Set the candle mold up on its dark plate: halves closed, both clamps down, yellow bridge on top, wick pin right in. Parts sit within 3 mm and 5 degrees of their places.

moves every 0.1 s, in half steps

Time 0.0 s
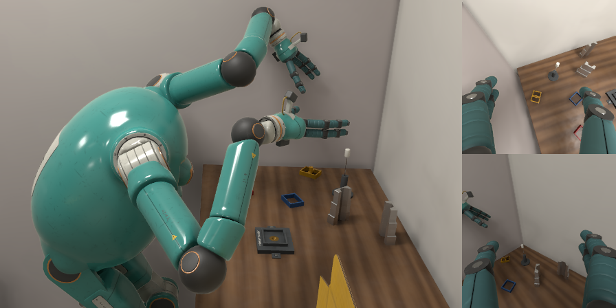C524 R555618571574507567567501426126t500425646i512574647m488574647e491665482 L563626679563575481464506407126t500575645i512426647m488426647e508603621

hold
B499500497
B497499490
B495497480
B492496470
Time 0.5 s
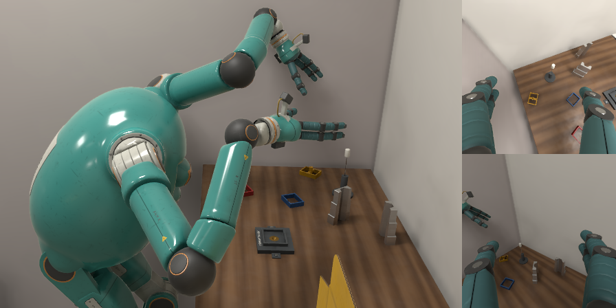C524 R552618566577507564564501423126t500425646i512574647m488574647e486665480 L565626673562575478460506408126t500575645i512426647m488426647e507603618

B490495460
B487494452
B485494444
B483493438
B482492432
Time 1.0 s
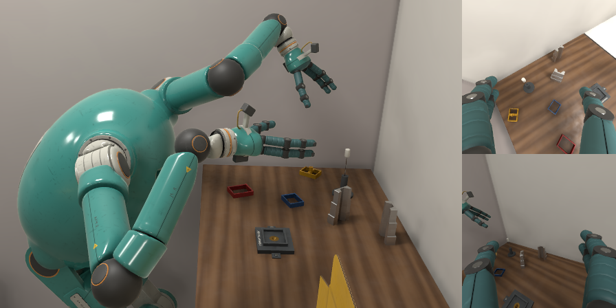C524 R532618539588507546546501411126t500425646i512574647m488574647e452665469 L566626641556575466442506419126t500575645i512426647m488426647e500603601

B481492428
B480492424
B479492422
B479491421
B479491422
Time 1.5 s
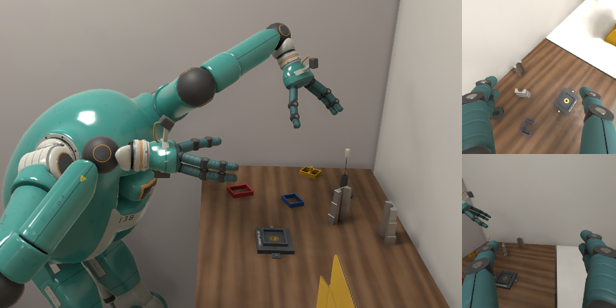C524 R494618509598507518518501402126t500425646i512574647m488574647e399665466 L557626596544575451421506439126t500575645i512426647m488426647e482603578

B480492424
B481492428
B482492433
B483493437
B485494444
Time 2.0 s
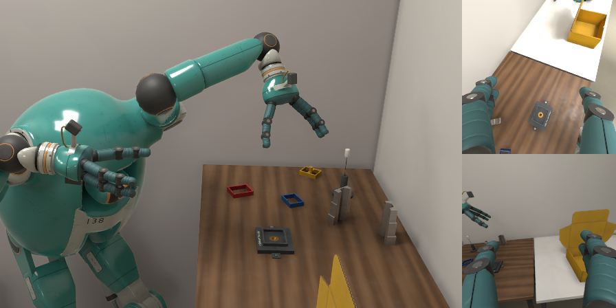C524 R455618492599507492492501400126t500425646i512574647m488574647e350665477 L538626560529575441408506462126t500575645i512426647m488426647e461603562

B488495452
B490495460
B492496469
B494497479
B497499490
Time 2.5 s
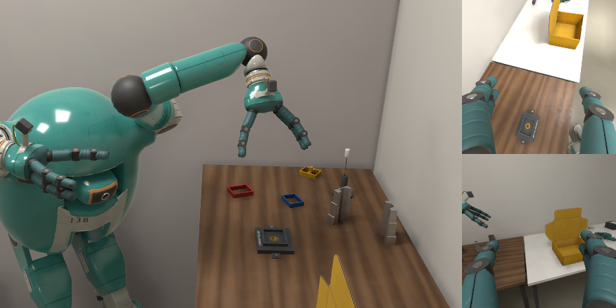C524 R435618489598507480480501402126t500425646i512574647m488574647e326665487 L527626546522575438404506474126t500575645i512426647m488426647e448603556

hold
hold
hold
hold
hold
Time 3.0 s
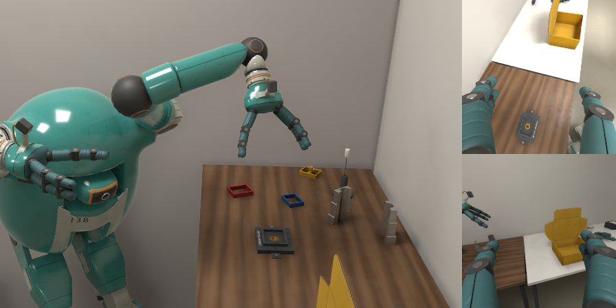C524 R436618489598507480480501402126t500425646i512574647m488574647e326665488 L527626546522575438404506474126t500575645i512426647m488426647e448603556

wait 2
L502500501t500492500i500509500m500509500
L503502504503500499500t500488500i500512500m500512500
L512510511509496500500t500489500i500511500m500511500
L521516521513494501500t500491500i500511500m500511500
L534526533520492502500t500493500i500511500m500511500
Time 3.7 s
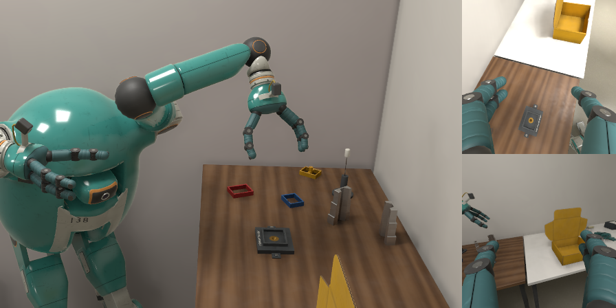C524 R435618489598507480480501402126t500425646i512574647m488574647e326665488 L530629550523580444405508471101t500560646i512442647m488442647e450604556

L545534543527488501500t500494500i500511500m500511500
L550540551529486498500t500494500i500504500m500504500
L554542555528484495500t500494500i500504500m500504500e539522492
L557544557525484496500t500497500i500500499m500500499e541522493
L559546558521484496500t500498500i500506500m500506500
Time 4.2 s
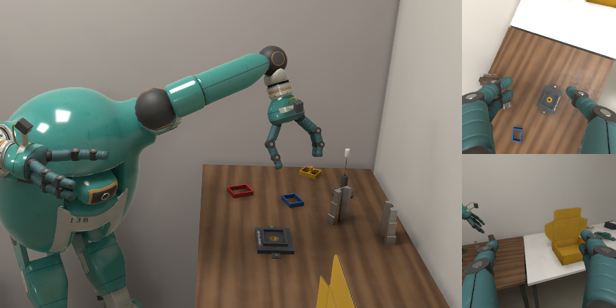C524 R435618489598507480480501402126t500425646i512574647m488574647e326665488 L545641565531590470409518462085t500553646i512450647m488450647e461609553

L560548561516486495500i500502500m500502500
L558548560512486495500
L559546563506488497500t500489500i500508500m500508500
L559546563501490498500t500497500i500499500m500499500e567508515
L561548564495490502500t500495500i500503500m500503500
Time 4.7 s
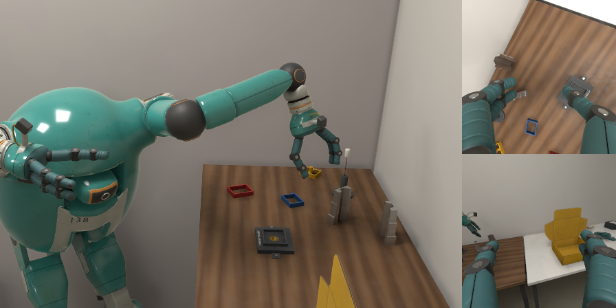C524 R435618489598507480480501402126t500425646i512574647m488574647e326665488 L562654582536591479415523453075t500547646i512455647m488455647e478615554

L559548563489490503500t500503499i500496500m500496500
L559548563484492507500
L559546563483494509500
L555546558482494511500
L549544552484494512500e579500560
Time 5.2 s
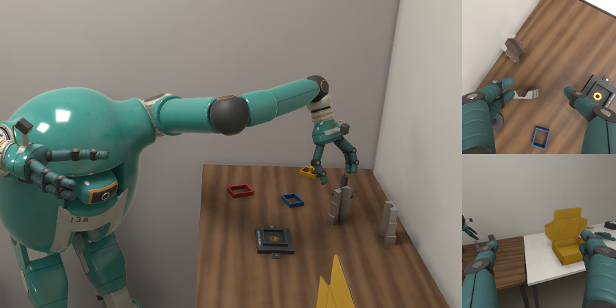C524 R436618489598507480480501402126t500425646i512574647m488574647e326665488 L578667599529590468417507445080t500549645i512452647m488452647e502616567

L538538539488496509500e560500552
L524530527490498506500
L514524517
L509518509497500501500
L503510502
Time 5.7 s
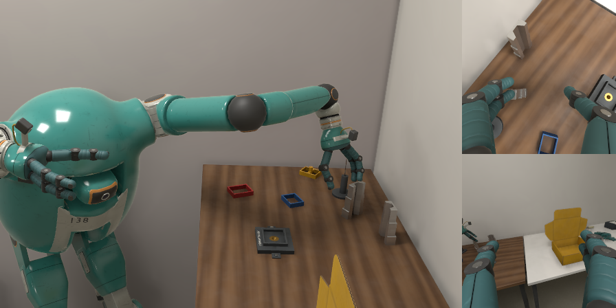C524 R435618489598507480480501402126t500425646i512574647m488574647e326665488 L583674604526589462418500443080t500549645i512452647m488452647e513617576

L502504501
hold
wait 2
L500498500
L500494500502498501500
L503486504503498499500
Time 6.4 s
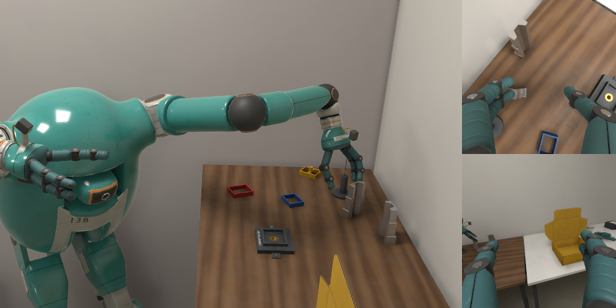C524 R435618489598507480480501402126t500425646i512574647m488574647e326665488 L583673605526589464418500443080t500549645i512452647m488452647e513617576

L508478507506498497500
L516474516510496494500
L525478525513494493500
L532496536506496497500
L537512541496498503500
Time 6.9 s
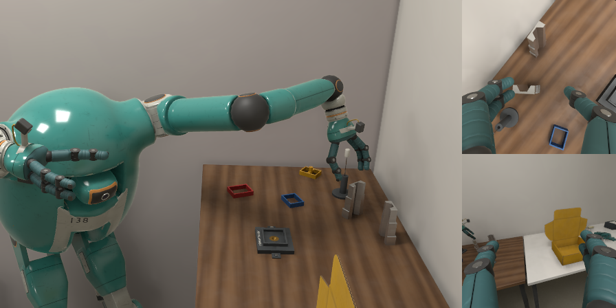C524 R435618489598507480480501402126t500425646i512574647m488574647e326665488 L588669610530591471420508440080t500549645i512452647m488452647e515618578

L534520537491498504500
L526520528490500506500
L515516518491502504500
L509512512
L506508506
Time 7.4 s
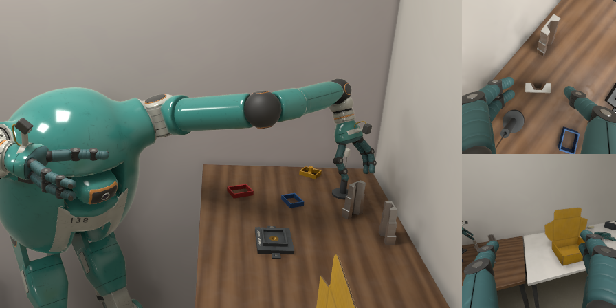C524 R435618489598507480480501402126t500425646i512574647m488574647e326665488 L595674617527589464420500440080t500549645i512452647m488452647e523619589

hold
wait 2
L500502500
L502506501499500502500
L502520501
L502532501498500499500t500494500i500504500m500504500
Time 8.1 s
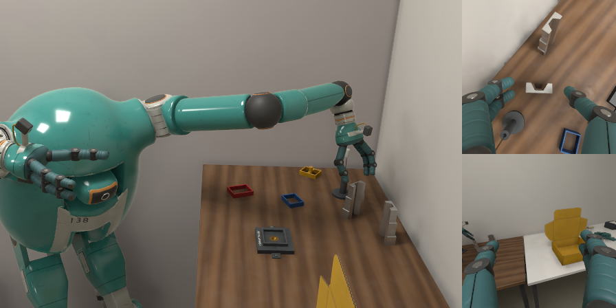C524 R435618489598507480480501402126t500425646i512574647m488574647e326665488 L595676617526589464420499440080t500549645i512452647m488452647e524621590

L502544501i500505500m500505500e504514500
L502550501t500495500
L502552501t500499500i500502500m500502500
L500550500t500493500i500506500m500506500
L500542500t500497500i500502500m500502500
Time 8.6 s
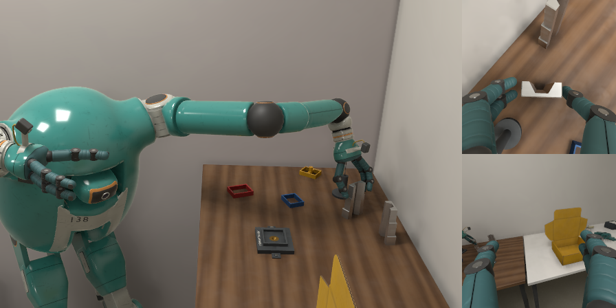C524 R436618489598507480480501402126t500425646i512574647m488574647e326665488 L596689618527589463420499440068t500542645i512458647m488458647e526627589

L501532498t500492500i500506500m500506500
L500518500t500495500i500506500m500506500
L500508500t500499500i500501500m500501500
Lt500495499i500503499m500503499
Lt500489498i500507499m500507499
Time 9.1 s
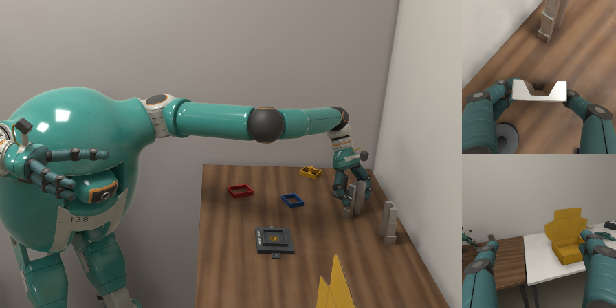C524 R435618489598507480480501402126t500425646i512574647m488574647e326665488 L596694618527589463420500440057t500537645i512463647m488463647e526630589

Lt500482497i500514498m500514498
Lt500484497
Lt500483497i500514498m500514498
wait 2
L498498499
L495496497
L487486490502496501500
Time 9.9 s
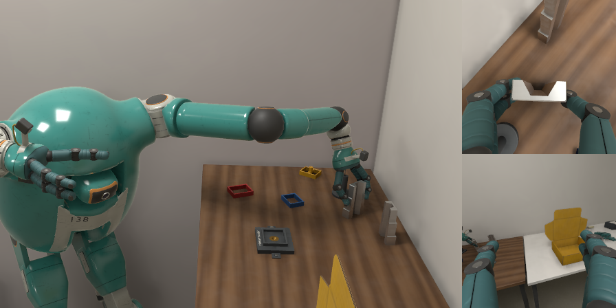C524 R436618489598507480480501402126t500425646i512574647m488574647e326665488 L595694617527589463420499440052t500534645i512465647m488465647e526629589

L473474483502490501500
L455466470501482503500e459468447
L437464460503474504500e441468430
L426468452503468504500e421474419
L418478445503464504500e409482417
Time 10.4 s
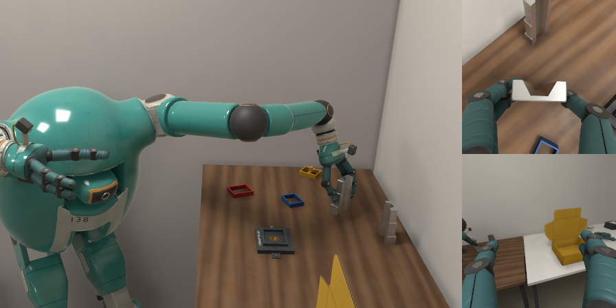C524 R436618489598507480479501402126t500425646i512574647m488574647e326665488 L582686608531590471433499426052t500534646i512465647m488465647e512622573

L415486443503464504500e398488420
L413488442503464504500e390496427
L413492442502462501500e379502434
L413494442500462500500
L413494442500464500500
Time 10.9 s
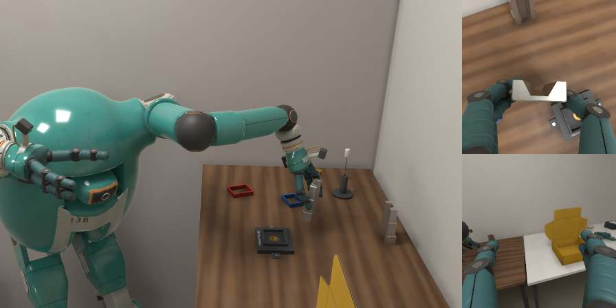C524 R436618489598507480480501402126t500425646i512574647m488574647e326665488 L558683593538591485464500407052t500534646i512465647m488465647e480622553

L415494443501464498500
L417498444499466497500
L420500446497468496500e368524498
L433504456499472497500e388504508
L450508467499478497500e414470518
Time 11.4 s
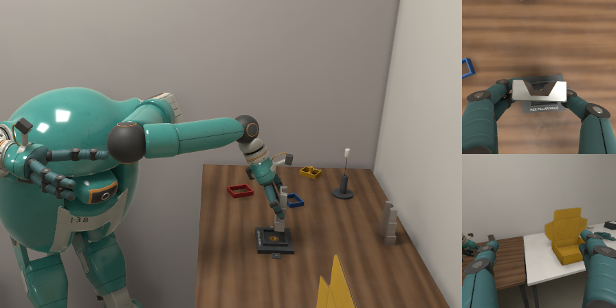C524 R435618489598507480480501402126t500425646i512574647m488574647e326665488 L536683579544590498494500400052t500534646i512465647m488465647e443628549

L469510478498488499500e449454517
L482510488498494499500e474464513
L490508492e491476509
Le502482505
hold
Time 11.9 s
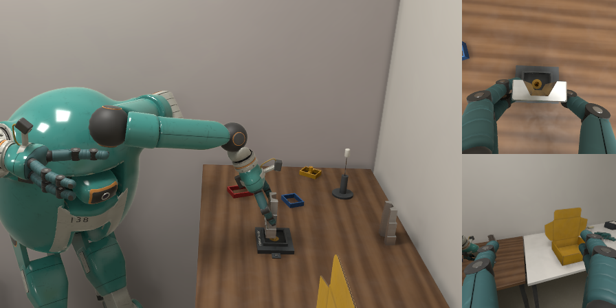C524 R435618489598507480480501402126t500425646i512574647m488574647e326665488 L531686576545589500501500400052t500534646i512465647m488465647e435619552

hold
hold
L500500500
L499502502
L500508504
L500512504
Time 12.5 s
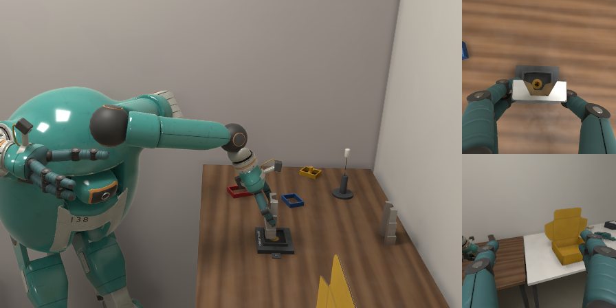C524 R435618489598507480480501402126t500425646i512574647m488574647e326665488 L531687576545589500501500400052t500534646i512465647m488465647e436620552

L500514504
L499512502
L499512502
L499512502
L500512500499500502500
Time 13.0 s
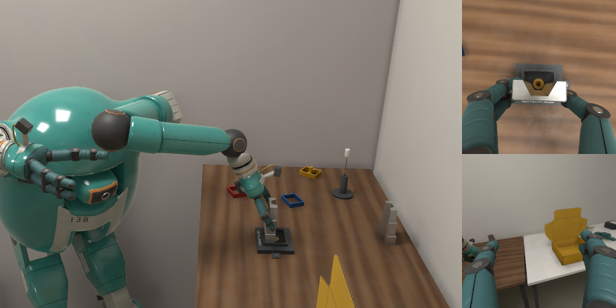C524 R435618489598507480480501402126t500425646i512574647m488574647e326665488 L531690577545589500501500400052t500534646i512465647m488465647e437622551

L500510500
L500508500
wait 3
Lt500491498i500507499m500507499
L500504500t500501500i500501500m500501500
Lt500502500i500499500m500499500
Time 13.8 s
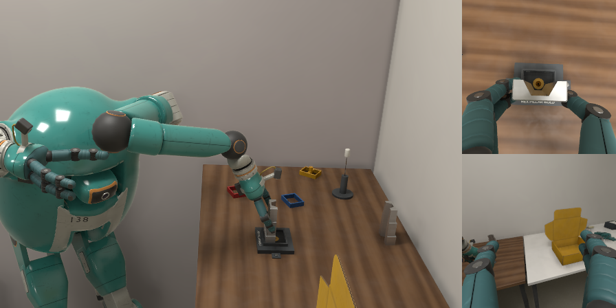C524 R435618489598507480480501402126t500425646i512574647m488574647e326665488 L531691577545589500501499400054t500535645i512464647m488465647e437623551

Lt500502500i500497500m500497500
Lt500503500i500496500m500496500
Lt500508500i500492500m500492500
Lt500511500i500491500m500491500
hold
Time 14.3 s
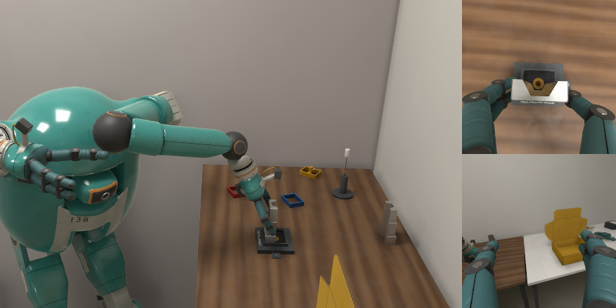C524 R435618489598507480480501402126t500425646i512574647m488574647e326665488 L531692577545590500501499400070t500544646i512457647m488457647e437623551

hold
Lt500501500i500499500m500499500
L500498500t500501500i500498500m500498500
L503494499
L511484501i500499500
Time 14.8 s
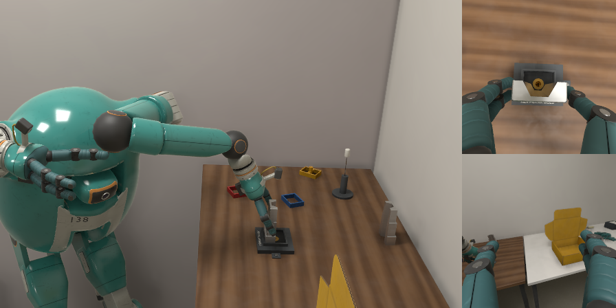C524 R435618489598507480480501402126t500425646i512574647m488574647e326665488 L532691577545590500501499400079t500548646i512453647m488453647e438623551

L521470503
L538456505501498498500
L556448506e549460502
L571452508501498498500e571460505
L586460509e580470504
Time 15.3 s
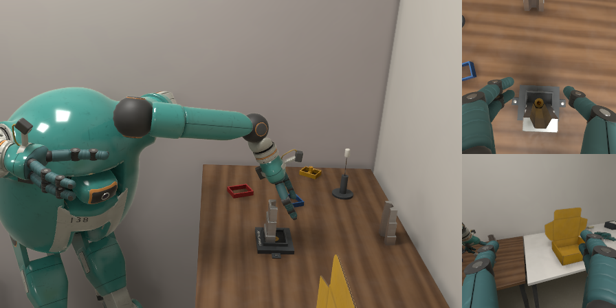C524 R435618489598507480480501402126t500425646i512574647m488574647e326665488 L546679578545589501502500400079t500548646i512452647m488452647e449614552

L594470511501498498500e588480506
L597478511
L597484511499498497500
L597490511500498496500
L599492512e587506521
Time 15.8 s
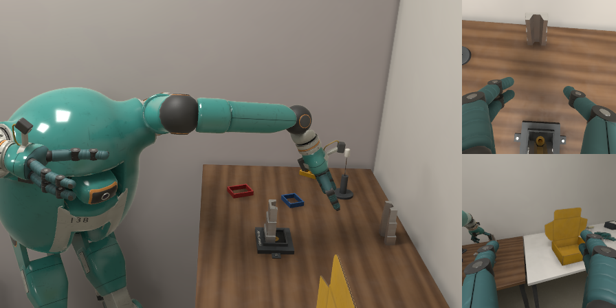C524 R435618489598507480480501402126t500425646i512574647m488574647e326665488 L574674581546589502504500400079t500548646i512452647m488452647e475612555

L600490510e587504528
L600490510499498497500e582512530
L597492511e583516535
L593494511e577518538
L586496509500500496500e568520538
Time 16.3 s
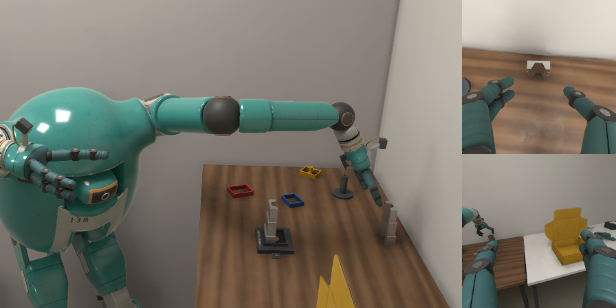C524 R435618489598507480480501402126t500425646i512574647m488574647e326665488 L600672585547588503505500400079t500548646i512452647m488452647e499615564

L570502507
L553506504
L534510501
L520512502
L509508500
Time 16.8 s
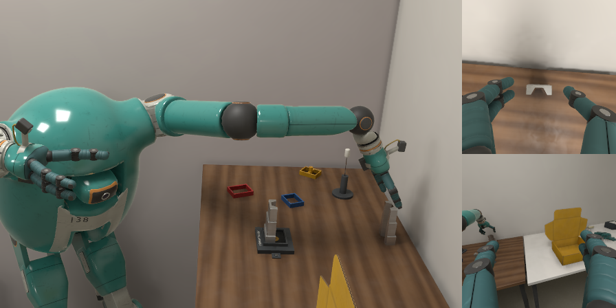C524 R435618489598507480480501402126t500425646i512574647m488574647e326665488 L611674586548587503505500400079t500548646i512452647m488452647e510621571

hold
hold
L500500500
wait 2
L500502500500498500500
L500506500
L498518499
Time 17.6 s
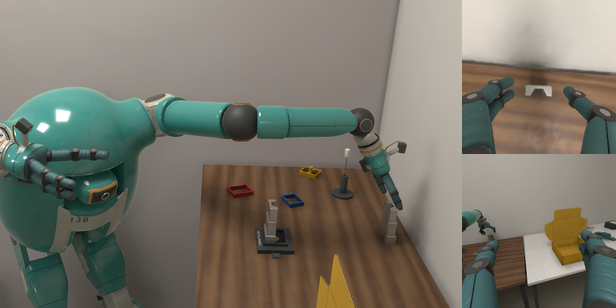C524 R435618489598507480480501402126t500425646i512574647m488574647e326665488 L612675585549587503506500400079t500548646i512452647m488452647e510622571

L498532499t500496500i500504500m500504500
L500544500500498500500t500495500i500505500m500505500
L500550500i500505500m500505500e502520497
L500550500i500504500m500504500
L500546500i500501500m500501500
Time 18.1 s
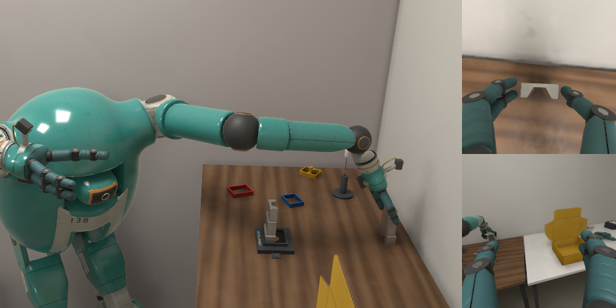C524 R435618489598507480480501402126t500425646i512574647m488574647e326665488 L611686586549587503507500400069t500544646i512457647m488457647e510627570

L500540500t500495500i500504500m500504500
L498532499t500497500
L500518500t500490500i500511500m500511500
L500506500t500497500i500502500m500502500
Lt500491498i500506499m500506499
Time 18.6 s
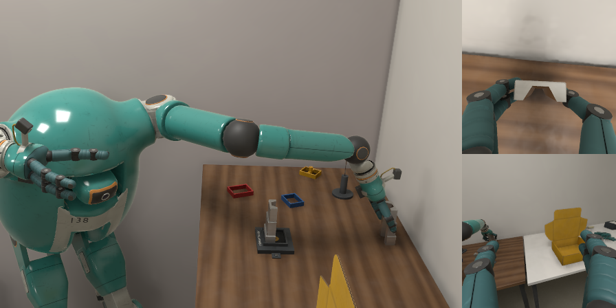C524 R435618489598507480480501402126t500425646i512574647m488574647e326665488 L611693585549587503507500400055t500536645i512464647m488464647e511631569

Lt500486497i500510498m500510498
Lt500484497i500513498m500512498
Lt500483497i500514498m500514498
Li500514498
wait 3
L496496500
L485488498
L472476496
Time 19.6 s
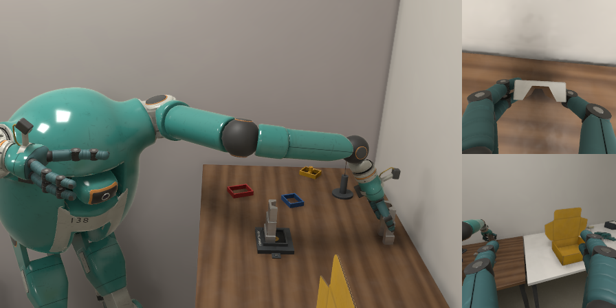C524 R436618489598507480480501402126t500425646i512574647m488574647e326665488 L610693585548587503507500400052t500535645i512466646m488466646e509630568

L454466493500502500500e457462474
L435462493e445454467
L418468491e427458462
L408478488500502500500e420462462
L404486488e417470465
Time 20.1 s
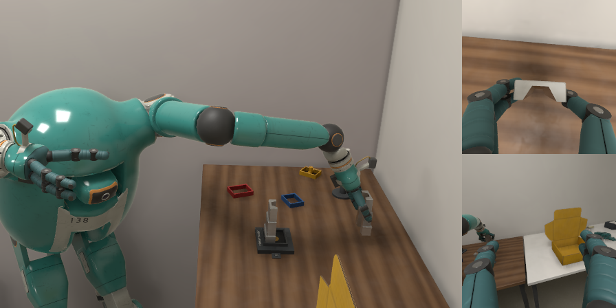C524 R436618489598507480480501402126t500425646i512574647m488574647e326665488 L591685583549587502505500400052t500535645i512466646m488466646e493619559

L403488489e416478469
L403492489502502501500e413480475
L402494487e410482480
L402494487499502502500
L404494488
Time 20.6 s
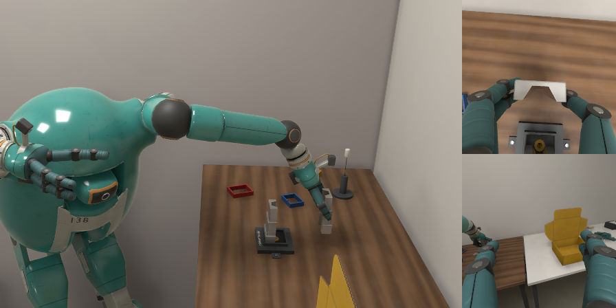C524 R436618489598507480480501402126t500425646i512574647m488574647e326665488 L564682580549587502503500400052t500535645i512466646m488466646e468614552

L407498489
L415500489502502501500
L431504491e430502502
L450508495
L468510496499500502500
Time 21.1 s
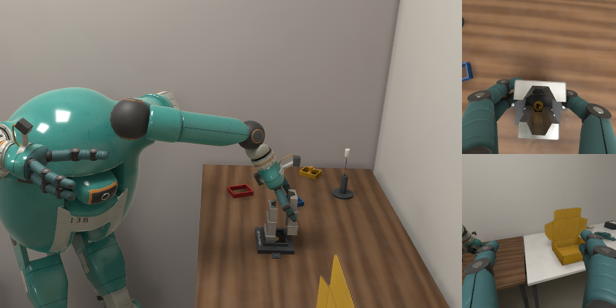C524 R435618489598507480480501402126t500425646i512574647m488574647e326665488 L543683578549587502503500400052t500535645i512466646m488466646e446615552

L481510496
L491508500
hold
L498500499
hold
hold
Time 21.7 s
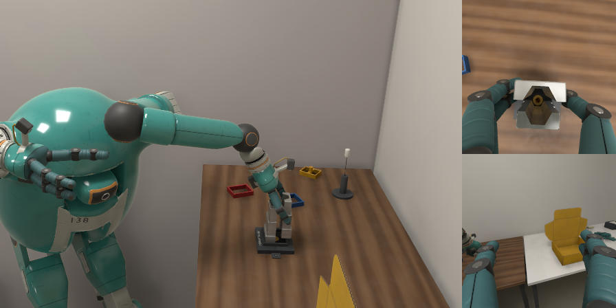C524 R436618489598507480480501402126t500425646i512574647m488574647e326665488 L540685577549587501502500400052t500535645i512466646m488466646e444616551

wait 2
L497500501
L491502500
L487504499
L487506499501500498500
L487508499
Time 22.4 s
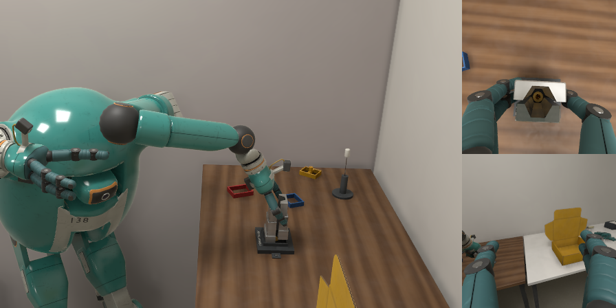C524 R435618489598507480480501402126t500425646i512574647m488574647e326665488 L538686577549587501502500400052t500535645i512466646m488466646e441618552

L491510500
L496510500
L497510501
L497512501
L500512500
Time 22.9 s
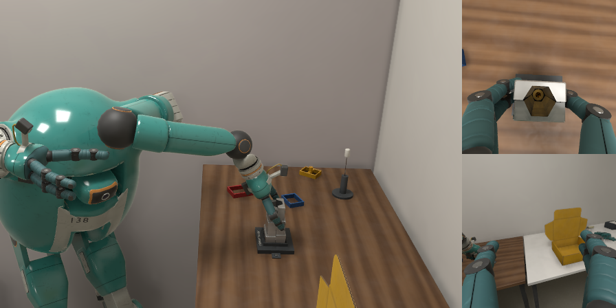C524 R435618489598507480480501402126t500425646i512574647m488574647e326665488 L537690577549587502502500400052t500535645i512466646m488466646e440620551

L500510500
L500506500
L497504501
hold
L500504500
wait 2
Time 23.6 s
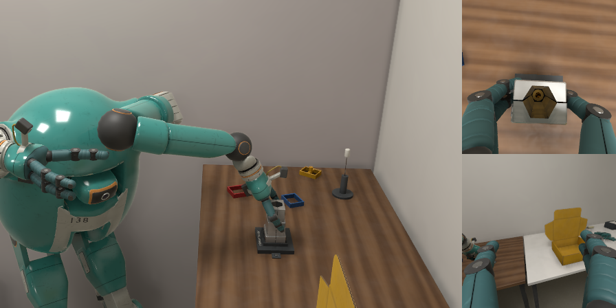C524 R435618489598507480480501402126t500425646i512574647m488574647e326665488 L537691577550587501502500400053t500535645i512465647m488465646e440621551

Lt500487497i500510498m500510498
Lt500496500i500504500m500503500
Lt500501500i500499500m500499500
Lt500502500i500498500m500498500
Lt500503500i500497500m500497500
L500500500t500504500i500496500m500496500
Lt500511500i500490500m500490500
Lt500509500
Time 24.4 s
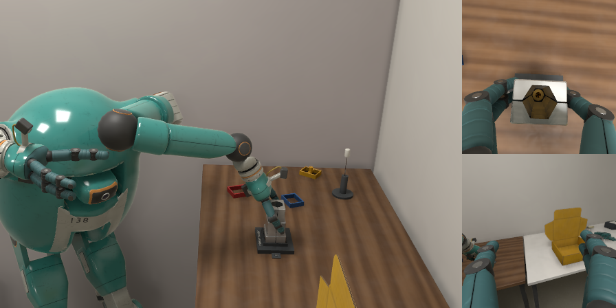C524 R435618489598507480480501402126t500425646i512574647m488574647e326665488 L537691577549587502502500400065t500542646i512460647m488460647e440621551

hold
hold
L500498500
L500494500
L500480500
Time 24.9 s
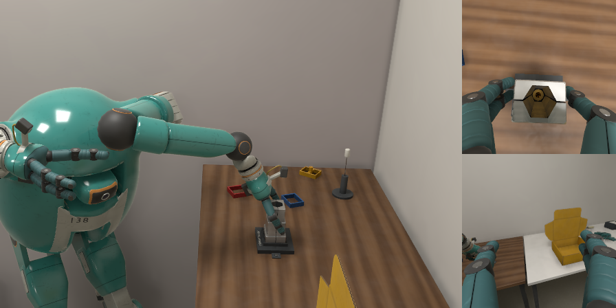C524 R435618489598507480480501402126t500425646i512574647m488574647e326665488 L537690577549587502502500400077t500548646i512454647m488454646e440621551

L500464500
L501442503e493460512
L501426507499500502500e496442519
L499422518494500506500e509436521
L500430532490498513500e528446516
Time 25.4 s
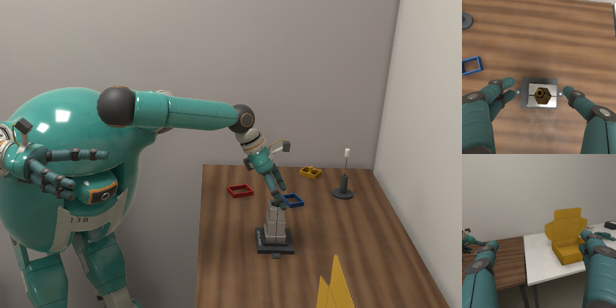C524 R435618489598507480480501402126t500425646i512574647m488574647e326665488 L537672580547588499503497400077t500548646i512454647m488454646e440609555

L499456550487496520500e555462508
L500484566486494524500t500499500i500501500m500501500e580478501
L498506577491492529500e598494497
L495522579494490531500e603494505
L491532582501488531500e597490515
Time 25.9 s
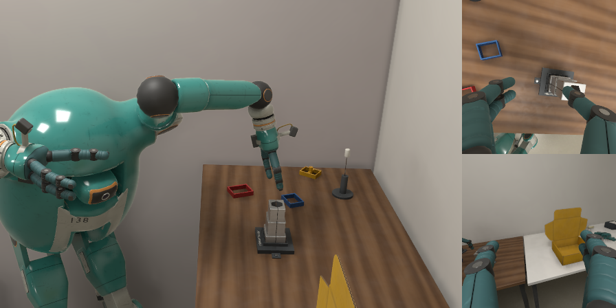C524 R436618489598507480480501402126t500425646i512574647m488574647e326665488 L535672599523597493512490401076t500547646i512454647m488454646e462603556

L484538585506486531500e590492518
L480540585506486526500e585500520
L477542586506486522500e580506522
L471542585506488517500e575508526
L465542583502488513500e574504532
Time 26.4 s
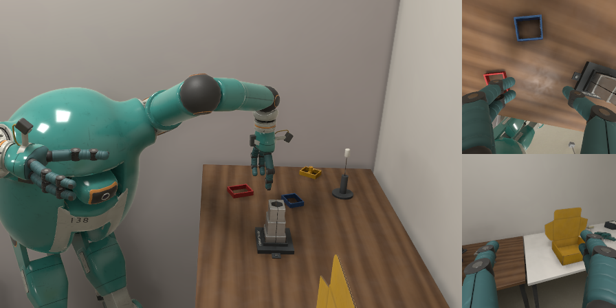C524 R435618489598507480480501402126t500425646i512574647m488574647e326665488 L528683622502600499526498403076t500547646i512454647m488454646e485603563

L461542581499486511500e578502541
L463540578498486512500e583504553
L464538572496490516500
L466534561496492519500
L474526547498494515500
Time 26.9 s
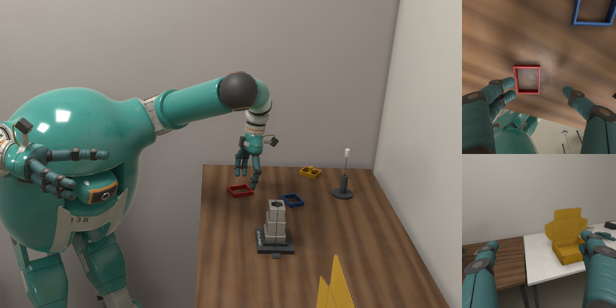C524 R436618489598507480480501402126t500425646i512574647m488574647e326665488 L517693641488599494536499407076t500547646i512454647m488454646e508605577

L480518535499496511500
L486514524
L491510516501498503500
L495504509
hold
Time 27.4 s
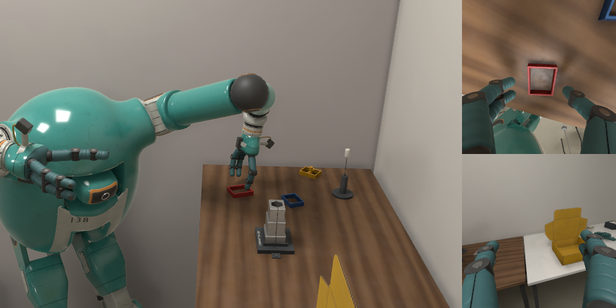C524 R435618489598507480480501402126t500425646i512574647m488574647e326665488 L514696646484599494538500407076t500547646i512454647m488454646e514607583

L500500500
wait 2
L501502498t500496500i500505500m500505500
L499506497
L498516495t500496500i500505500m500505500
L497526494t500499500i500501500m500501500
L497530494t500494500i500504500m500504500
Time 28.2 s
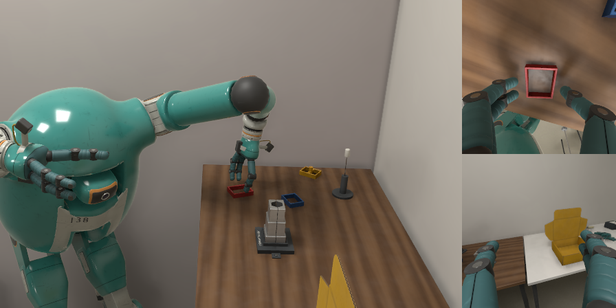C524 R435618489598507480480501402126t500425646i512574647m488574647e326665488 L514699645484599494538500407067t500543646i512459647m488459646e515609583

L499528497t500497500
L500518500t500490500i500511500m500511500
L500508500t500491500i500508500m500508500
Lt500493499i500505499m500504499
L501502498497500501500t500487497i500510498m500509498
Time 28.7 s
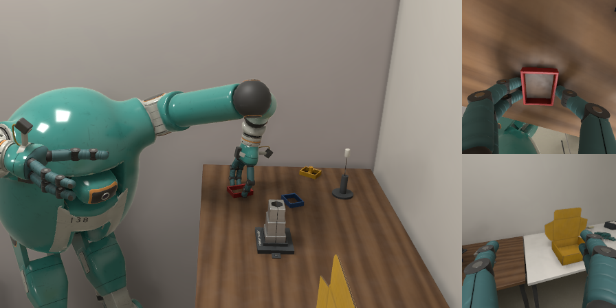C524 R435618489598507480480501402126t500425646i512574647m488574647e326665488 L514703645484599494538501407051t500534646i512466647m488467647e516611583

Lt500482495i500515497m500515497
hold
Lt500482495i500516497m500516497
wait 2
L501500498
L501496498500498500500
L501482494500496500500
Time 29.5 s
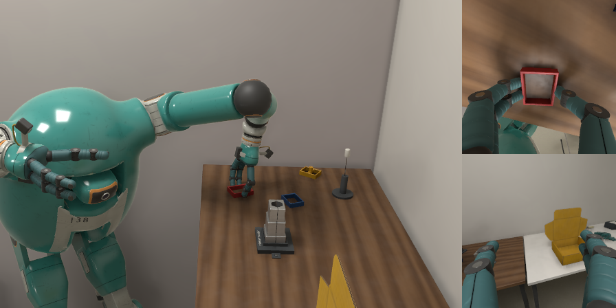C524 R435618489598507480480501402126t500425646i512574647m488574647e326665488 L514703645484598493538500408047t500532645i512468646m488468646e516611583

L503464490501490498500e479478488
L504444484501482498500e467468481
L505428478501474498500e458470472
L508422470503470499500e451476466
L511426460502466501500
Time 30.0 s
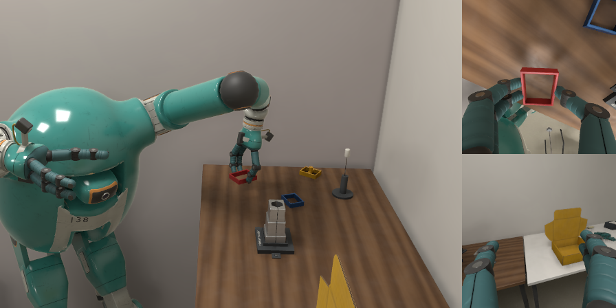C524 R435618489598507480480501402126t500425646i512574647m488574647e326665488 L516687639487599492555500417047t500532645i512468646m488468646e506604577

L515434449500464500500
L518444439501464498500
L521458429501466498500
L525468422498466499500e444514457
L525478418498464499500e449520465
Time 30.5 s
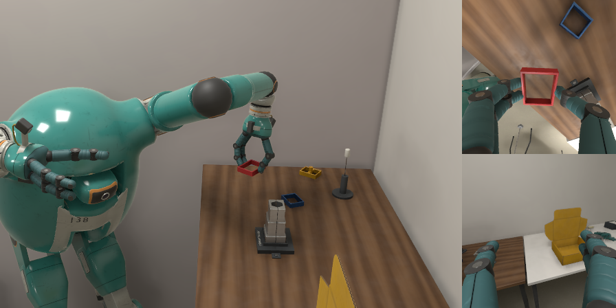C524 R435618489598507480480501402126t500425646i512574647m488574647e326665488 L521673622491599489580501440047t500532645i512468646m488468646e491605564

L524484417498464499500e449524465
L524488415498464499500
L527492414497464501500
L526494416497464501500
L524492415497464501500e464522482
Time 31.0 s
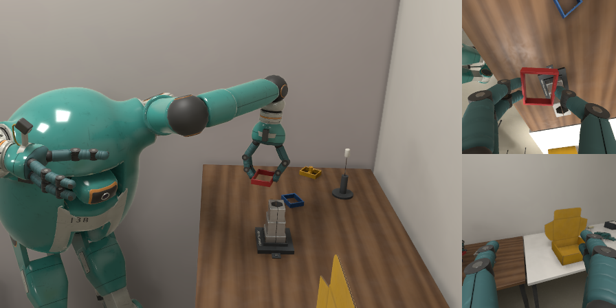C524 R436618489598507480480501402126t500425646i512574647m488574647e326665488 L528670598495599486595500470047t500532645i512468646m488468646e478614555

L524492417497464501500e465516485
L522496423497466501500
L520504436497472501500
L515508449497480501500
L510510466498488499500
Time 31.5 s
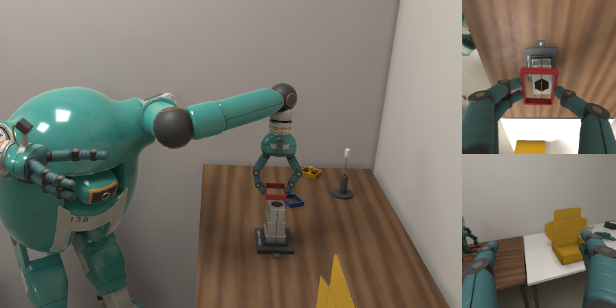C524 R436618489598507480480501402126t500425646i512574647m488574647e326665488 L534670579498599484600501497047t500532645i512468646m488468646e471620551

L505510482498494499500
L502506492498496499500
L502502497
hold
hold
L500502500
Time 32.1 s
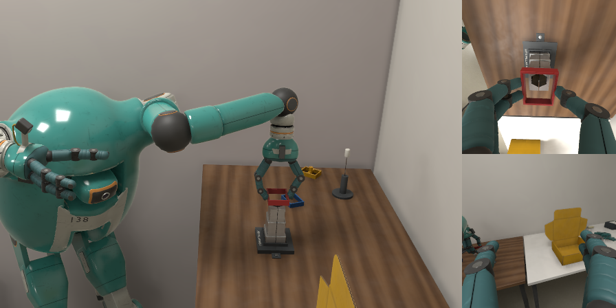C524 R435618489598507480480501402126t500425646i512574647m488574647e326665488 L535671576500599483600501501047t500532645i512468646m488468646e470621551

L500506500
L502518501
L502528501501500503500
L500538500
L500544500500500500500
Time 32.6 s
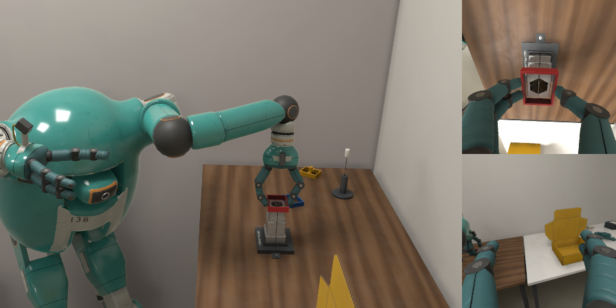C524 R435618489598507480480501402126t500425646i512574647m488574647e326665488 L535677576498599483600502501047t500532645i512468646m488468646e471625550

L500540500
L500532500
L500526500e503510499
L500524500e498504499
L500524500e503512499
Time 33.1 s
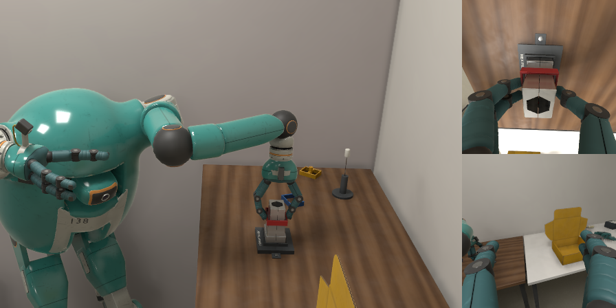C524 R436618489598507480480501402126t500425646i512574647m488574647e326665488 L535686576499599483600502501047t500532645i512468646m488468646e471629550

L500526500e501518498
L500530500e501518498
L500526500
L500530500
L500534500
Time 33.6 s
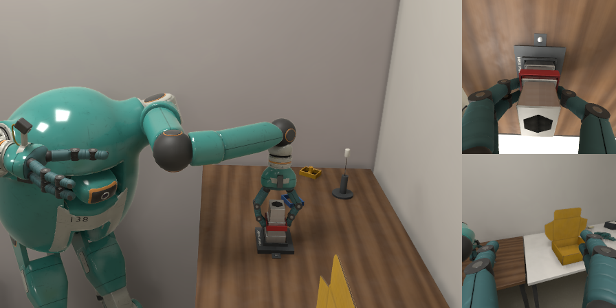C524 R435618489598507480480501402126t500425646i512574647m488574647e326665488 L535692577499599483600501501047t500532645i512468646m488468646e472633549

L498530499
L500522500t500483496i500512498m500516496
L500514500i500513498m500515497
hold
L500512500t500484496m500514497
Li500512498m500513497
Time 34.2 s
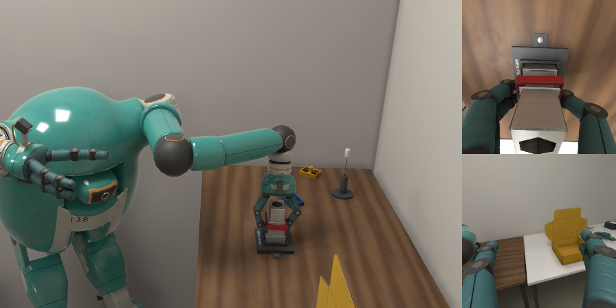C524 R435618489598507480480501402126t500425646i512574647m488574647e326665488 L535696576499599483600501501039t500528644i512472645m488472645e472635549

Lt500484496i500511498
L503502499
hold
L500502500i500512498
L500502500t500485496
hold
Lt500490498i500508499m500509498
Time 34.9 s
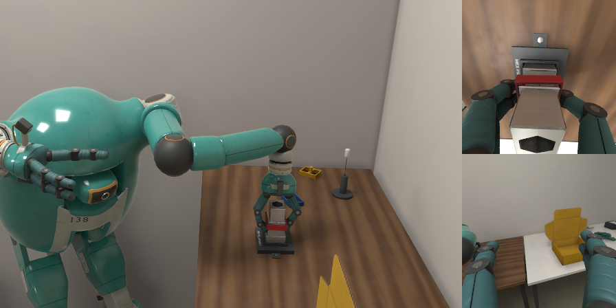C524 R435618489598507480480501402126t500425646i512574647m488574647e326665488 L535695576499599483600502501040t500529645i512471646m488472646e472635549

Lt500498500i500502500m500502500
Lt500501500i500499500m500499500
Lt500502500i500498500m500498500
Lt500503500i500497500m500497500
Lt500505500i500495500m500495500
Lt500508500i500492500m500493500
Li500492500
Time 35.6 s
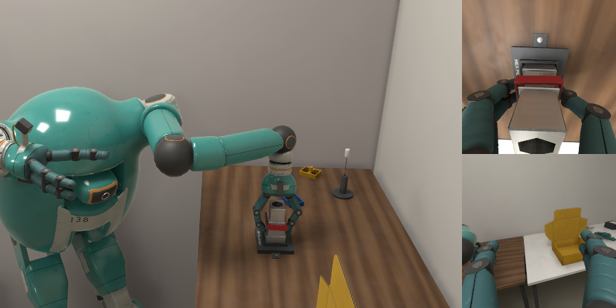C524 R435618489598507480480501402126t500425646i512574647m488574647e326665488 L535696576499599483600502501049t500534645i512467646m488467646e472635549

Li500496500
Li500499501
Lm500499501
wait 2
L500498500
L500496500
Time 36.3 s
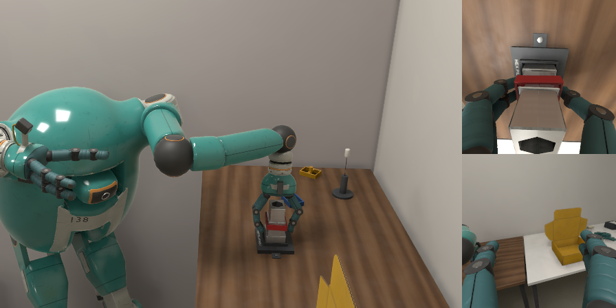C524 R435618489598507480480501402126t500425646i512574647m488574647e326665488 L535695576499599483600501501060t500539645i512461647m488462647e472635549

L500490500
L500486500
L500482500
L500480500504500500500
L498478499512500500500
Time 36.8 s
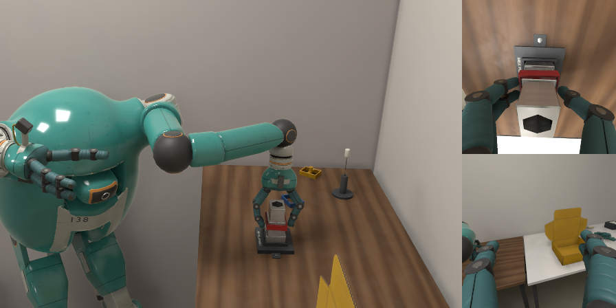C524 R435618489598507480480501402126t500425646i512574647m488574647e326665488 L535691577499599486600501501060t500539645i512462647m488462647e471633549

L497476496517498498500
L499478497519498499500
L498480499516500500500t500495501i500505500m500505500
L500488500510500499500
L500494500505500498500t500495500i500505500m500505500
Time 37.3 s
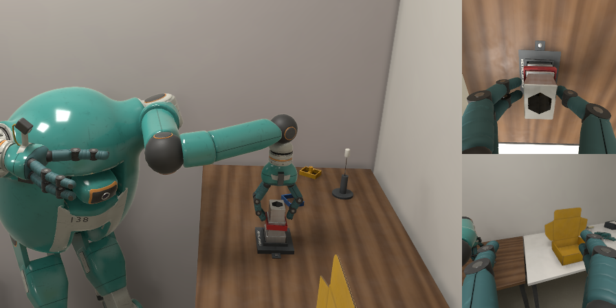C524 R435618489598507480480501402126t500425646i512574647m488574647e326665488 L535686577500600499600500502052t500535646i512465647m488466647e467634548

Lt500495500i500505500m500505500
Lt500498500i500501500m500502500
Lt500492499i500506499m500507499
Lt500498500i500502500m500502500
Li500502500m500501500
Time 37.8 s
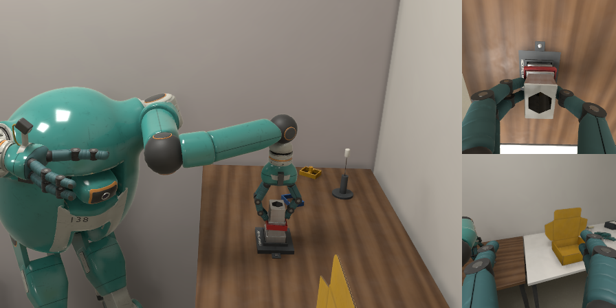C524 R435618489598507480480501402126t500425646i512574647m488574647e326665488 L535686577500600500600500502041t500529645i512470647m488472647e466634548

L500502500t500502500
L500504500
L500508500499500502500
L500512500
L500516500
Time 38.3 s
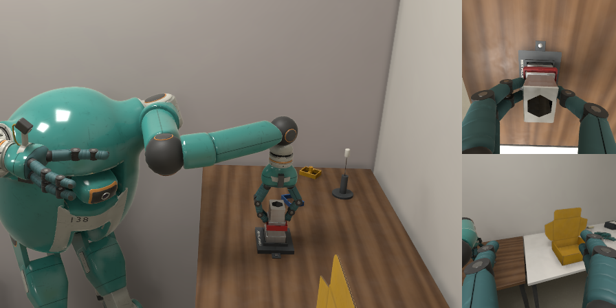C524 R435618489598507480480501402126t500425646i512574647m488574647e326665488 L535687577499600499600501502044t500531645i512470647m488471647e467634548

L498518499
L500522500502498501500
L500526500m500502500
L500524500t500492499i500505499m500506499
L500520500i500506499m500507499
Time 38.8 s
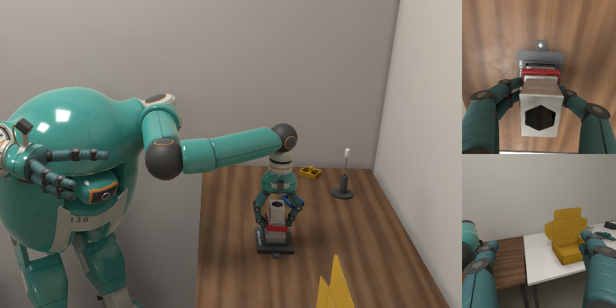C524 R435618489598507480480501402126t500425646i512574647m488574647e326665488 L535692576499600500600501502049t500534646i512468647m488468647e467637548

L500518500t500489498i500507499m500508498
L500518500t500489498m500509498
L500516500t500490498i500507499m500509498
L500512500t500490498i500507499m500508499e500500500
L500510500t500500501i500499500m500499500
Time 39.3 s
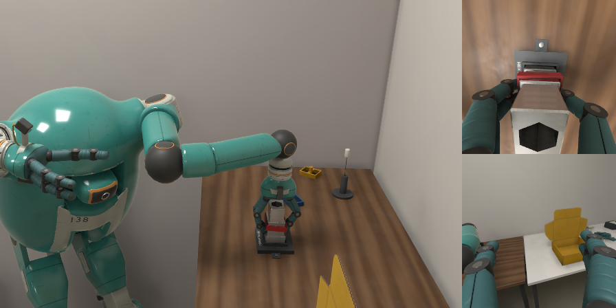C524 R435618489598507480480501402126t500425646i512574647m488574647e326665488 L535696576499600500600501502041t500530645i512472646m488472646e467639548

Li500499500m500498501
hold
L500506500t500499500
hold
Lm500501500
Lt500498499
Lt500505499i500494500m500495500
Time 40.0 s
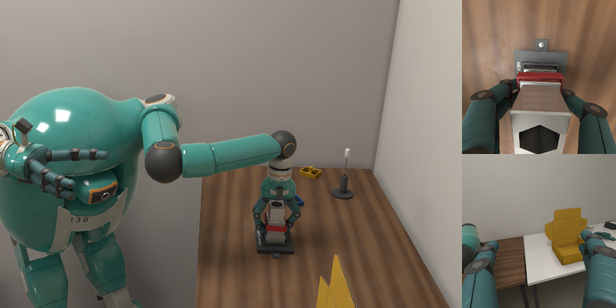C524 R435618489598507480480501402126t500425646i512574647m488574647e326665488 L535696576499600500600501502045t500531646i512470646m488469647e467639548

L500502500t500506499i500493500m500494499
Lt500506499i500493500m500494499
L500498500t500503500i500498500m500498500
L500494500t500500501
L500490500i500501500
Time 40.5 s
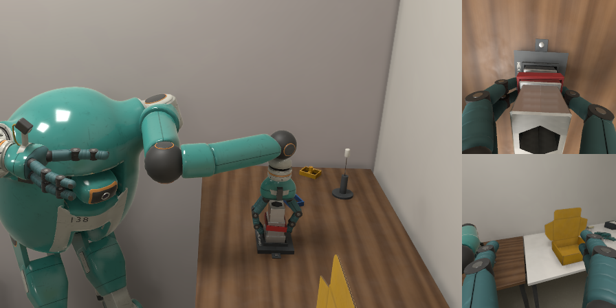C524 R435618489598507480480501402126t500425646i512574647m488574647e326665488 L535696576499600500600501502057t500538645i512463646m488464647e467639548

L502484501
L500476500
L500472500
L500470500499502497500
L500472500t500495500i500505500m500505500
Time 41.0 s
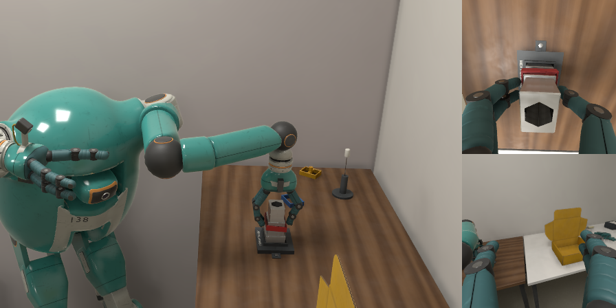C524 R435618489598507480480501402126t500425646i512574647m488574647e326665488 L535689576500600499600500502056t500537646i512464647m488464647e466636548

L499482502500500500500
L500490500t500495500i500505500m500505500
Lt500495500i500505500m500505500
Lt500498500i500501500m500501500
Lt500492498i500505499m500506499
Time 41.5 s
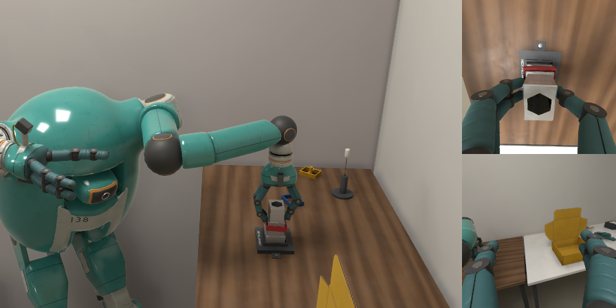C524 R435618489598507480480501402126t500425646i512574647m488574647e326665488 L535687576500600499600500502043t500530646i512470647m488470647e466634548

Lt500486496i500510498m500510498
Lt500485496i500511498m500511498
Lt500501500i500501500m500501500
Lt500503501
Lt500503501i500500501
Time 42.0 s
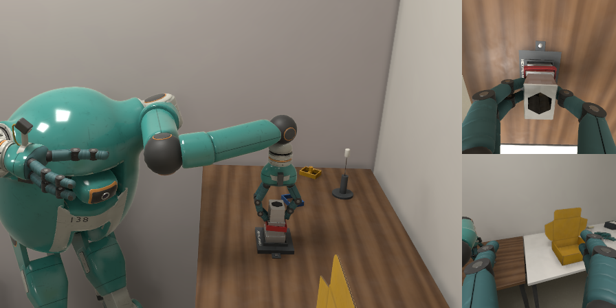C524 R435618489598507480480501402126t500425646i512574647m488574647e326665488 L535686576500600499600500502039t500528645i512472646m488473646e466634548

Lt500503501i500499501m500499500
Lt500503500m500498500
L500506500t500502500i500499500
L500506500
L500506500i500501500m500501500
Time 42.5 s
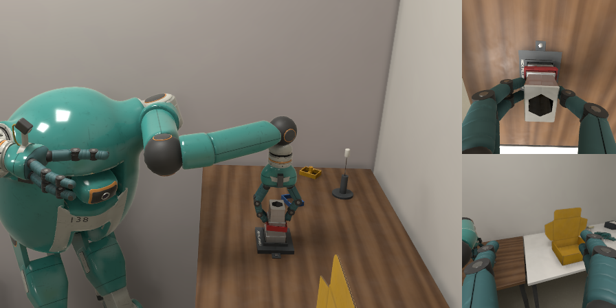C524 R435618489598507480480501402126t500425646i512574647m488574647e326665488 L535687576500600500600500502044t500532646i512470647m488471647e466635548

Li500501500m500505500
L500504500t500499500m500501500
L502504501t500495499i500504499m500502500
L502504501t500491498i500507498m500504499
L502506501t500487497i500510498m500508498
L502508501t500488497
L500510500
L500514500
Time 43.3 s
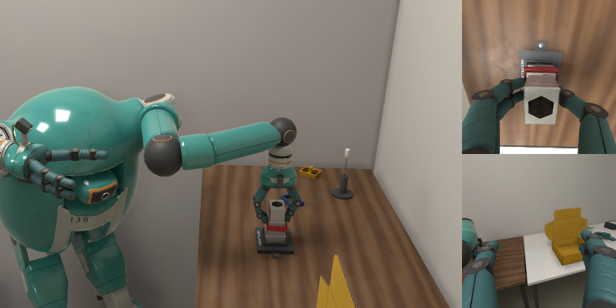C524 R435618489598507480480501402126t500425646i512574647m488574647e326665488 L535688576500600499600500502042t500531645i512471646m488472646e466635548

L502518501
L502520501
L500524500
L500526500
L502526501
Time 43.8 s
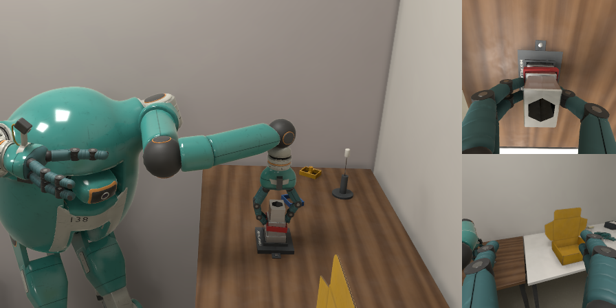C524 R435618489598507480480501402126t500425646i512574647m488574647e326665488 L535689576501600499600499502043t500530644i512470647m488470646e466636548

L502524501
hold
hold
L500518500t500493499i500507499m500507499
L500512500502500505500t500498500i500502500m500502500
L502506501501500507500t500501500i500499500m500499500
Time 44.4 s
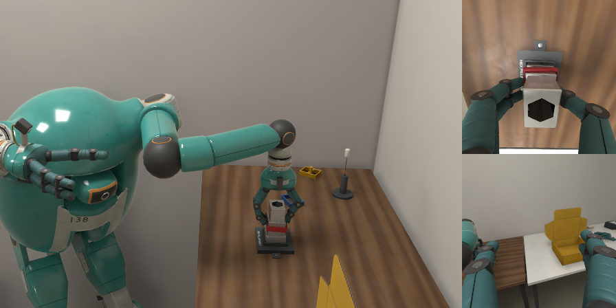C524 R435618489598507480480501402126t500425646i512574647m488574647e326665488 L535689576501600500600499502045t500531644i512469647m488469646e466636548

L502502501t500502500i500498500m500498500e512490502
L500498500500500504500e508488502
L499494502t500500501i500502499m500502500
L500494500501500503500t500495501i500506499m500505500
Lt500494500
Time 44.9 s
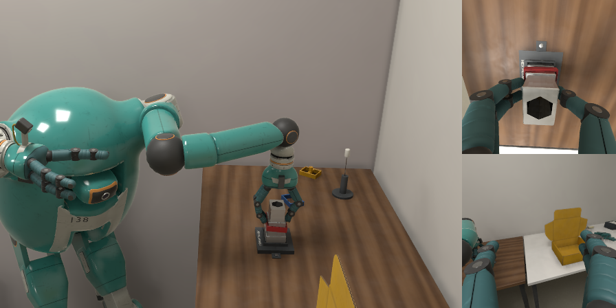C524 R435618489598507480480501402126t500425646i512574647m488574647e326665488 L535688576498600500600502502044t500531645i512469646m488470646e468634548

L500498500t500493499i500506499m500505499
Lt500492499i500507499m500506499
Lt500491498i500508499m500506499
Lt500491498i500508499m500507499
Lt500491498i500508499
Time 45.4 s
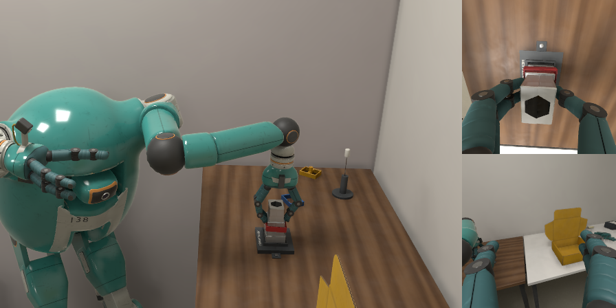C524 R435618489598507480480501402126t500425646i512574647m488574647e326665488 L535688576497600500600503502040t500529645i512471646m488472646e468634548

Lt500490498i500508499m500508499
Lt500489497i500509498m500509498
Lt500488497i500510498m500510498
Lt500487497i500511498
L500504500t500486496i500512498m500511498
L500506500
L500508500499500497500
L500512500500500496500
L500516500
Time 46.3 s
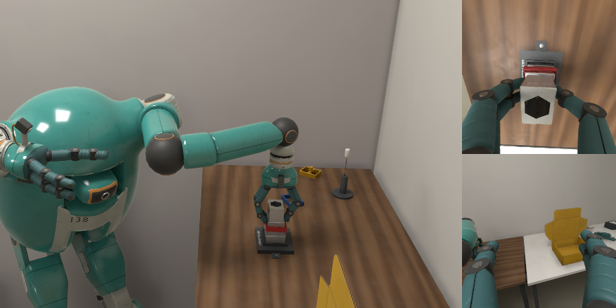C524 R435618489598507480480501402126t500425646i512574647m488574647e326665488 L535688576498600499600502502039t500528645i512472646m488472646e467634548

L500520500
L502524501
L500528500
L500532500
L500532500
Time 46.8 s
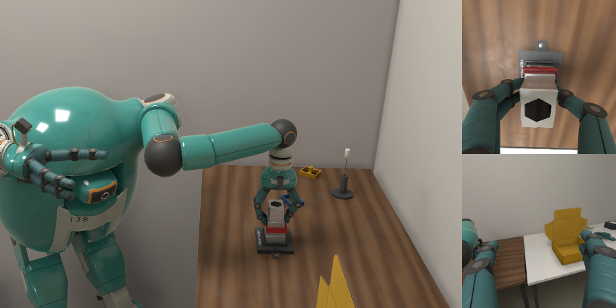C524 R435618489598507480480501402126t500425646i512574647m488574647e326665488 L535689576500600499600500502039t500528645i512472646m488472646e467636548

L500532500
L500534500
L500532500
L500530500500500500500
L500530500
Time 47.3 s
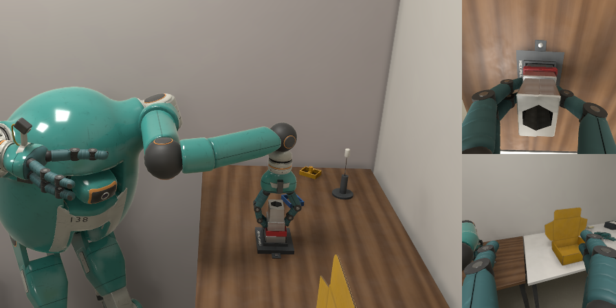C524 R435618489598507480480501402126t500425646i512574647m488574647e326665488 L535691576500600499600500502039t500528645i512472646m488472646e467637548

L498530499
hold
hold
L498530499
L498532499
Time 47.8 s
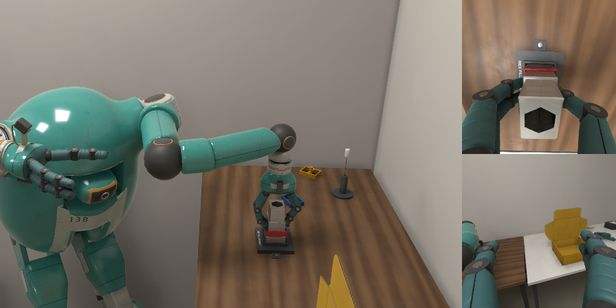C524 R435618489598507480480501402126t500425646i512574647m488574647e326665488 L535692576500600499600500502039t500529645i512472646m488473646e467637548

L498534499
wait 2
L500520500t500492498i500506499m500505499
L498508499t500499500i500500501m500500501
L498506499t500501500i500498500m500499500
Lt500503500i500497500m500497500
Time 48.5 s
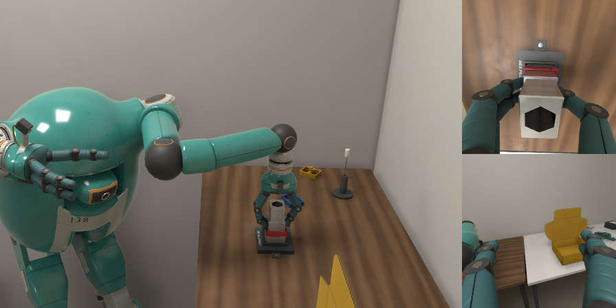C524 R435618489598507480480501402126t500425646i512574647m488574647e326665488 L535692576500600499600500502042t500531645i512471646m488472646e467637548

Lt500504500i500496500m500496500
Lt500508500i500491500m500491500
Lt500515500i500485500m500483500
Lt500516500i500488500m500488500
Lt500507500i500493500m500493500
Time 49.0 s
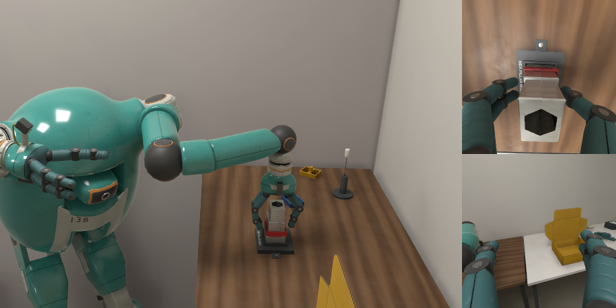C524 R435618489598507480480501402126t500425646i512574647m488574647e326665488 L535693576500600500600500502066t500543645i512459646m488459646e466638548

Lt500500501i500498500
Lm500499501
L500498500
L500488500
L500472500
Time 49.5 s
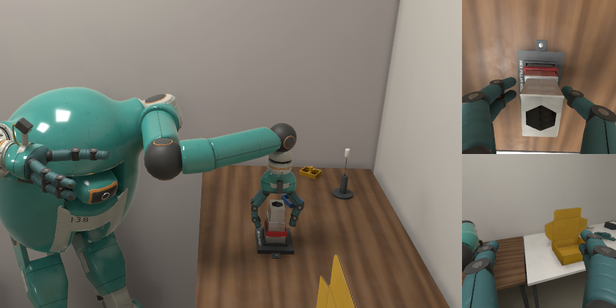C524 R435618489598507480480501402126t500425646i512574647m488574647e326665488 L535691576500600500600500502073t500546646i512456646m488455647e466637548

L501452503e499464502
L502430505
L506422515500498500500
L510428531498496499500
L516450553496492500500t500499500i500502500m500501500
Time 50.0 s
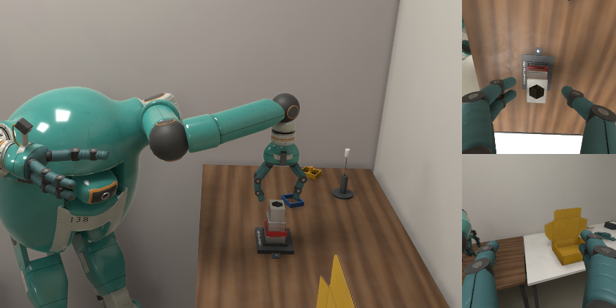C524 R435618489598507480480501402126t500425646i512574647m488574647e326665488 L536672581501600498600500504073t500546646i512456646m488455647e469626550

L523482574494488499500t500494500i500505500m500505500e555472517
L527510586494484499500t500498500i500502500m500501500e566484521
L528530589494484499500t500492499i500506500m500506499e571492524
L529542587494484499500t500501500i500499500m500501500
L529544587493484496500t500502500
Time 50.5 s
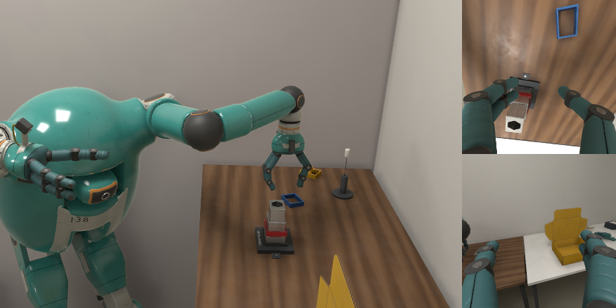C524 R435618489598507480480501402126t500425646i512574647m488574647e326665488 L544678605502600491598500519064t500541646i512460646m488459647e488622556

L526546588493484496500m500498500
L527546586494484499500
L526546581494484499500
L523544577494484499500
L519540564496488500500
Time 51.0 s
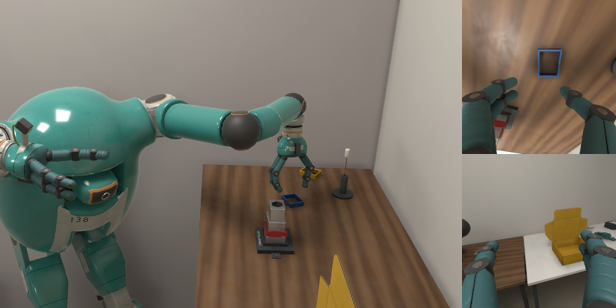C524 R435618489598507480480501402126t500425646i512574647m488574647e326665488 L551690627505599485594500534068t500543646i512458646m488458646e510626570

L516536545496492500500
L509528528498494499500e525506525
L505520516
L502514508
hold
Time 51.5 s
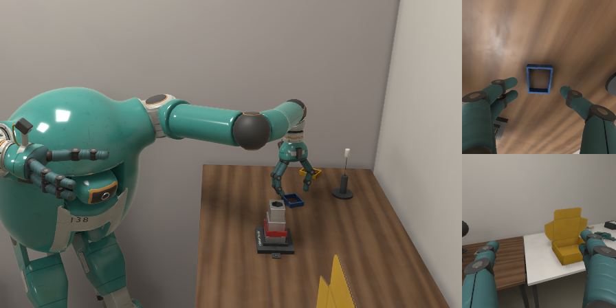C524 R435618489598507480480501402126t500425646i512574647m488574647e326665488 L553697633506599484593501537068t500543646i512458646m488458646e517629576

L502502501
L500500500
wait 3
L500502500498500499500t500495500i500505500m500505500
L500506500
L498516499t500495500i500505500m500505500
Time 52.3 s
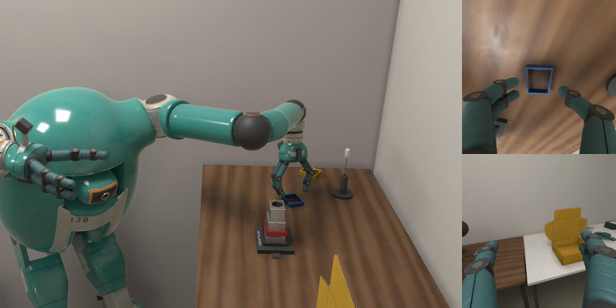C524 R435618489598507480480501402126t500425646i512574647m488574647e326665488 L553697633506598484593500537061t500540646i512461646m488461646e517629576

L499524497500498500500i500502500m500502500
L499526497t500491499i500507500m500507500
L500524500t500498500i500502500m500502500
L500516500t500492498i500507499m500507499
L500508500498500499500t500495500i500506500m500506500
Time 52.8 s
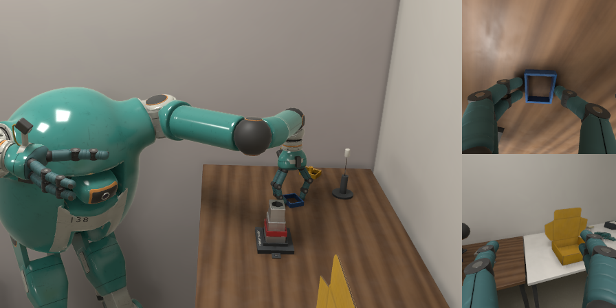C524 R435618489598507480480501402126t500425646i512574647m488574647e326665488 L553703633506598484593500537049t500533645i512467646m488467646e517633576

Li500510500m500510500
Lt500501501i500500501m500500501
Lt500493498i500504499m500504499
Lt500485496i500508498m500508498
Lt500481494i500513497m500513496
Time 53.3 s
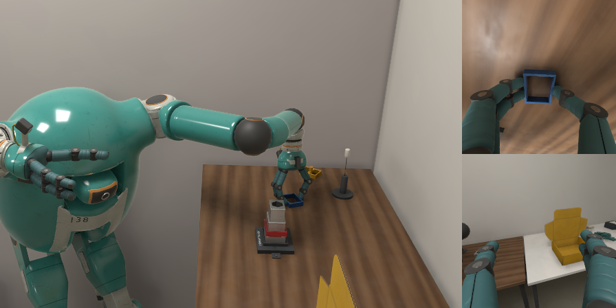C524 R435618489598507480480501402126t500425646i512574647m488574647e326665488 L553703633507598483593500538042t500529645i512470646m488470647e518632577

hold
Lt500482495i500515497m500515496
L501500498
L500496496
L498486487500502500500
L492472477500504500500
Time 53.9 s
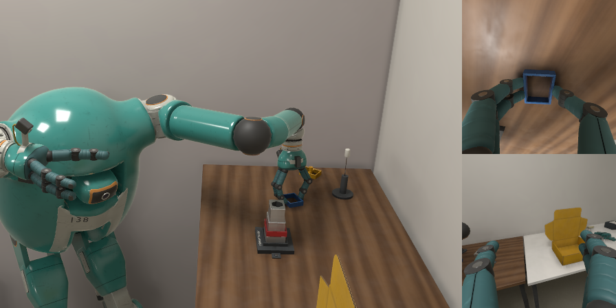C524 R436618489598507480480501402126t500425646i512574647m488574647e326665488 L552702631506598483593500537041t500529645i512471646m488470646e517632575

L486456463500508500500
L483444449500510500500
L481436439500512500500
L478432433500514500500
L477432430500514500500
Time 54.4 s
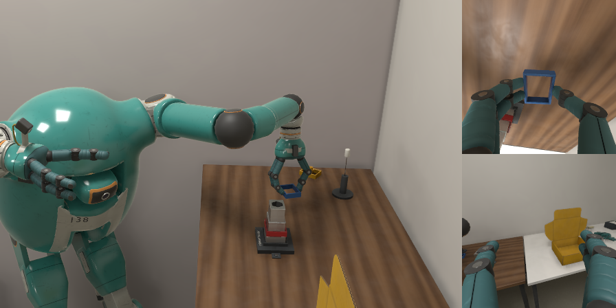C524 R435618489598507480480501402126t500425646i512574647m488574647e326665488 L548688619505598483596500529041t500529645i512471646m488470646e504623565

L478432428500514500500
L476434427499516502500e433462472
L476438425499516502500e431464475
L475448422500514500500
L476460420500514500500
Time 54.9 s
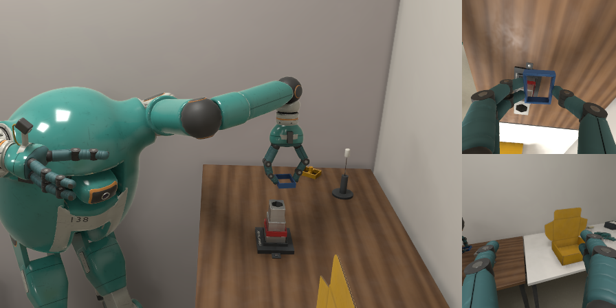C524 R435618489598507480480501402126t500425646i512574647m488574647e326665488 L542670599503598482599500515041t500529645i512471646m488470646e484615557

L475482422500514500500
L478502428500512500500
L482514442499508502500
L487520458497506501500
L491518475
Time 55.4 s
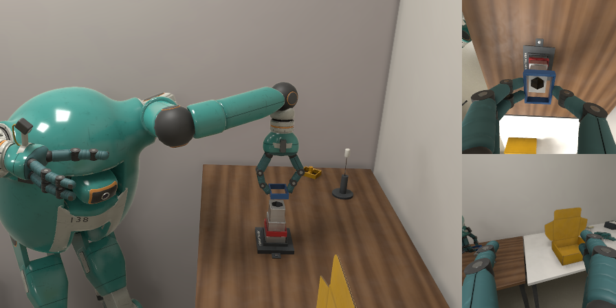C524 R435618489598507480480501402126t500425646i512574647m488574647e326665488 L535669579501598482600500504041t500529645i512471646m488470646e471619552

L495512484e488500498
L498506492e494500499
L499502497500502500500e498502499
hold
L500500500
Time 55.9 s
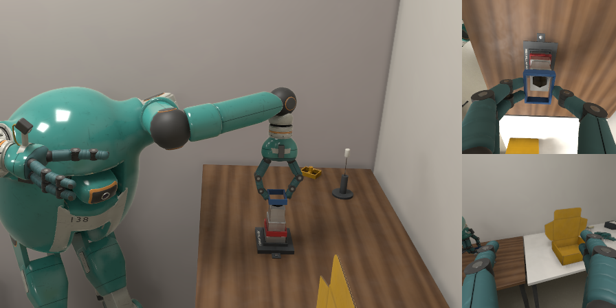C524 R435618489598507480480501402126t500425646i512574647m488574647e326665488 L535671577501598482600500503041t500529645i512471646m488470646e470620551

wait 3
L501502498
L503508499502500501500
L503512499503500502500
L503514499
L503514499
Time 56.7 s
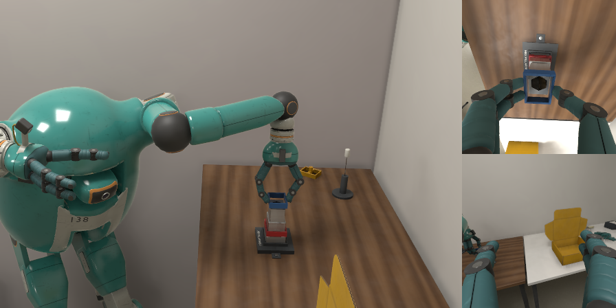C524 R435618489598507480480501402126t500425646i512574647m488574647e326665488 L535674577500599483600501503041t500529645i512471646m488470646e470621551

L500514500
L500516500
L500516500
L500518500
L500520500
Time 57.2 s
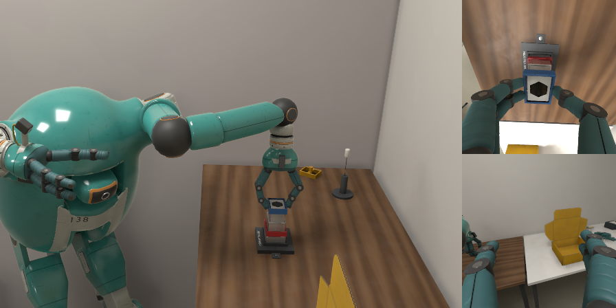C524 R435618489598507480480501402126t500425646i512574647m488574647e326665488 L535678577500599483600501503041t500529645i512471646m488470646e471624550

L500518500
L500512500
hold
L501508498
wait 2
Lt500478493i500518495m500518496
L500512500t500477492i500519495m500518495
L500516500
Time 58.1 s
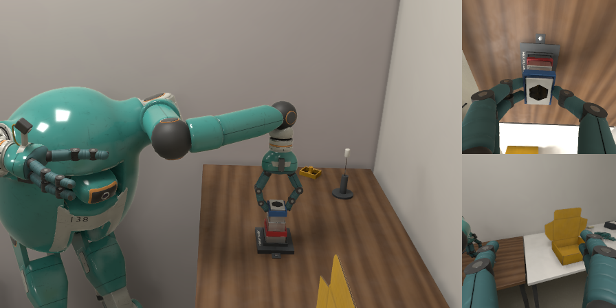C524 R435618489598507480480501402126t500425646i512574647m488574647e326665488 L535680577500599483600500503040t500528645i512471646m488471646e471625550

L500522500
L500528500
L502528501
L500526500
L500528500
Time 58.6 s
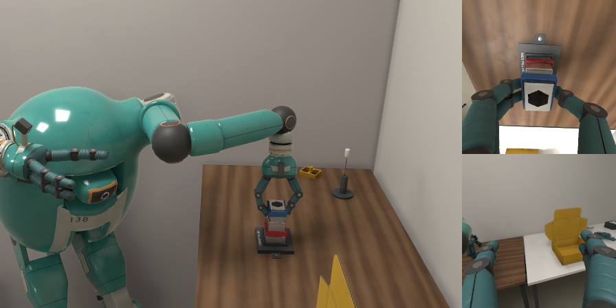C524 R435618489598507480480501402126t500425646i512574647m488574647e326665488 L535684577500599483600501503036t500526644i512474646m488472646e471627550

L500524500e500504500
L502508501t500483495m500515497e500498500
Lt500482494i500516496m500516497e498500499
L500506500t500484495i500514496m500514497
Lt500481493i500515496m500515496
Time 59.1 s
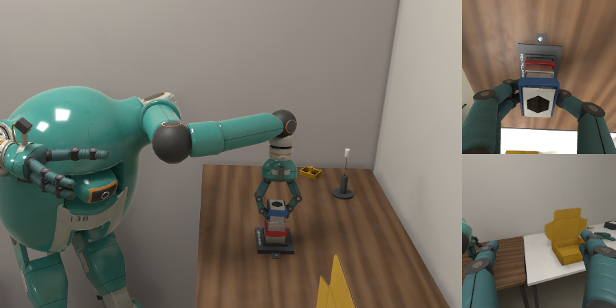C524 R435618489598507480480501402126t500425646i512574647m488574647e326665488 L535685577499599483600501503032t500524644i512475645m488475646e471627550

Lt500480493i500516496m500516496
hold
hold
L500500500
hold
Lm500516495
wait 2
Lt500487496i500511497m500511497
Lt500497499i500503499m500503499
Lt500501500i500499500m500499500
Lt500502500i500498500m500498500
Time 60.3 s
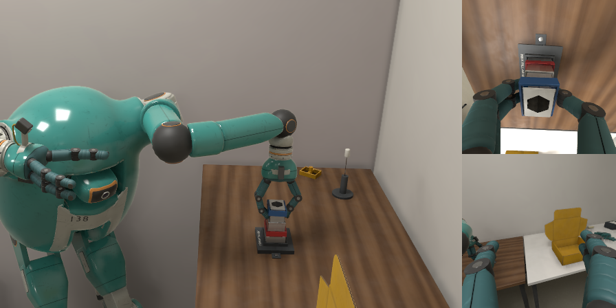C524 R435618489598507480480501402126t500425646i512574647m488574647e326665488 L535685577499599483600501503036t500526644i512473646m488473646e471627550

Lt500503500i500497500m500497500
Lt500505500i500495500m500495500
Lt500506500i500495500m500495500
Lt500505501i500496501
Lm500498501
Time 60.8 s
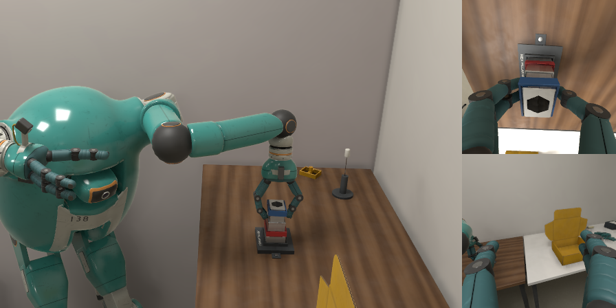C524 R435618489598507480480501402126t500425646i512574647m488574647e326665488 L535685577500599483600501503049t500533645i512467646m488468646e471628550

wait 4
L500498500
L500496500
L500488500
L500482500502500501500
L501478498507500499500
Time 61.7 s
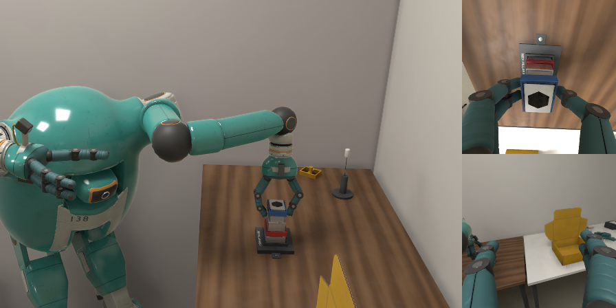C524 R435618489598507480480501402126t500425646i512574647m488574647e326665488 L535683577499599484600501503050t500534645i512467647m488467647e471626550

L499476497514500499500
L499474497519502499500
L499476497519502499500t500495500i500505500m500505500
L499484497513500501500
L498492499506500501500t500495500i500505500m500506500
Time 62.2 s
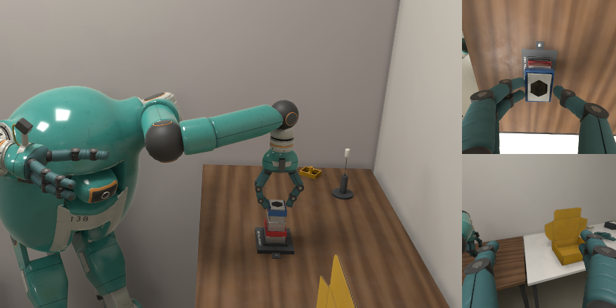C524 R435618489598507480480501402126t500425646i512574647m488574647e326665488 L535677576500600498600500502043t500530645i512470647m488470647e467627549

Lt500495500i500505500m500506500
Lt500498500i500502500m500502500
Lt500495499i500504499m500504499
Lt500499500i500501500m500501500
Lt500496499i500504499m500504499
Lt500495499i500504499m500505499
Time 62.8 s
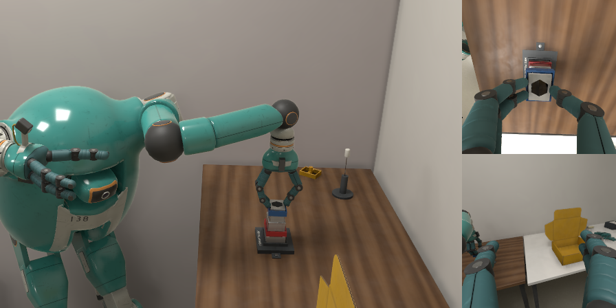C524 R435618489598507480480501402126t500425646i512574647m488574647e326665488 L535676576500600499600500502032t500525645i512475646m488476646e467627549

Lt500500501i500501500m500499500
L500502500m500499500
L500506500t500499500m500501500
L500508500t500495498i500503499m500504499
L500510500
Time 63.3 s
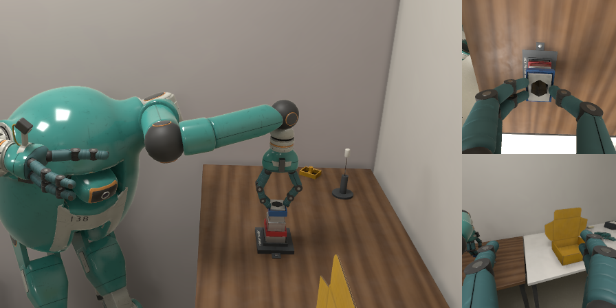C524 R435618489598507480480501402126t500425646i512574647m488574647e326665488 L535677576500600499600500502030t500524645i512476646m488477646e467627549

L500512500502500501500i500504499m500505499
L500516500
L500520500i500503500
L500522500
L502526501
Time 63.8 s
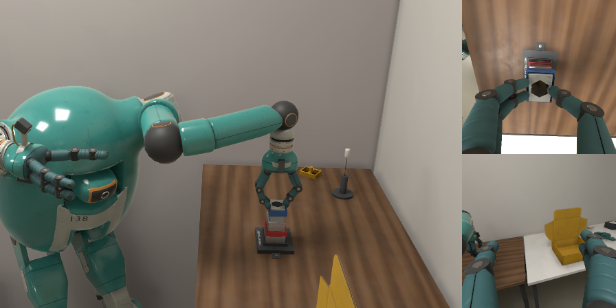C524 R435618489598507480480501402126t500425646i512574647m488574647e326665488 L535677576500600499600500502030t500524644i512477645m488477646e467628549

L503530499
L503534499
L502536501
L500540500
L500540500
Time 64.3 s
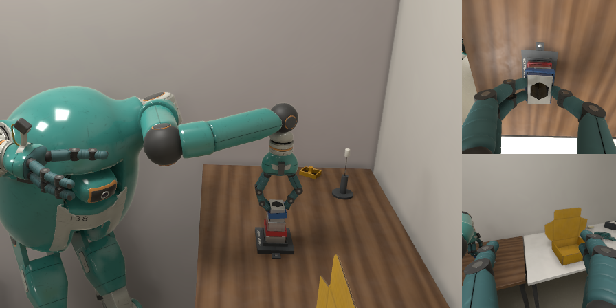C524 R435618489598507480480501402126t500425646i512574647m488574647e326665488 L535679576500600499600500502033t500526644i512475646m488476646e467629549

L500534500
L500534500
L500536500e497510498
L500534500
L500530500
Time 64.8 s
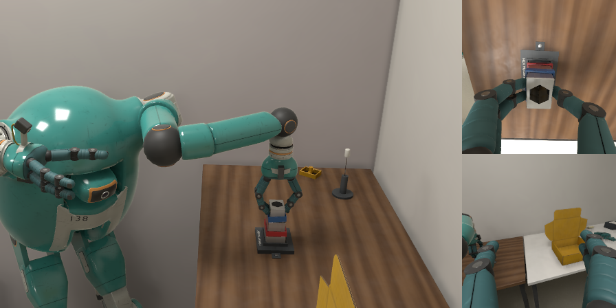C524 R435618489598507480480501402126t500425646i512574647m488574647e326665488 L535681576500600499600500502033t500526644i512475646m488476646e466629549

L500530500
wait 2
L502534501501500503500
L502536501502500505500
L502538501501500507500
L502538501501500507500
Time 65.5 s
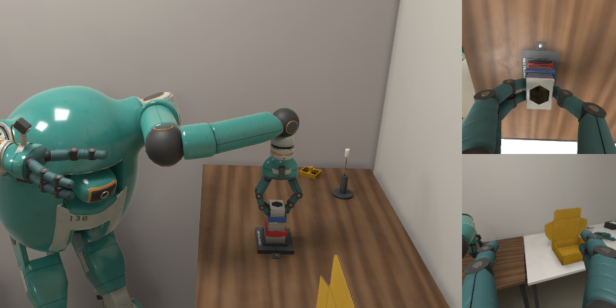C524 R435618489598507480480501402126t500425646i512574647m488574647e326665488 L535682576499600499600501501033t500526644i512476645m488476645e468629549

L500538500
L500538500t500492499i500505500
hold
Lt500490499i500506500m500507500
L502534501t500492499i500505500m500505500
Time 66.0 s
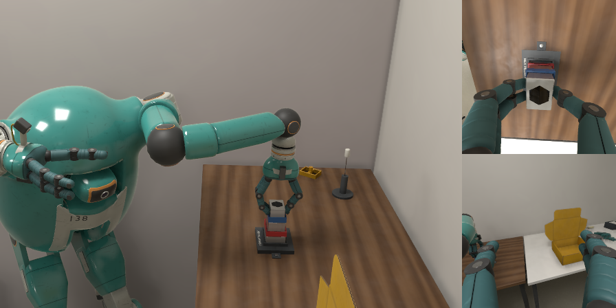C524 R435618489598507480480501402126t500425646i512574647m488574647e326665488 L535682576497600499600503501033t500526645i512476645m488477645e469629549

L502522501t500497499i500502500m500502500
L500508500t500501500i500499500m500499500
L500506500t500502500i500498500m500498500
Lt500503500i500497500m500497500
L500504500t500505500i500496500m500496500
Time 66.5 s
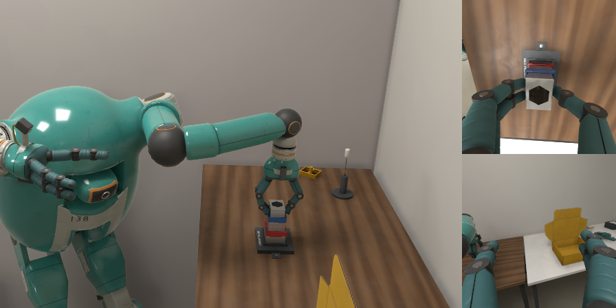C524 R435618489598507480480501402126t500425646i512574647m488574647e326665488 L535682576496600499600504501038t500529644i512474645m488474645e468629549

Lt500514501i500487501m500486501
Lt500516501i500487501
Lt500510501m500490501
Lt500502500
Lt500499500i500497500m500497500
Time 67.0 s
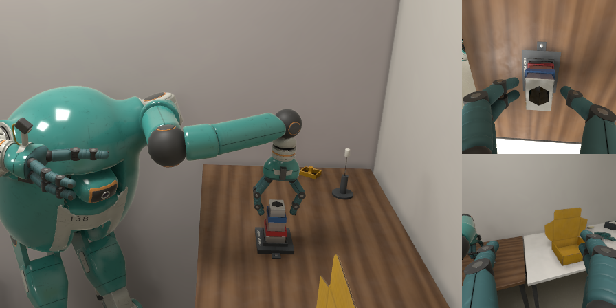C524 R435618489598507480480501402126t500425646i512574647m488574647e326665488 L535682576496600499600504501066t500544646i512460646m488460647e468629549

Lt500506500i500491501m500491500
L500498500m500492500
L501486503i500494500
L503472504
L505460516502502501500
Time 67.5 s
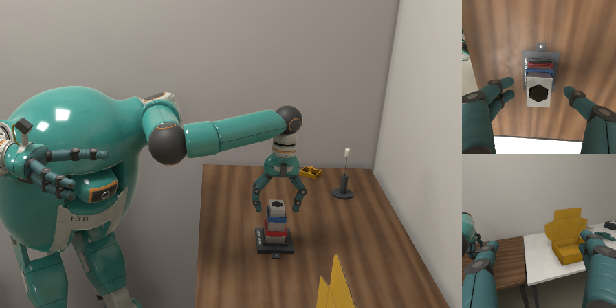C524 R435618489598507480480501402126t500425646i512574647m488574647e326665488 L535679577496600500600504501080t500549646i512452647m488452647e469628549

L511452534502504501500
L521462557501508498500e537468512
L530482578502512497500e549472518
L533500592504514497500e557480521
L533512596505516498500
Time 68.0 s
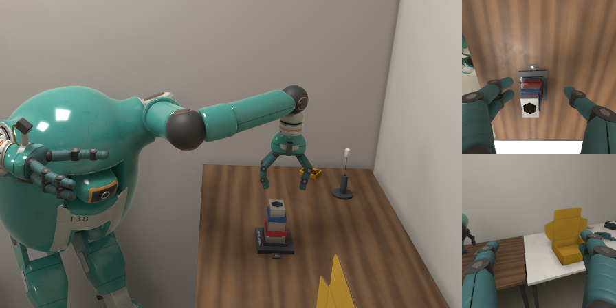C524 R435618489598507480480501402126t500425646i512574647m488574647e326665488 L541672594498600501600502493081t500549646i512451647m488452647e480620554

L533516596506516497500
L536518596505516496500
L536522596505516496500
L536522596505516496500e567498540
L534520595505514498500e568496547
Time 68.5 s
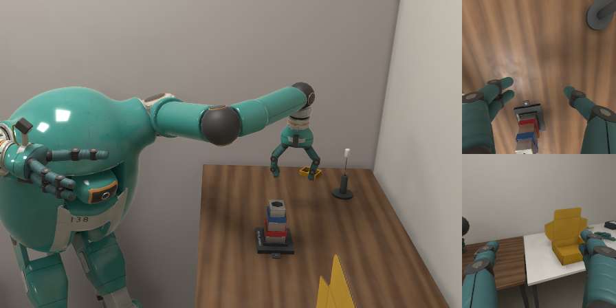C524 R435618489598507480480501402126t500425646i512574647m488574647e326665488 L551677621501600506597500477081t500549646i512451647m488452647e500620563

L533520596505514498500e569504552
L533522596505516498500e567510556
L534520595505516496500e561504559
L534520595505516496500e557506562
L534520595506516497500e554506567
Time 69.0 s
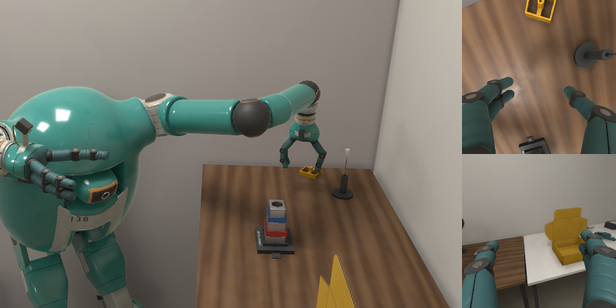C524 R435618489598507480480501402126t500425646i512574647m488574647e326665488 L561682647504600509593500463081t500549646i512451647m488452647e518621580

L534520595505514498500
L534522595505514498500
L533522592506514497500
L530522586506514497500
L525520571504512497500
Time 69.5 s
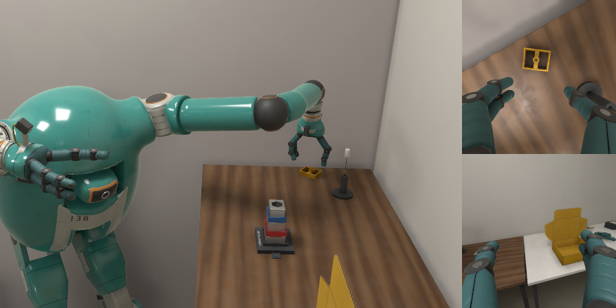C524 R435618489598507480480501402126t500425646i512574647m488574647e326665488 L570689673507599513587501450081t500549646i512451647m488452647e530625600

L518522554503508499500
L512520536503506499500
L507518520
L504512509e502498508
L503506504
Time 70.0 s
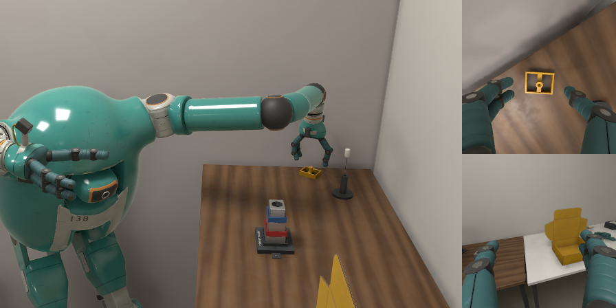C524 R436618489598507480480501402126t500425646i512574647m488574647e326665488 L573694682508599514584501446081t500549646i512451647m488452647e533628609

hold
hold
hold
L500502500
L500506500t500495500i500504500m500504500
L500514500501502498500t500494500i500505500m500505500
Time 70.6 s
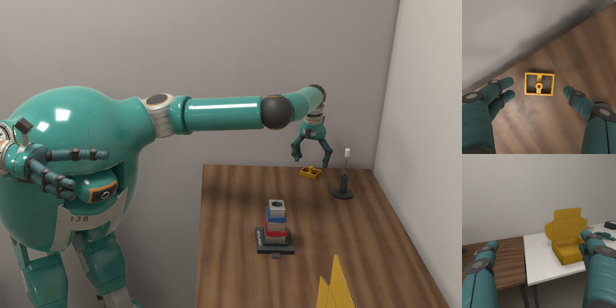C524 R435618489598507480480501402126t500425646i512574647m488574647e326665488 L573695682508599514584501446077t500547646i512453647m488454647e533628609

L501522498i500505500m500505500
L501530498i500504500
L498534499t500502500i500501500
L500528500t500496500i500506500m500506500
L500522500t500498500i500502500m500502500
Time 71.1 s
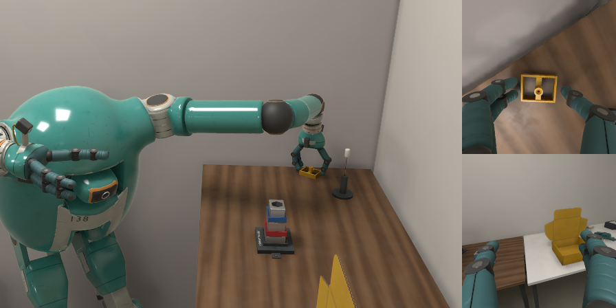C524 R435618489598507480480501402126t500425646i512574647m488574647e326665488 L573702682509598515584500446066t500543646i512459647m488459647e534631609

L500514500t500493500i500505500m500504500
L500506500t500494500i500506500m500505500
Lt500490500i500505500
Lt500495500i500505500m500505500
Lt500501500i500501500m500505500
Lt500496499i500503500m500503500
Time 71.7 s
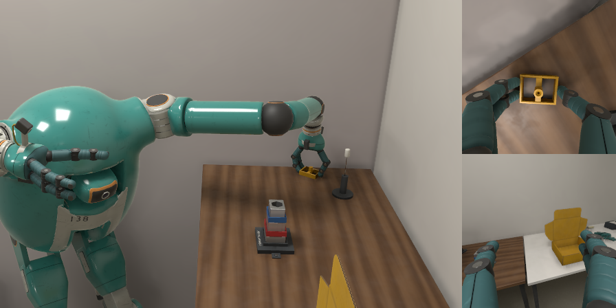C524 R435618489598507480480501402126t500425646i512574647m488574647e326665488 L573704682509598515584501446056t500536646i512463647m488463647e534632609

Lt500490498i500507499m500506499
Lt500484497i500511499m500509499
Li500511498m500510499
L500500500i500512498m500511499
L498498495498502499500
L495490484498504499500
L489480471500506500500
L481470453500510500500
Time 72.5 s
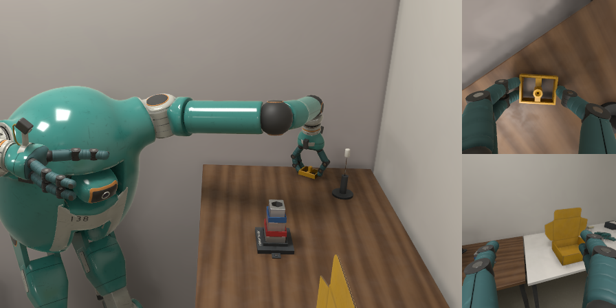C524 R436618489598507480480501402126t500425646i512574647m488574647e326665488 L572702679509599514582500443054t500535646i512463647m488463647e533630605

L476462436500516500500e472462439
L473456425499520502500
L470456419499524502500
L468460413499524502500
L469462412499524502500
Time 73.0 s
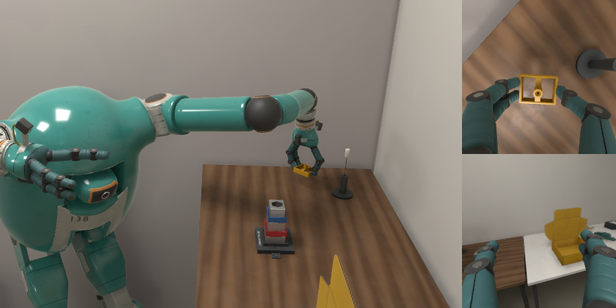C524 R436618489598507480479501402126t500425646i512574647m488574647e326665488 L564690658512599512570500428054t500535646i512463647m488463647e522621586

L467464411499524502500
L466464413499524502500e435468436
L468464413498526499500e431466443
L468464413498526499500e427472446
L467464411499524502500e425480449
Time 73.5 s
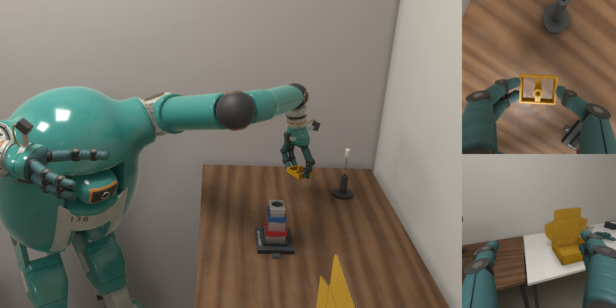C524 R435618489598507480480501402126t500425646i512574647m488574647e326665488 L555680633515599508550499414054t500535646i512463647m488463647e504614569

L468464409499524502500e422482454
L467468411500524500500e417488456
L467470411500524500500e416488462
L468474409500524500500
L467480408500524500500
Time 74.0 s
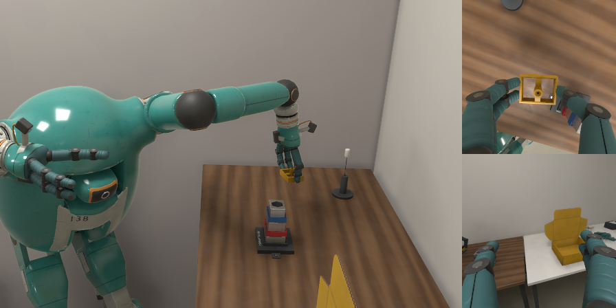C524 R435618489598507480480501402126t500425646i512574647m488574647e326665488 L547672611516599505531500405054t500535646i512463647m488463647e481610557

L467486408500524500500
L467494408498524499500
L468502413498522499500e426512484
L471504424501520498500e439512491
L479504440500516500500e456512493
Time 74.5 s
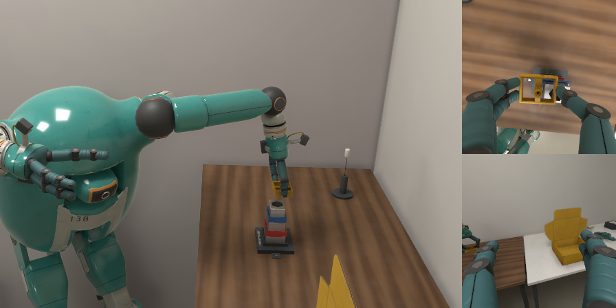C524 R435618489598507480480501402126t500425646i512574647m488574647e326665488 L538670586518598502510500400054t500535646i512463647m488463647e460614551

L484506455500510500500e468510496
L490504469
L493502480498502499500
L495502488
hold
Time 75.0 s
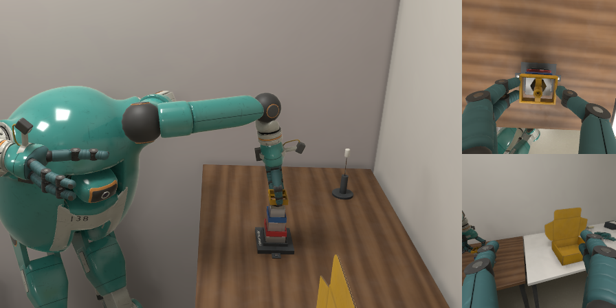C524 R435618489598507480480501402126t500425646i512574647m488574647e326665488 L535671576519598500503500400054t500535646i512463647m488463647e454617551

hold
hold
L500502500
L500504500501500503500
L500508500
L500510500503500504500
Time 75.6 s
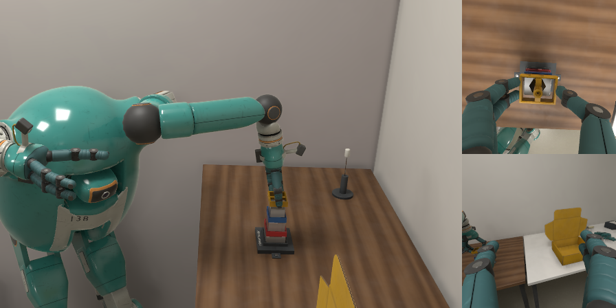C524 R435618489598507480480501402126t500425646i512574647m488574647e326665488 L535673576517598501503500400054t500535646i512463647m488463647e455617550

L500512500
L500512500
L500512500
L500510500
L498510499
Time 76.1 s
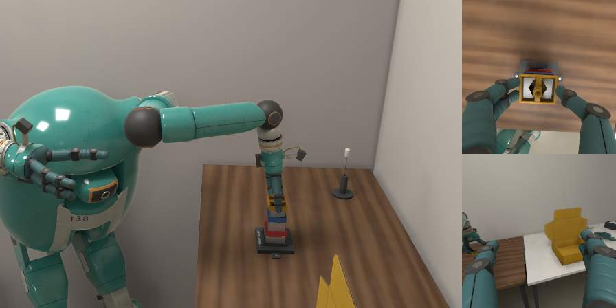C524 R435618489598507480480501402126t500425646i512574647m488574647e326665488 L535676576516599501503501400054t500535646i512463647m488463647e455619550

L498510499
L501508498
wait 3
Lt500493499i500506499m500506499
Lt500501500i500501500m500501500
L500504500t500502500i500499500m500499500
Lt500503500i500498500m500498500
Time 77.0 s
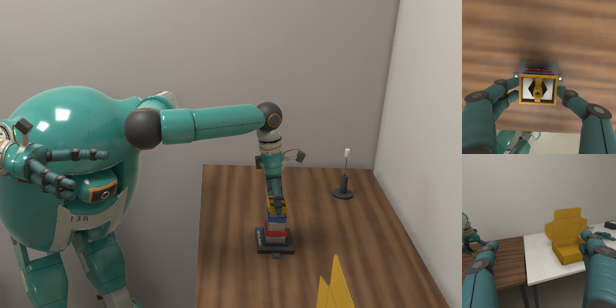C524 R435618489598507480480501402126t500425646i512574647m488574647e326665488 L535677576516599501503501400058t500537646i512461647m488461647e455620550

Lt500503500i500496500m500496500
Lt500509500i500492500m500492500
Lt500511500i500491500m500491500
Li500494500m500494500
Lm500498500
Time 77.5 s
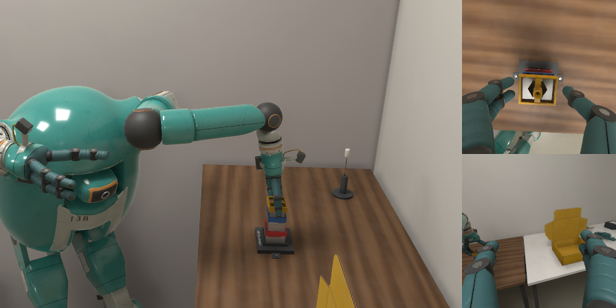C524 R435618489598507480480501402126t500425646i512574647m488574647e326665488 L535677576516599501503501400078t500548646i512452647m488452647e455620550

hold
L500498500
L500496500
L503486502498500499500
L507474508
L519466524496500495500
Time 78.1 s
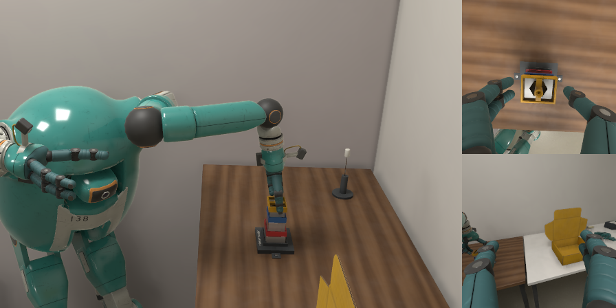C524 R435618489598507480480501402126t500425646i512574647m488574647e326665488 L535674577517599501503500400079t500548646i512452647m488452647e456618550

L533462544490502492500t500498500i500502500m500501500e536458513
L546466560486502488500t500489500i500510500m500510500e556452520
L556474572486500483500t500488500i500512500m500512500e563458522
L562482578492500482500t500490500i500512500m500512500e569466525
L563488581496500482500t500489500i500512500m500512500e572474527
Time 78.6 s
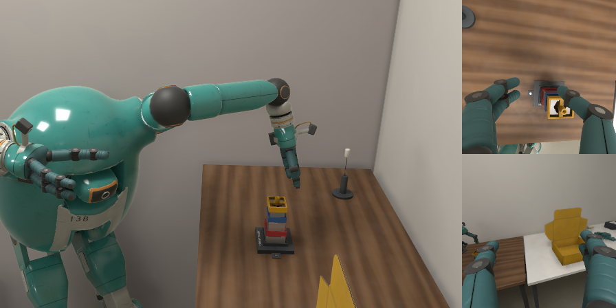C524 R435618489598507480480501402126t500425646i512574647m488574647e326665488 L549666593529595490501490401057t500537646i512463647m488463647e471607556

L562488578500500484500t500499500i500501500m500501500e573482529
L562490578503500486500t500494499i500504499m500504499e572488531
L564490579506498490500t500495500i500505500m500505500e572490536
L565488577507498495500t500495500i500505500m500505500
L565488577510498503500t500500501i500501500m500501500
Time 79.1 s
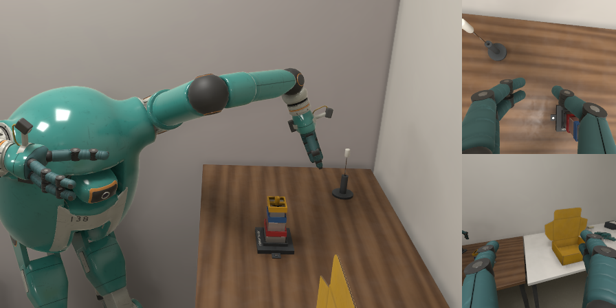C524 R435618489598507480480501402126t500425646i512574647m488574647e326665488 L565663613539592492501492400042t500529645i512471646m488471647e492603566

L565488577510498510500t500494499i500504499m500504499
L565488576509500517500t500499500i500501500m500501500
L567490576506500522500t500495499i500504500m500504500e587502585
L562492574503500527500t500502500i500500501m500500501e585506598
L559494567501500531500e580518607
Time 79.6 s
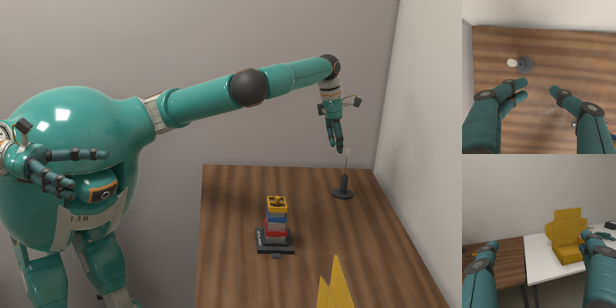C524 R435618489598507480480501402126t500425646i512574647m488574647e326665488 L582660634524597499501499400034t500525645i512474646m488474646e516605587

L549498555501500528500i500499500m500499500e566520603
L539504545501500523500e550520595
L526508531501500514500
L515510518499500506500
L509508505498500503500
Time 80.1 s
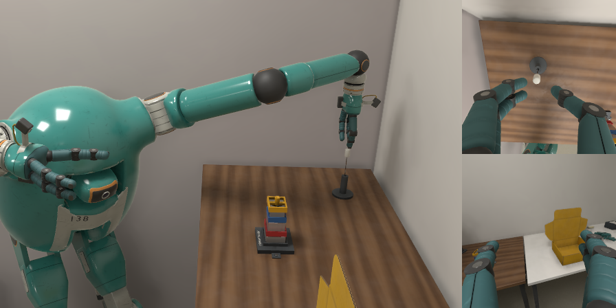C524 R435618489598507480480501402126t500425646i512574647m488574647e326665488 L593661647502600500502500400037t500528645i512473647m488473647e528610609

L503504502
hold
hold
L501500498
hold
Lt500499500i500501500m500502500
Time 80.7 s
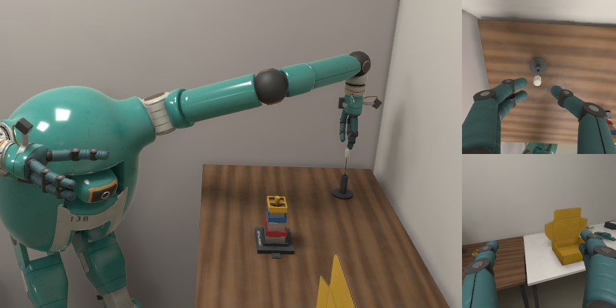C524 R435618489598507480480501402126t500425646i512574647m488574647e326665488 L593662648501600499502499400037t500528645i512473647m488473647e529611610

Lt500496500i500505500m500505500
L502504501m500505500
L502516501t500496500i500505500m500505500
L502530501500502500500t500496500i500505500m500504500
L503536499t500496500m500503500
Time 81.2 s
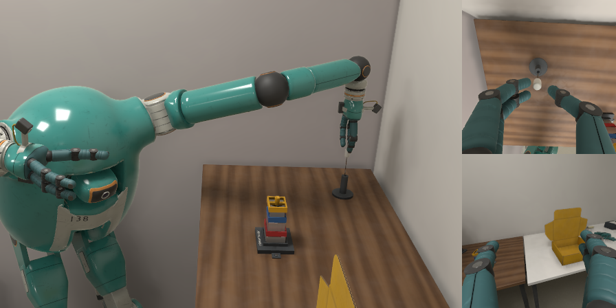C524 R435618489598507480480501402126t500425646i512574647m488574647e326665488 L594666648501600499501499400025t500522645i512480647m488480647e530613610

L502532501m500503499
L500524500t500500501m500501500
L500512500t500496500i500505500m500505500
Lt500495500
Lt500495500i500505500m500505500
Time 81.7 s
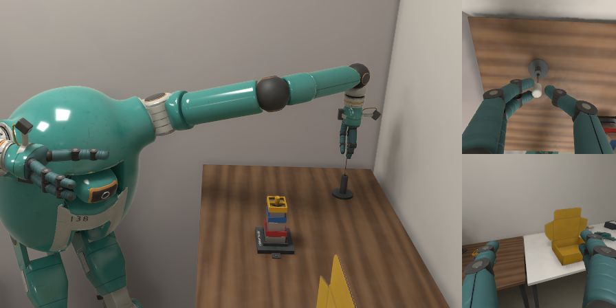C524 R435618489598507480480501402126t500425646i512574647m488574647e326665488 L594671648501600499501499400015t500517645i512485647m488485646e530615609

Lt500495500i500505500m500505500
Lt500495500i500505500m500505500
Lt500495500i500505500m500505500
Lt500499500i500502500m500505500
Lt500497499i500502499m500502499
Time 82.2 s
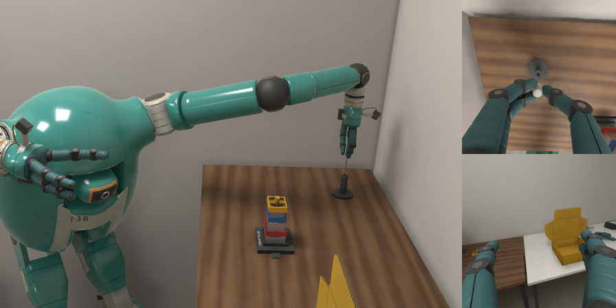C524 R435618489598507480480501402126t500425646i512574647m488574647e326665488 L594671648501600499501499400006t500513646i512489647m488490647e530615609

Lt500495497i500503498m500502498
hold
Lt500494498i500505499m500504499
L500498500i500505499
L500484500t500495499
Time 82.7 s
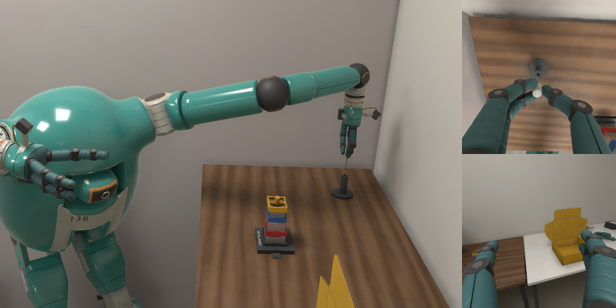C524 R435618489598507480480501402126t500425646i512574647m488574647e326665488 L594670648501600499501499400005t500512645i512490647m488490647e530615609

L500468500
L498446499e491470511
L498426499e489462519
L496412495e488462521
L490408490e485462515
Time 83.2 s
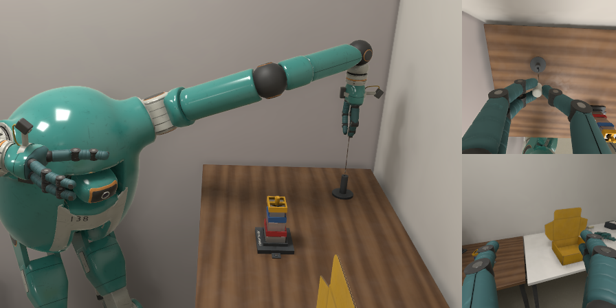C524 R435618489598507480480501402126t500425646i512574647m488574647e326665488 L593651647501600499501499400005t500512646i512490647m488490647e528607612

L479412477e480458498
L469420462e472458475
L457438446e465464448
L448458434e457472426
L441474426e452482414
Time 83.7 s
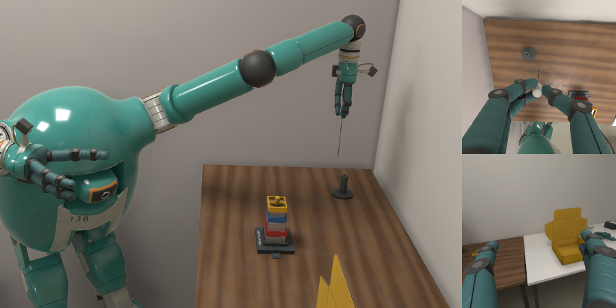C524 R435618489598507480480501402126t500425646i512574647m488574647e326665488 L582634633502600499501499400005t500512646i512490647m488490647e520597602

L437486424e447490411
L436494421e444496416
L436496421e441502421
L436498421e438506426
L436498421e438504435
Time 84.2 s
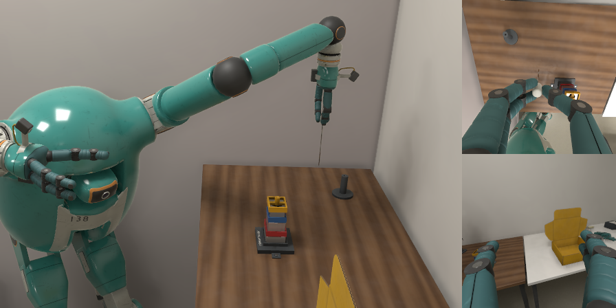C524 R435618489598507480480501402126t500425646i512574647m488574647e326665488 L564632612501600500501500400005t500512646i512490647m488490647e503596579

L436498421501498503500e433508440
L436500421e429506447
L436500421499500502500e420492458
L436498421e420496462
L439498425e431510464
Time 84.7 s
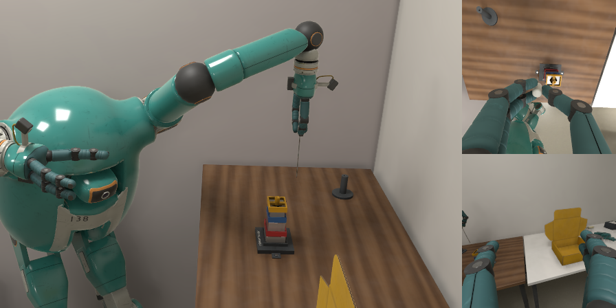C524 R435618489598507480480501402126t500425646i512574647m488574647e326665488 L548632592501600500502500400005t500512646i512490647m488490647e482597565

L443502429e436518467
L453506441e447516475
L464510454
L476514468
L486514481
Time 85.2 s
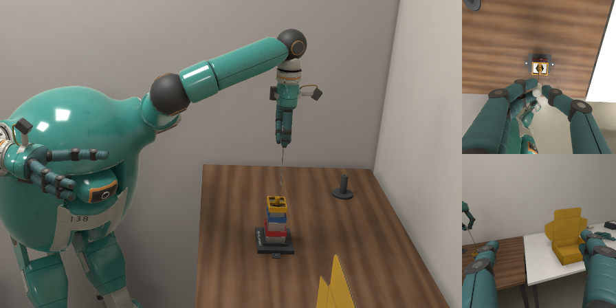C524 R435618489598507480480501402126t500425646i512574647m488574647e326665488 L536635577500600500502500400005t500512646i512490647m488490647e469602558

L493510492
L497504496
hold
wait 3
L500502500
L500506500503500499500
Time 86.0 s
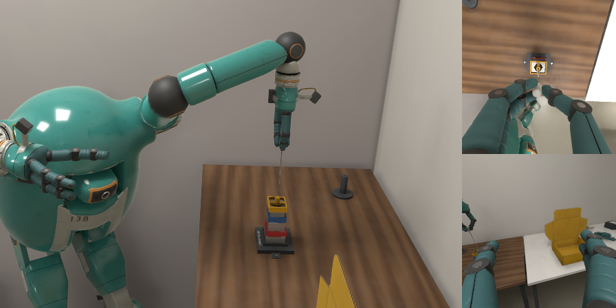C524 R435618489598507480480501402126t500425646i512574647m488574647e326665488 L535636576500600500502500400005t500512646i512490647m488490647e468603557

L498508499
L498508499
L498510499
L500510500
L500510500
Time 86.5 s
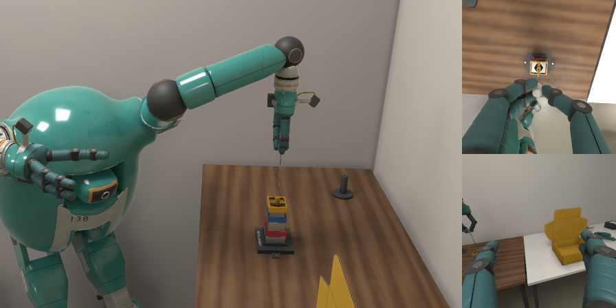C524 R435618489598507480480501402126t500425646i512574647m488574647e326665488 L535638576500600501502501400005t500512646i512490647m488490647e467605556

L500510500
L500510500
L500508500
hold
L500502500
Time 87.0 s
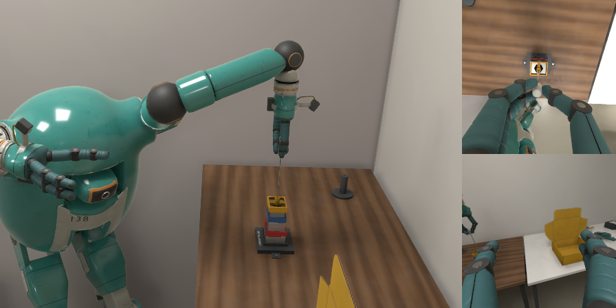C524 R435618489598507480480501402126t500425646i512574647m488574647e326665488 L535640576500600501502501400005t500512646i512490647m488490647e467606555

hold
hold
L500504500
L500512500
L500526500e496510495
L501540498e495516493
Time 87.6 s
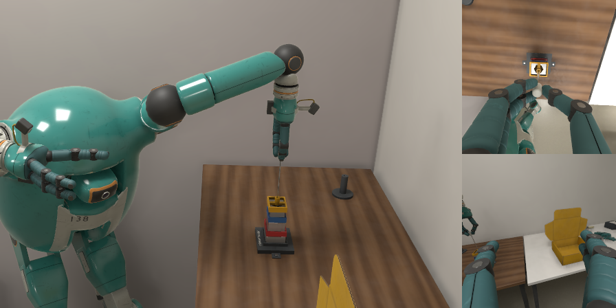C524 R435618489598507480480501402126t500425646i512574647m488574647e326665488 L535644576500600501502501400005t500512646i512490647m488490647e467607555

L501550498e494524490
L500552500
L499552502
L500550500
L500550500
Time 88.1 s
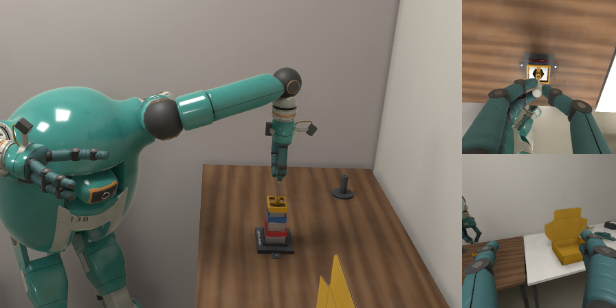C524 R435618489598507480480501402126t500425646i512574647m488574647e326665488 L535658576500600501502501400005t500512646i512490647m488490647e466615552

L500550500
L501542498e498520495
L500534500e497514496
L500526500e497512496
L500518500e499510497
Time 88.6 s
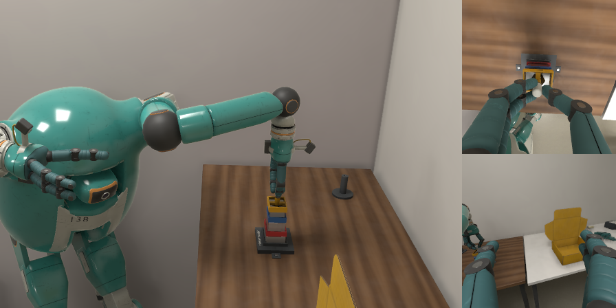C524 R435618489598507480480501402126t500425646i512574647m488574647e326665488 L535668576500600501502501400005t500512646i512490647m488490647e466621550

L500510500e498504499
L500508500
hold
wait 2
L500500500t500496499i500503499m500502499
L500498500t500499500i500501500m500501500
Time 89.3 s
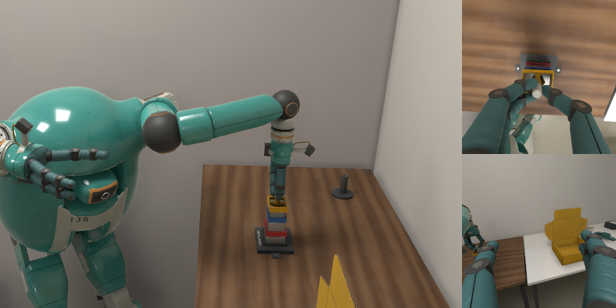C524 R435618489598507480480501402126t500425646i512574647m488574647e326665488 L535670576500600501502501400005t500512646i512490647m488490647e465621550

L500496500t500501500i500499500m500499500
L500492500t500502500i500498500m500498500
L500484500t500503500i500497500m500496500
L500474500t500504500i500496500m500495500
L499464502t500511499i500488499m500488499
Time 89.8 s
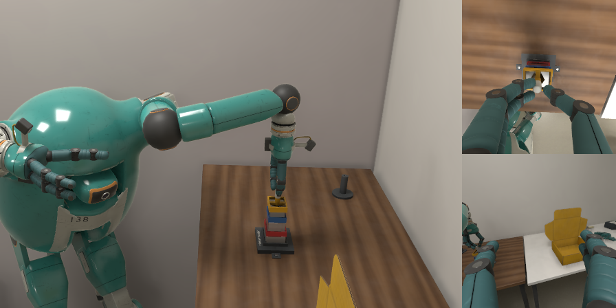C524 R435618489598507480480501402126t500425646i512574647m488574647e326665488 L535665576500600501502501400014t500517646i512486647m488485647e466620550

L495458504t500511499i500487499m500488499
L485454510497500496500i500490500m500491500
L473450519495500493500e471466507
L463448525491500491500
L458448529491500488500
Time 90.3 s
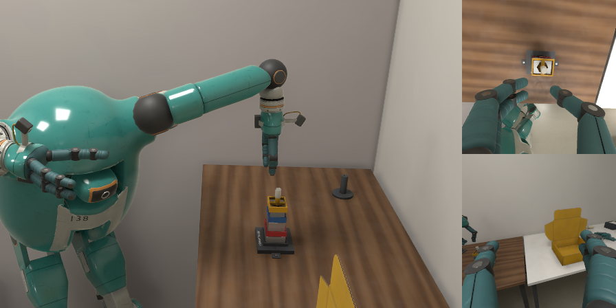C524 R435618489598507480480501402126t500425646i512574647m488574647e326665488 L528652580507600496502496400034t500526645i512475647m488475647e460612552

L461456529491500491500
L468462524493500492500
L482476513
L493490505
L497498501500500500500
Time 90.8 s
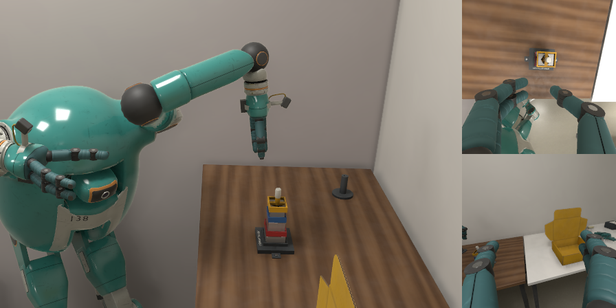C524 R435618489598507480480501402126t500425646i512574647m488574647e326665488 L523645584512599492501492400035t500526645i512474647m488475647e453607554

hold
hold
hold
hold
hold
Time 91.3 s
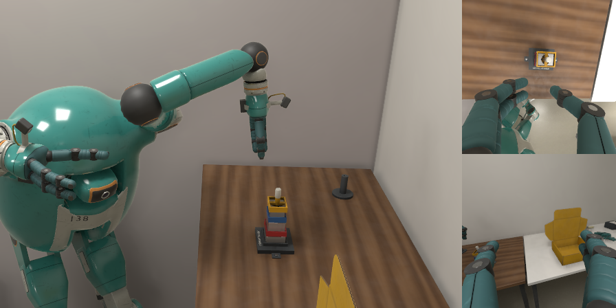C524 R435618489598507480480501402126t500425646i512574647m488574647e326665488 L523645584512599492501491400035t500526645i512474647m488475647e453607554

hold
hold
hold
hold
hold
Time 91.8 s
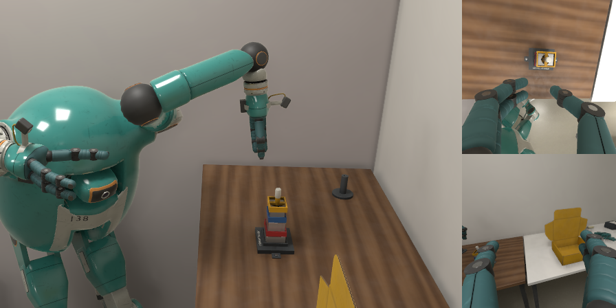C524 R435618489598507480480501402126t500425646i512574647m488574647e326665488 L523645584512599492501491400035t500526645i512474647m488475647e453607554

done
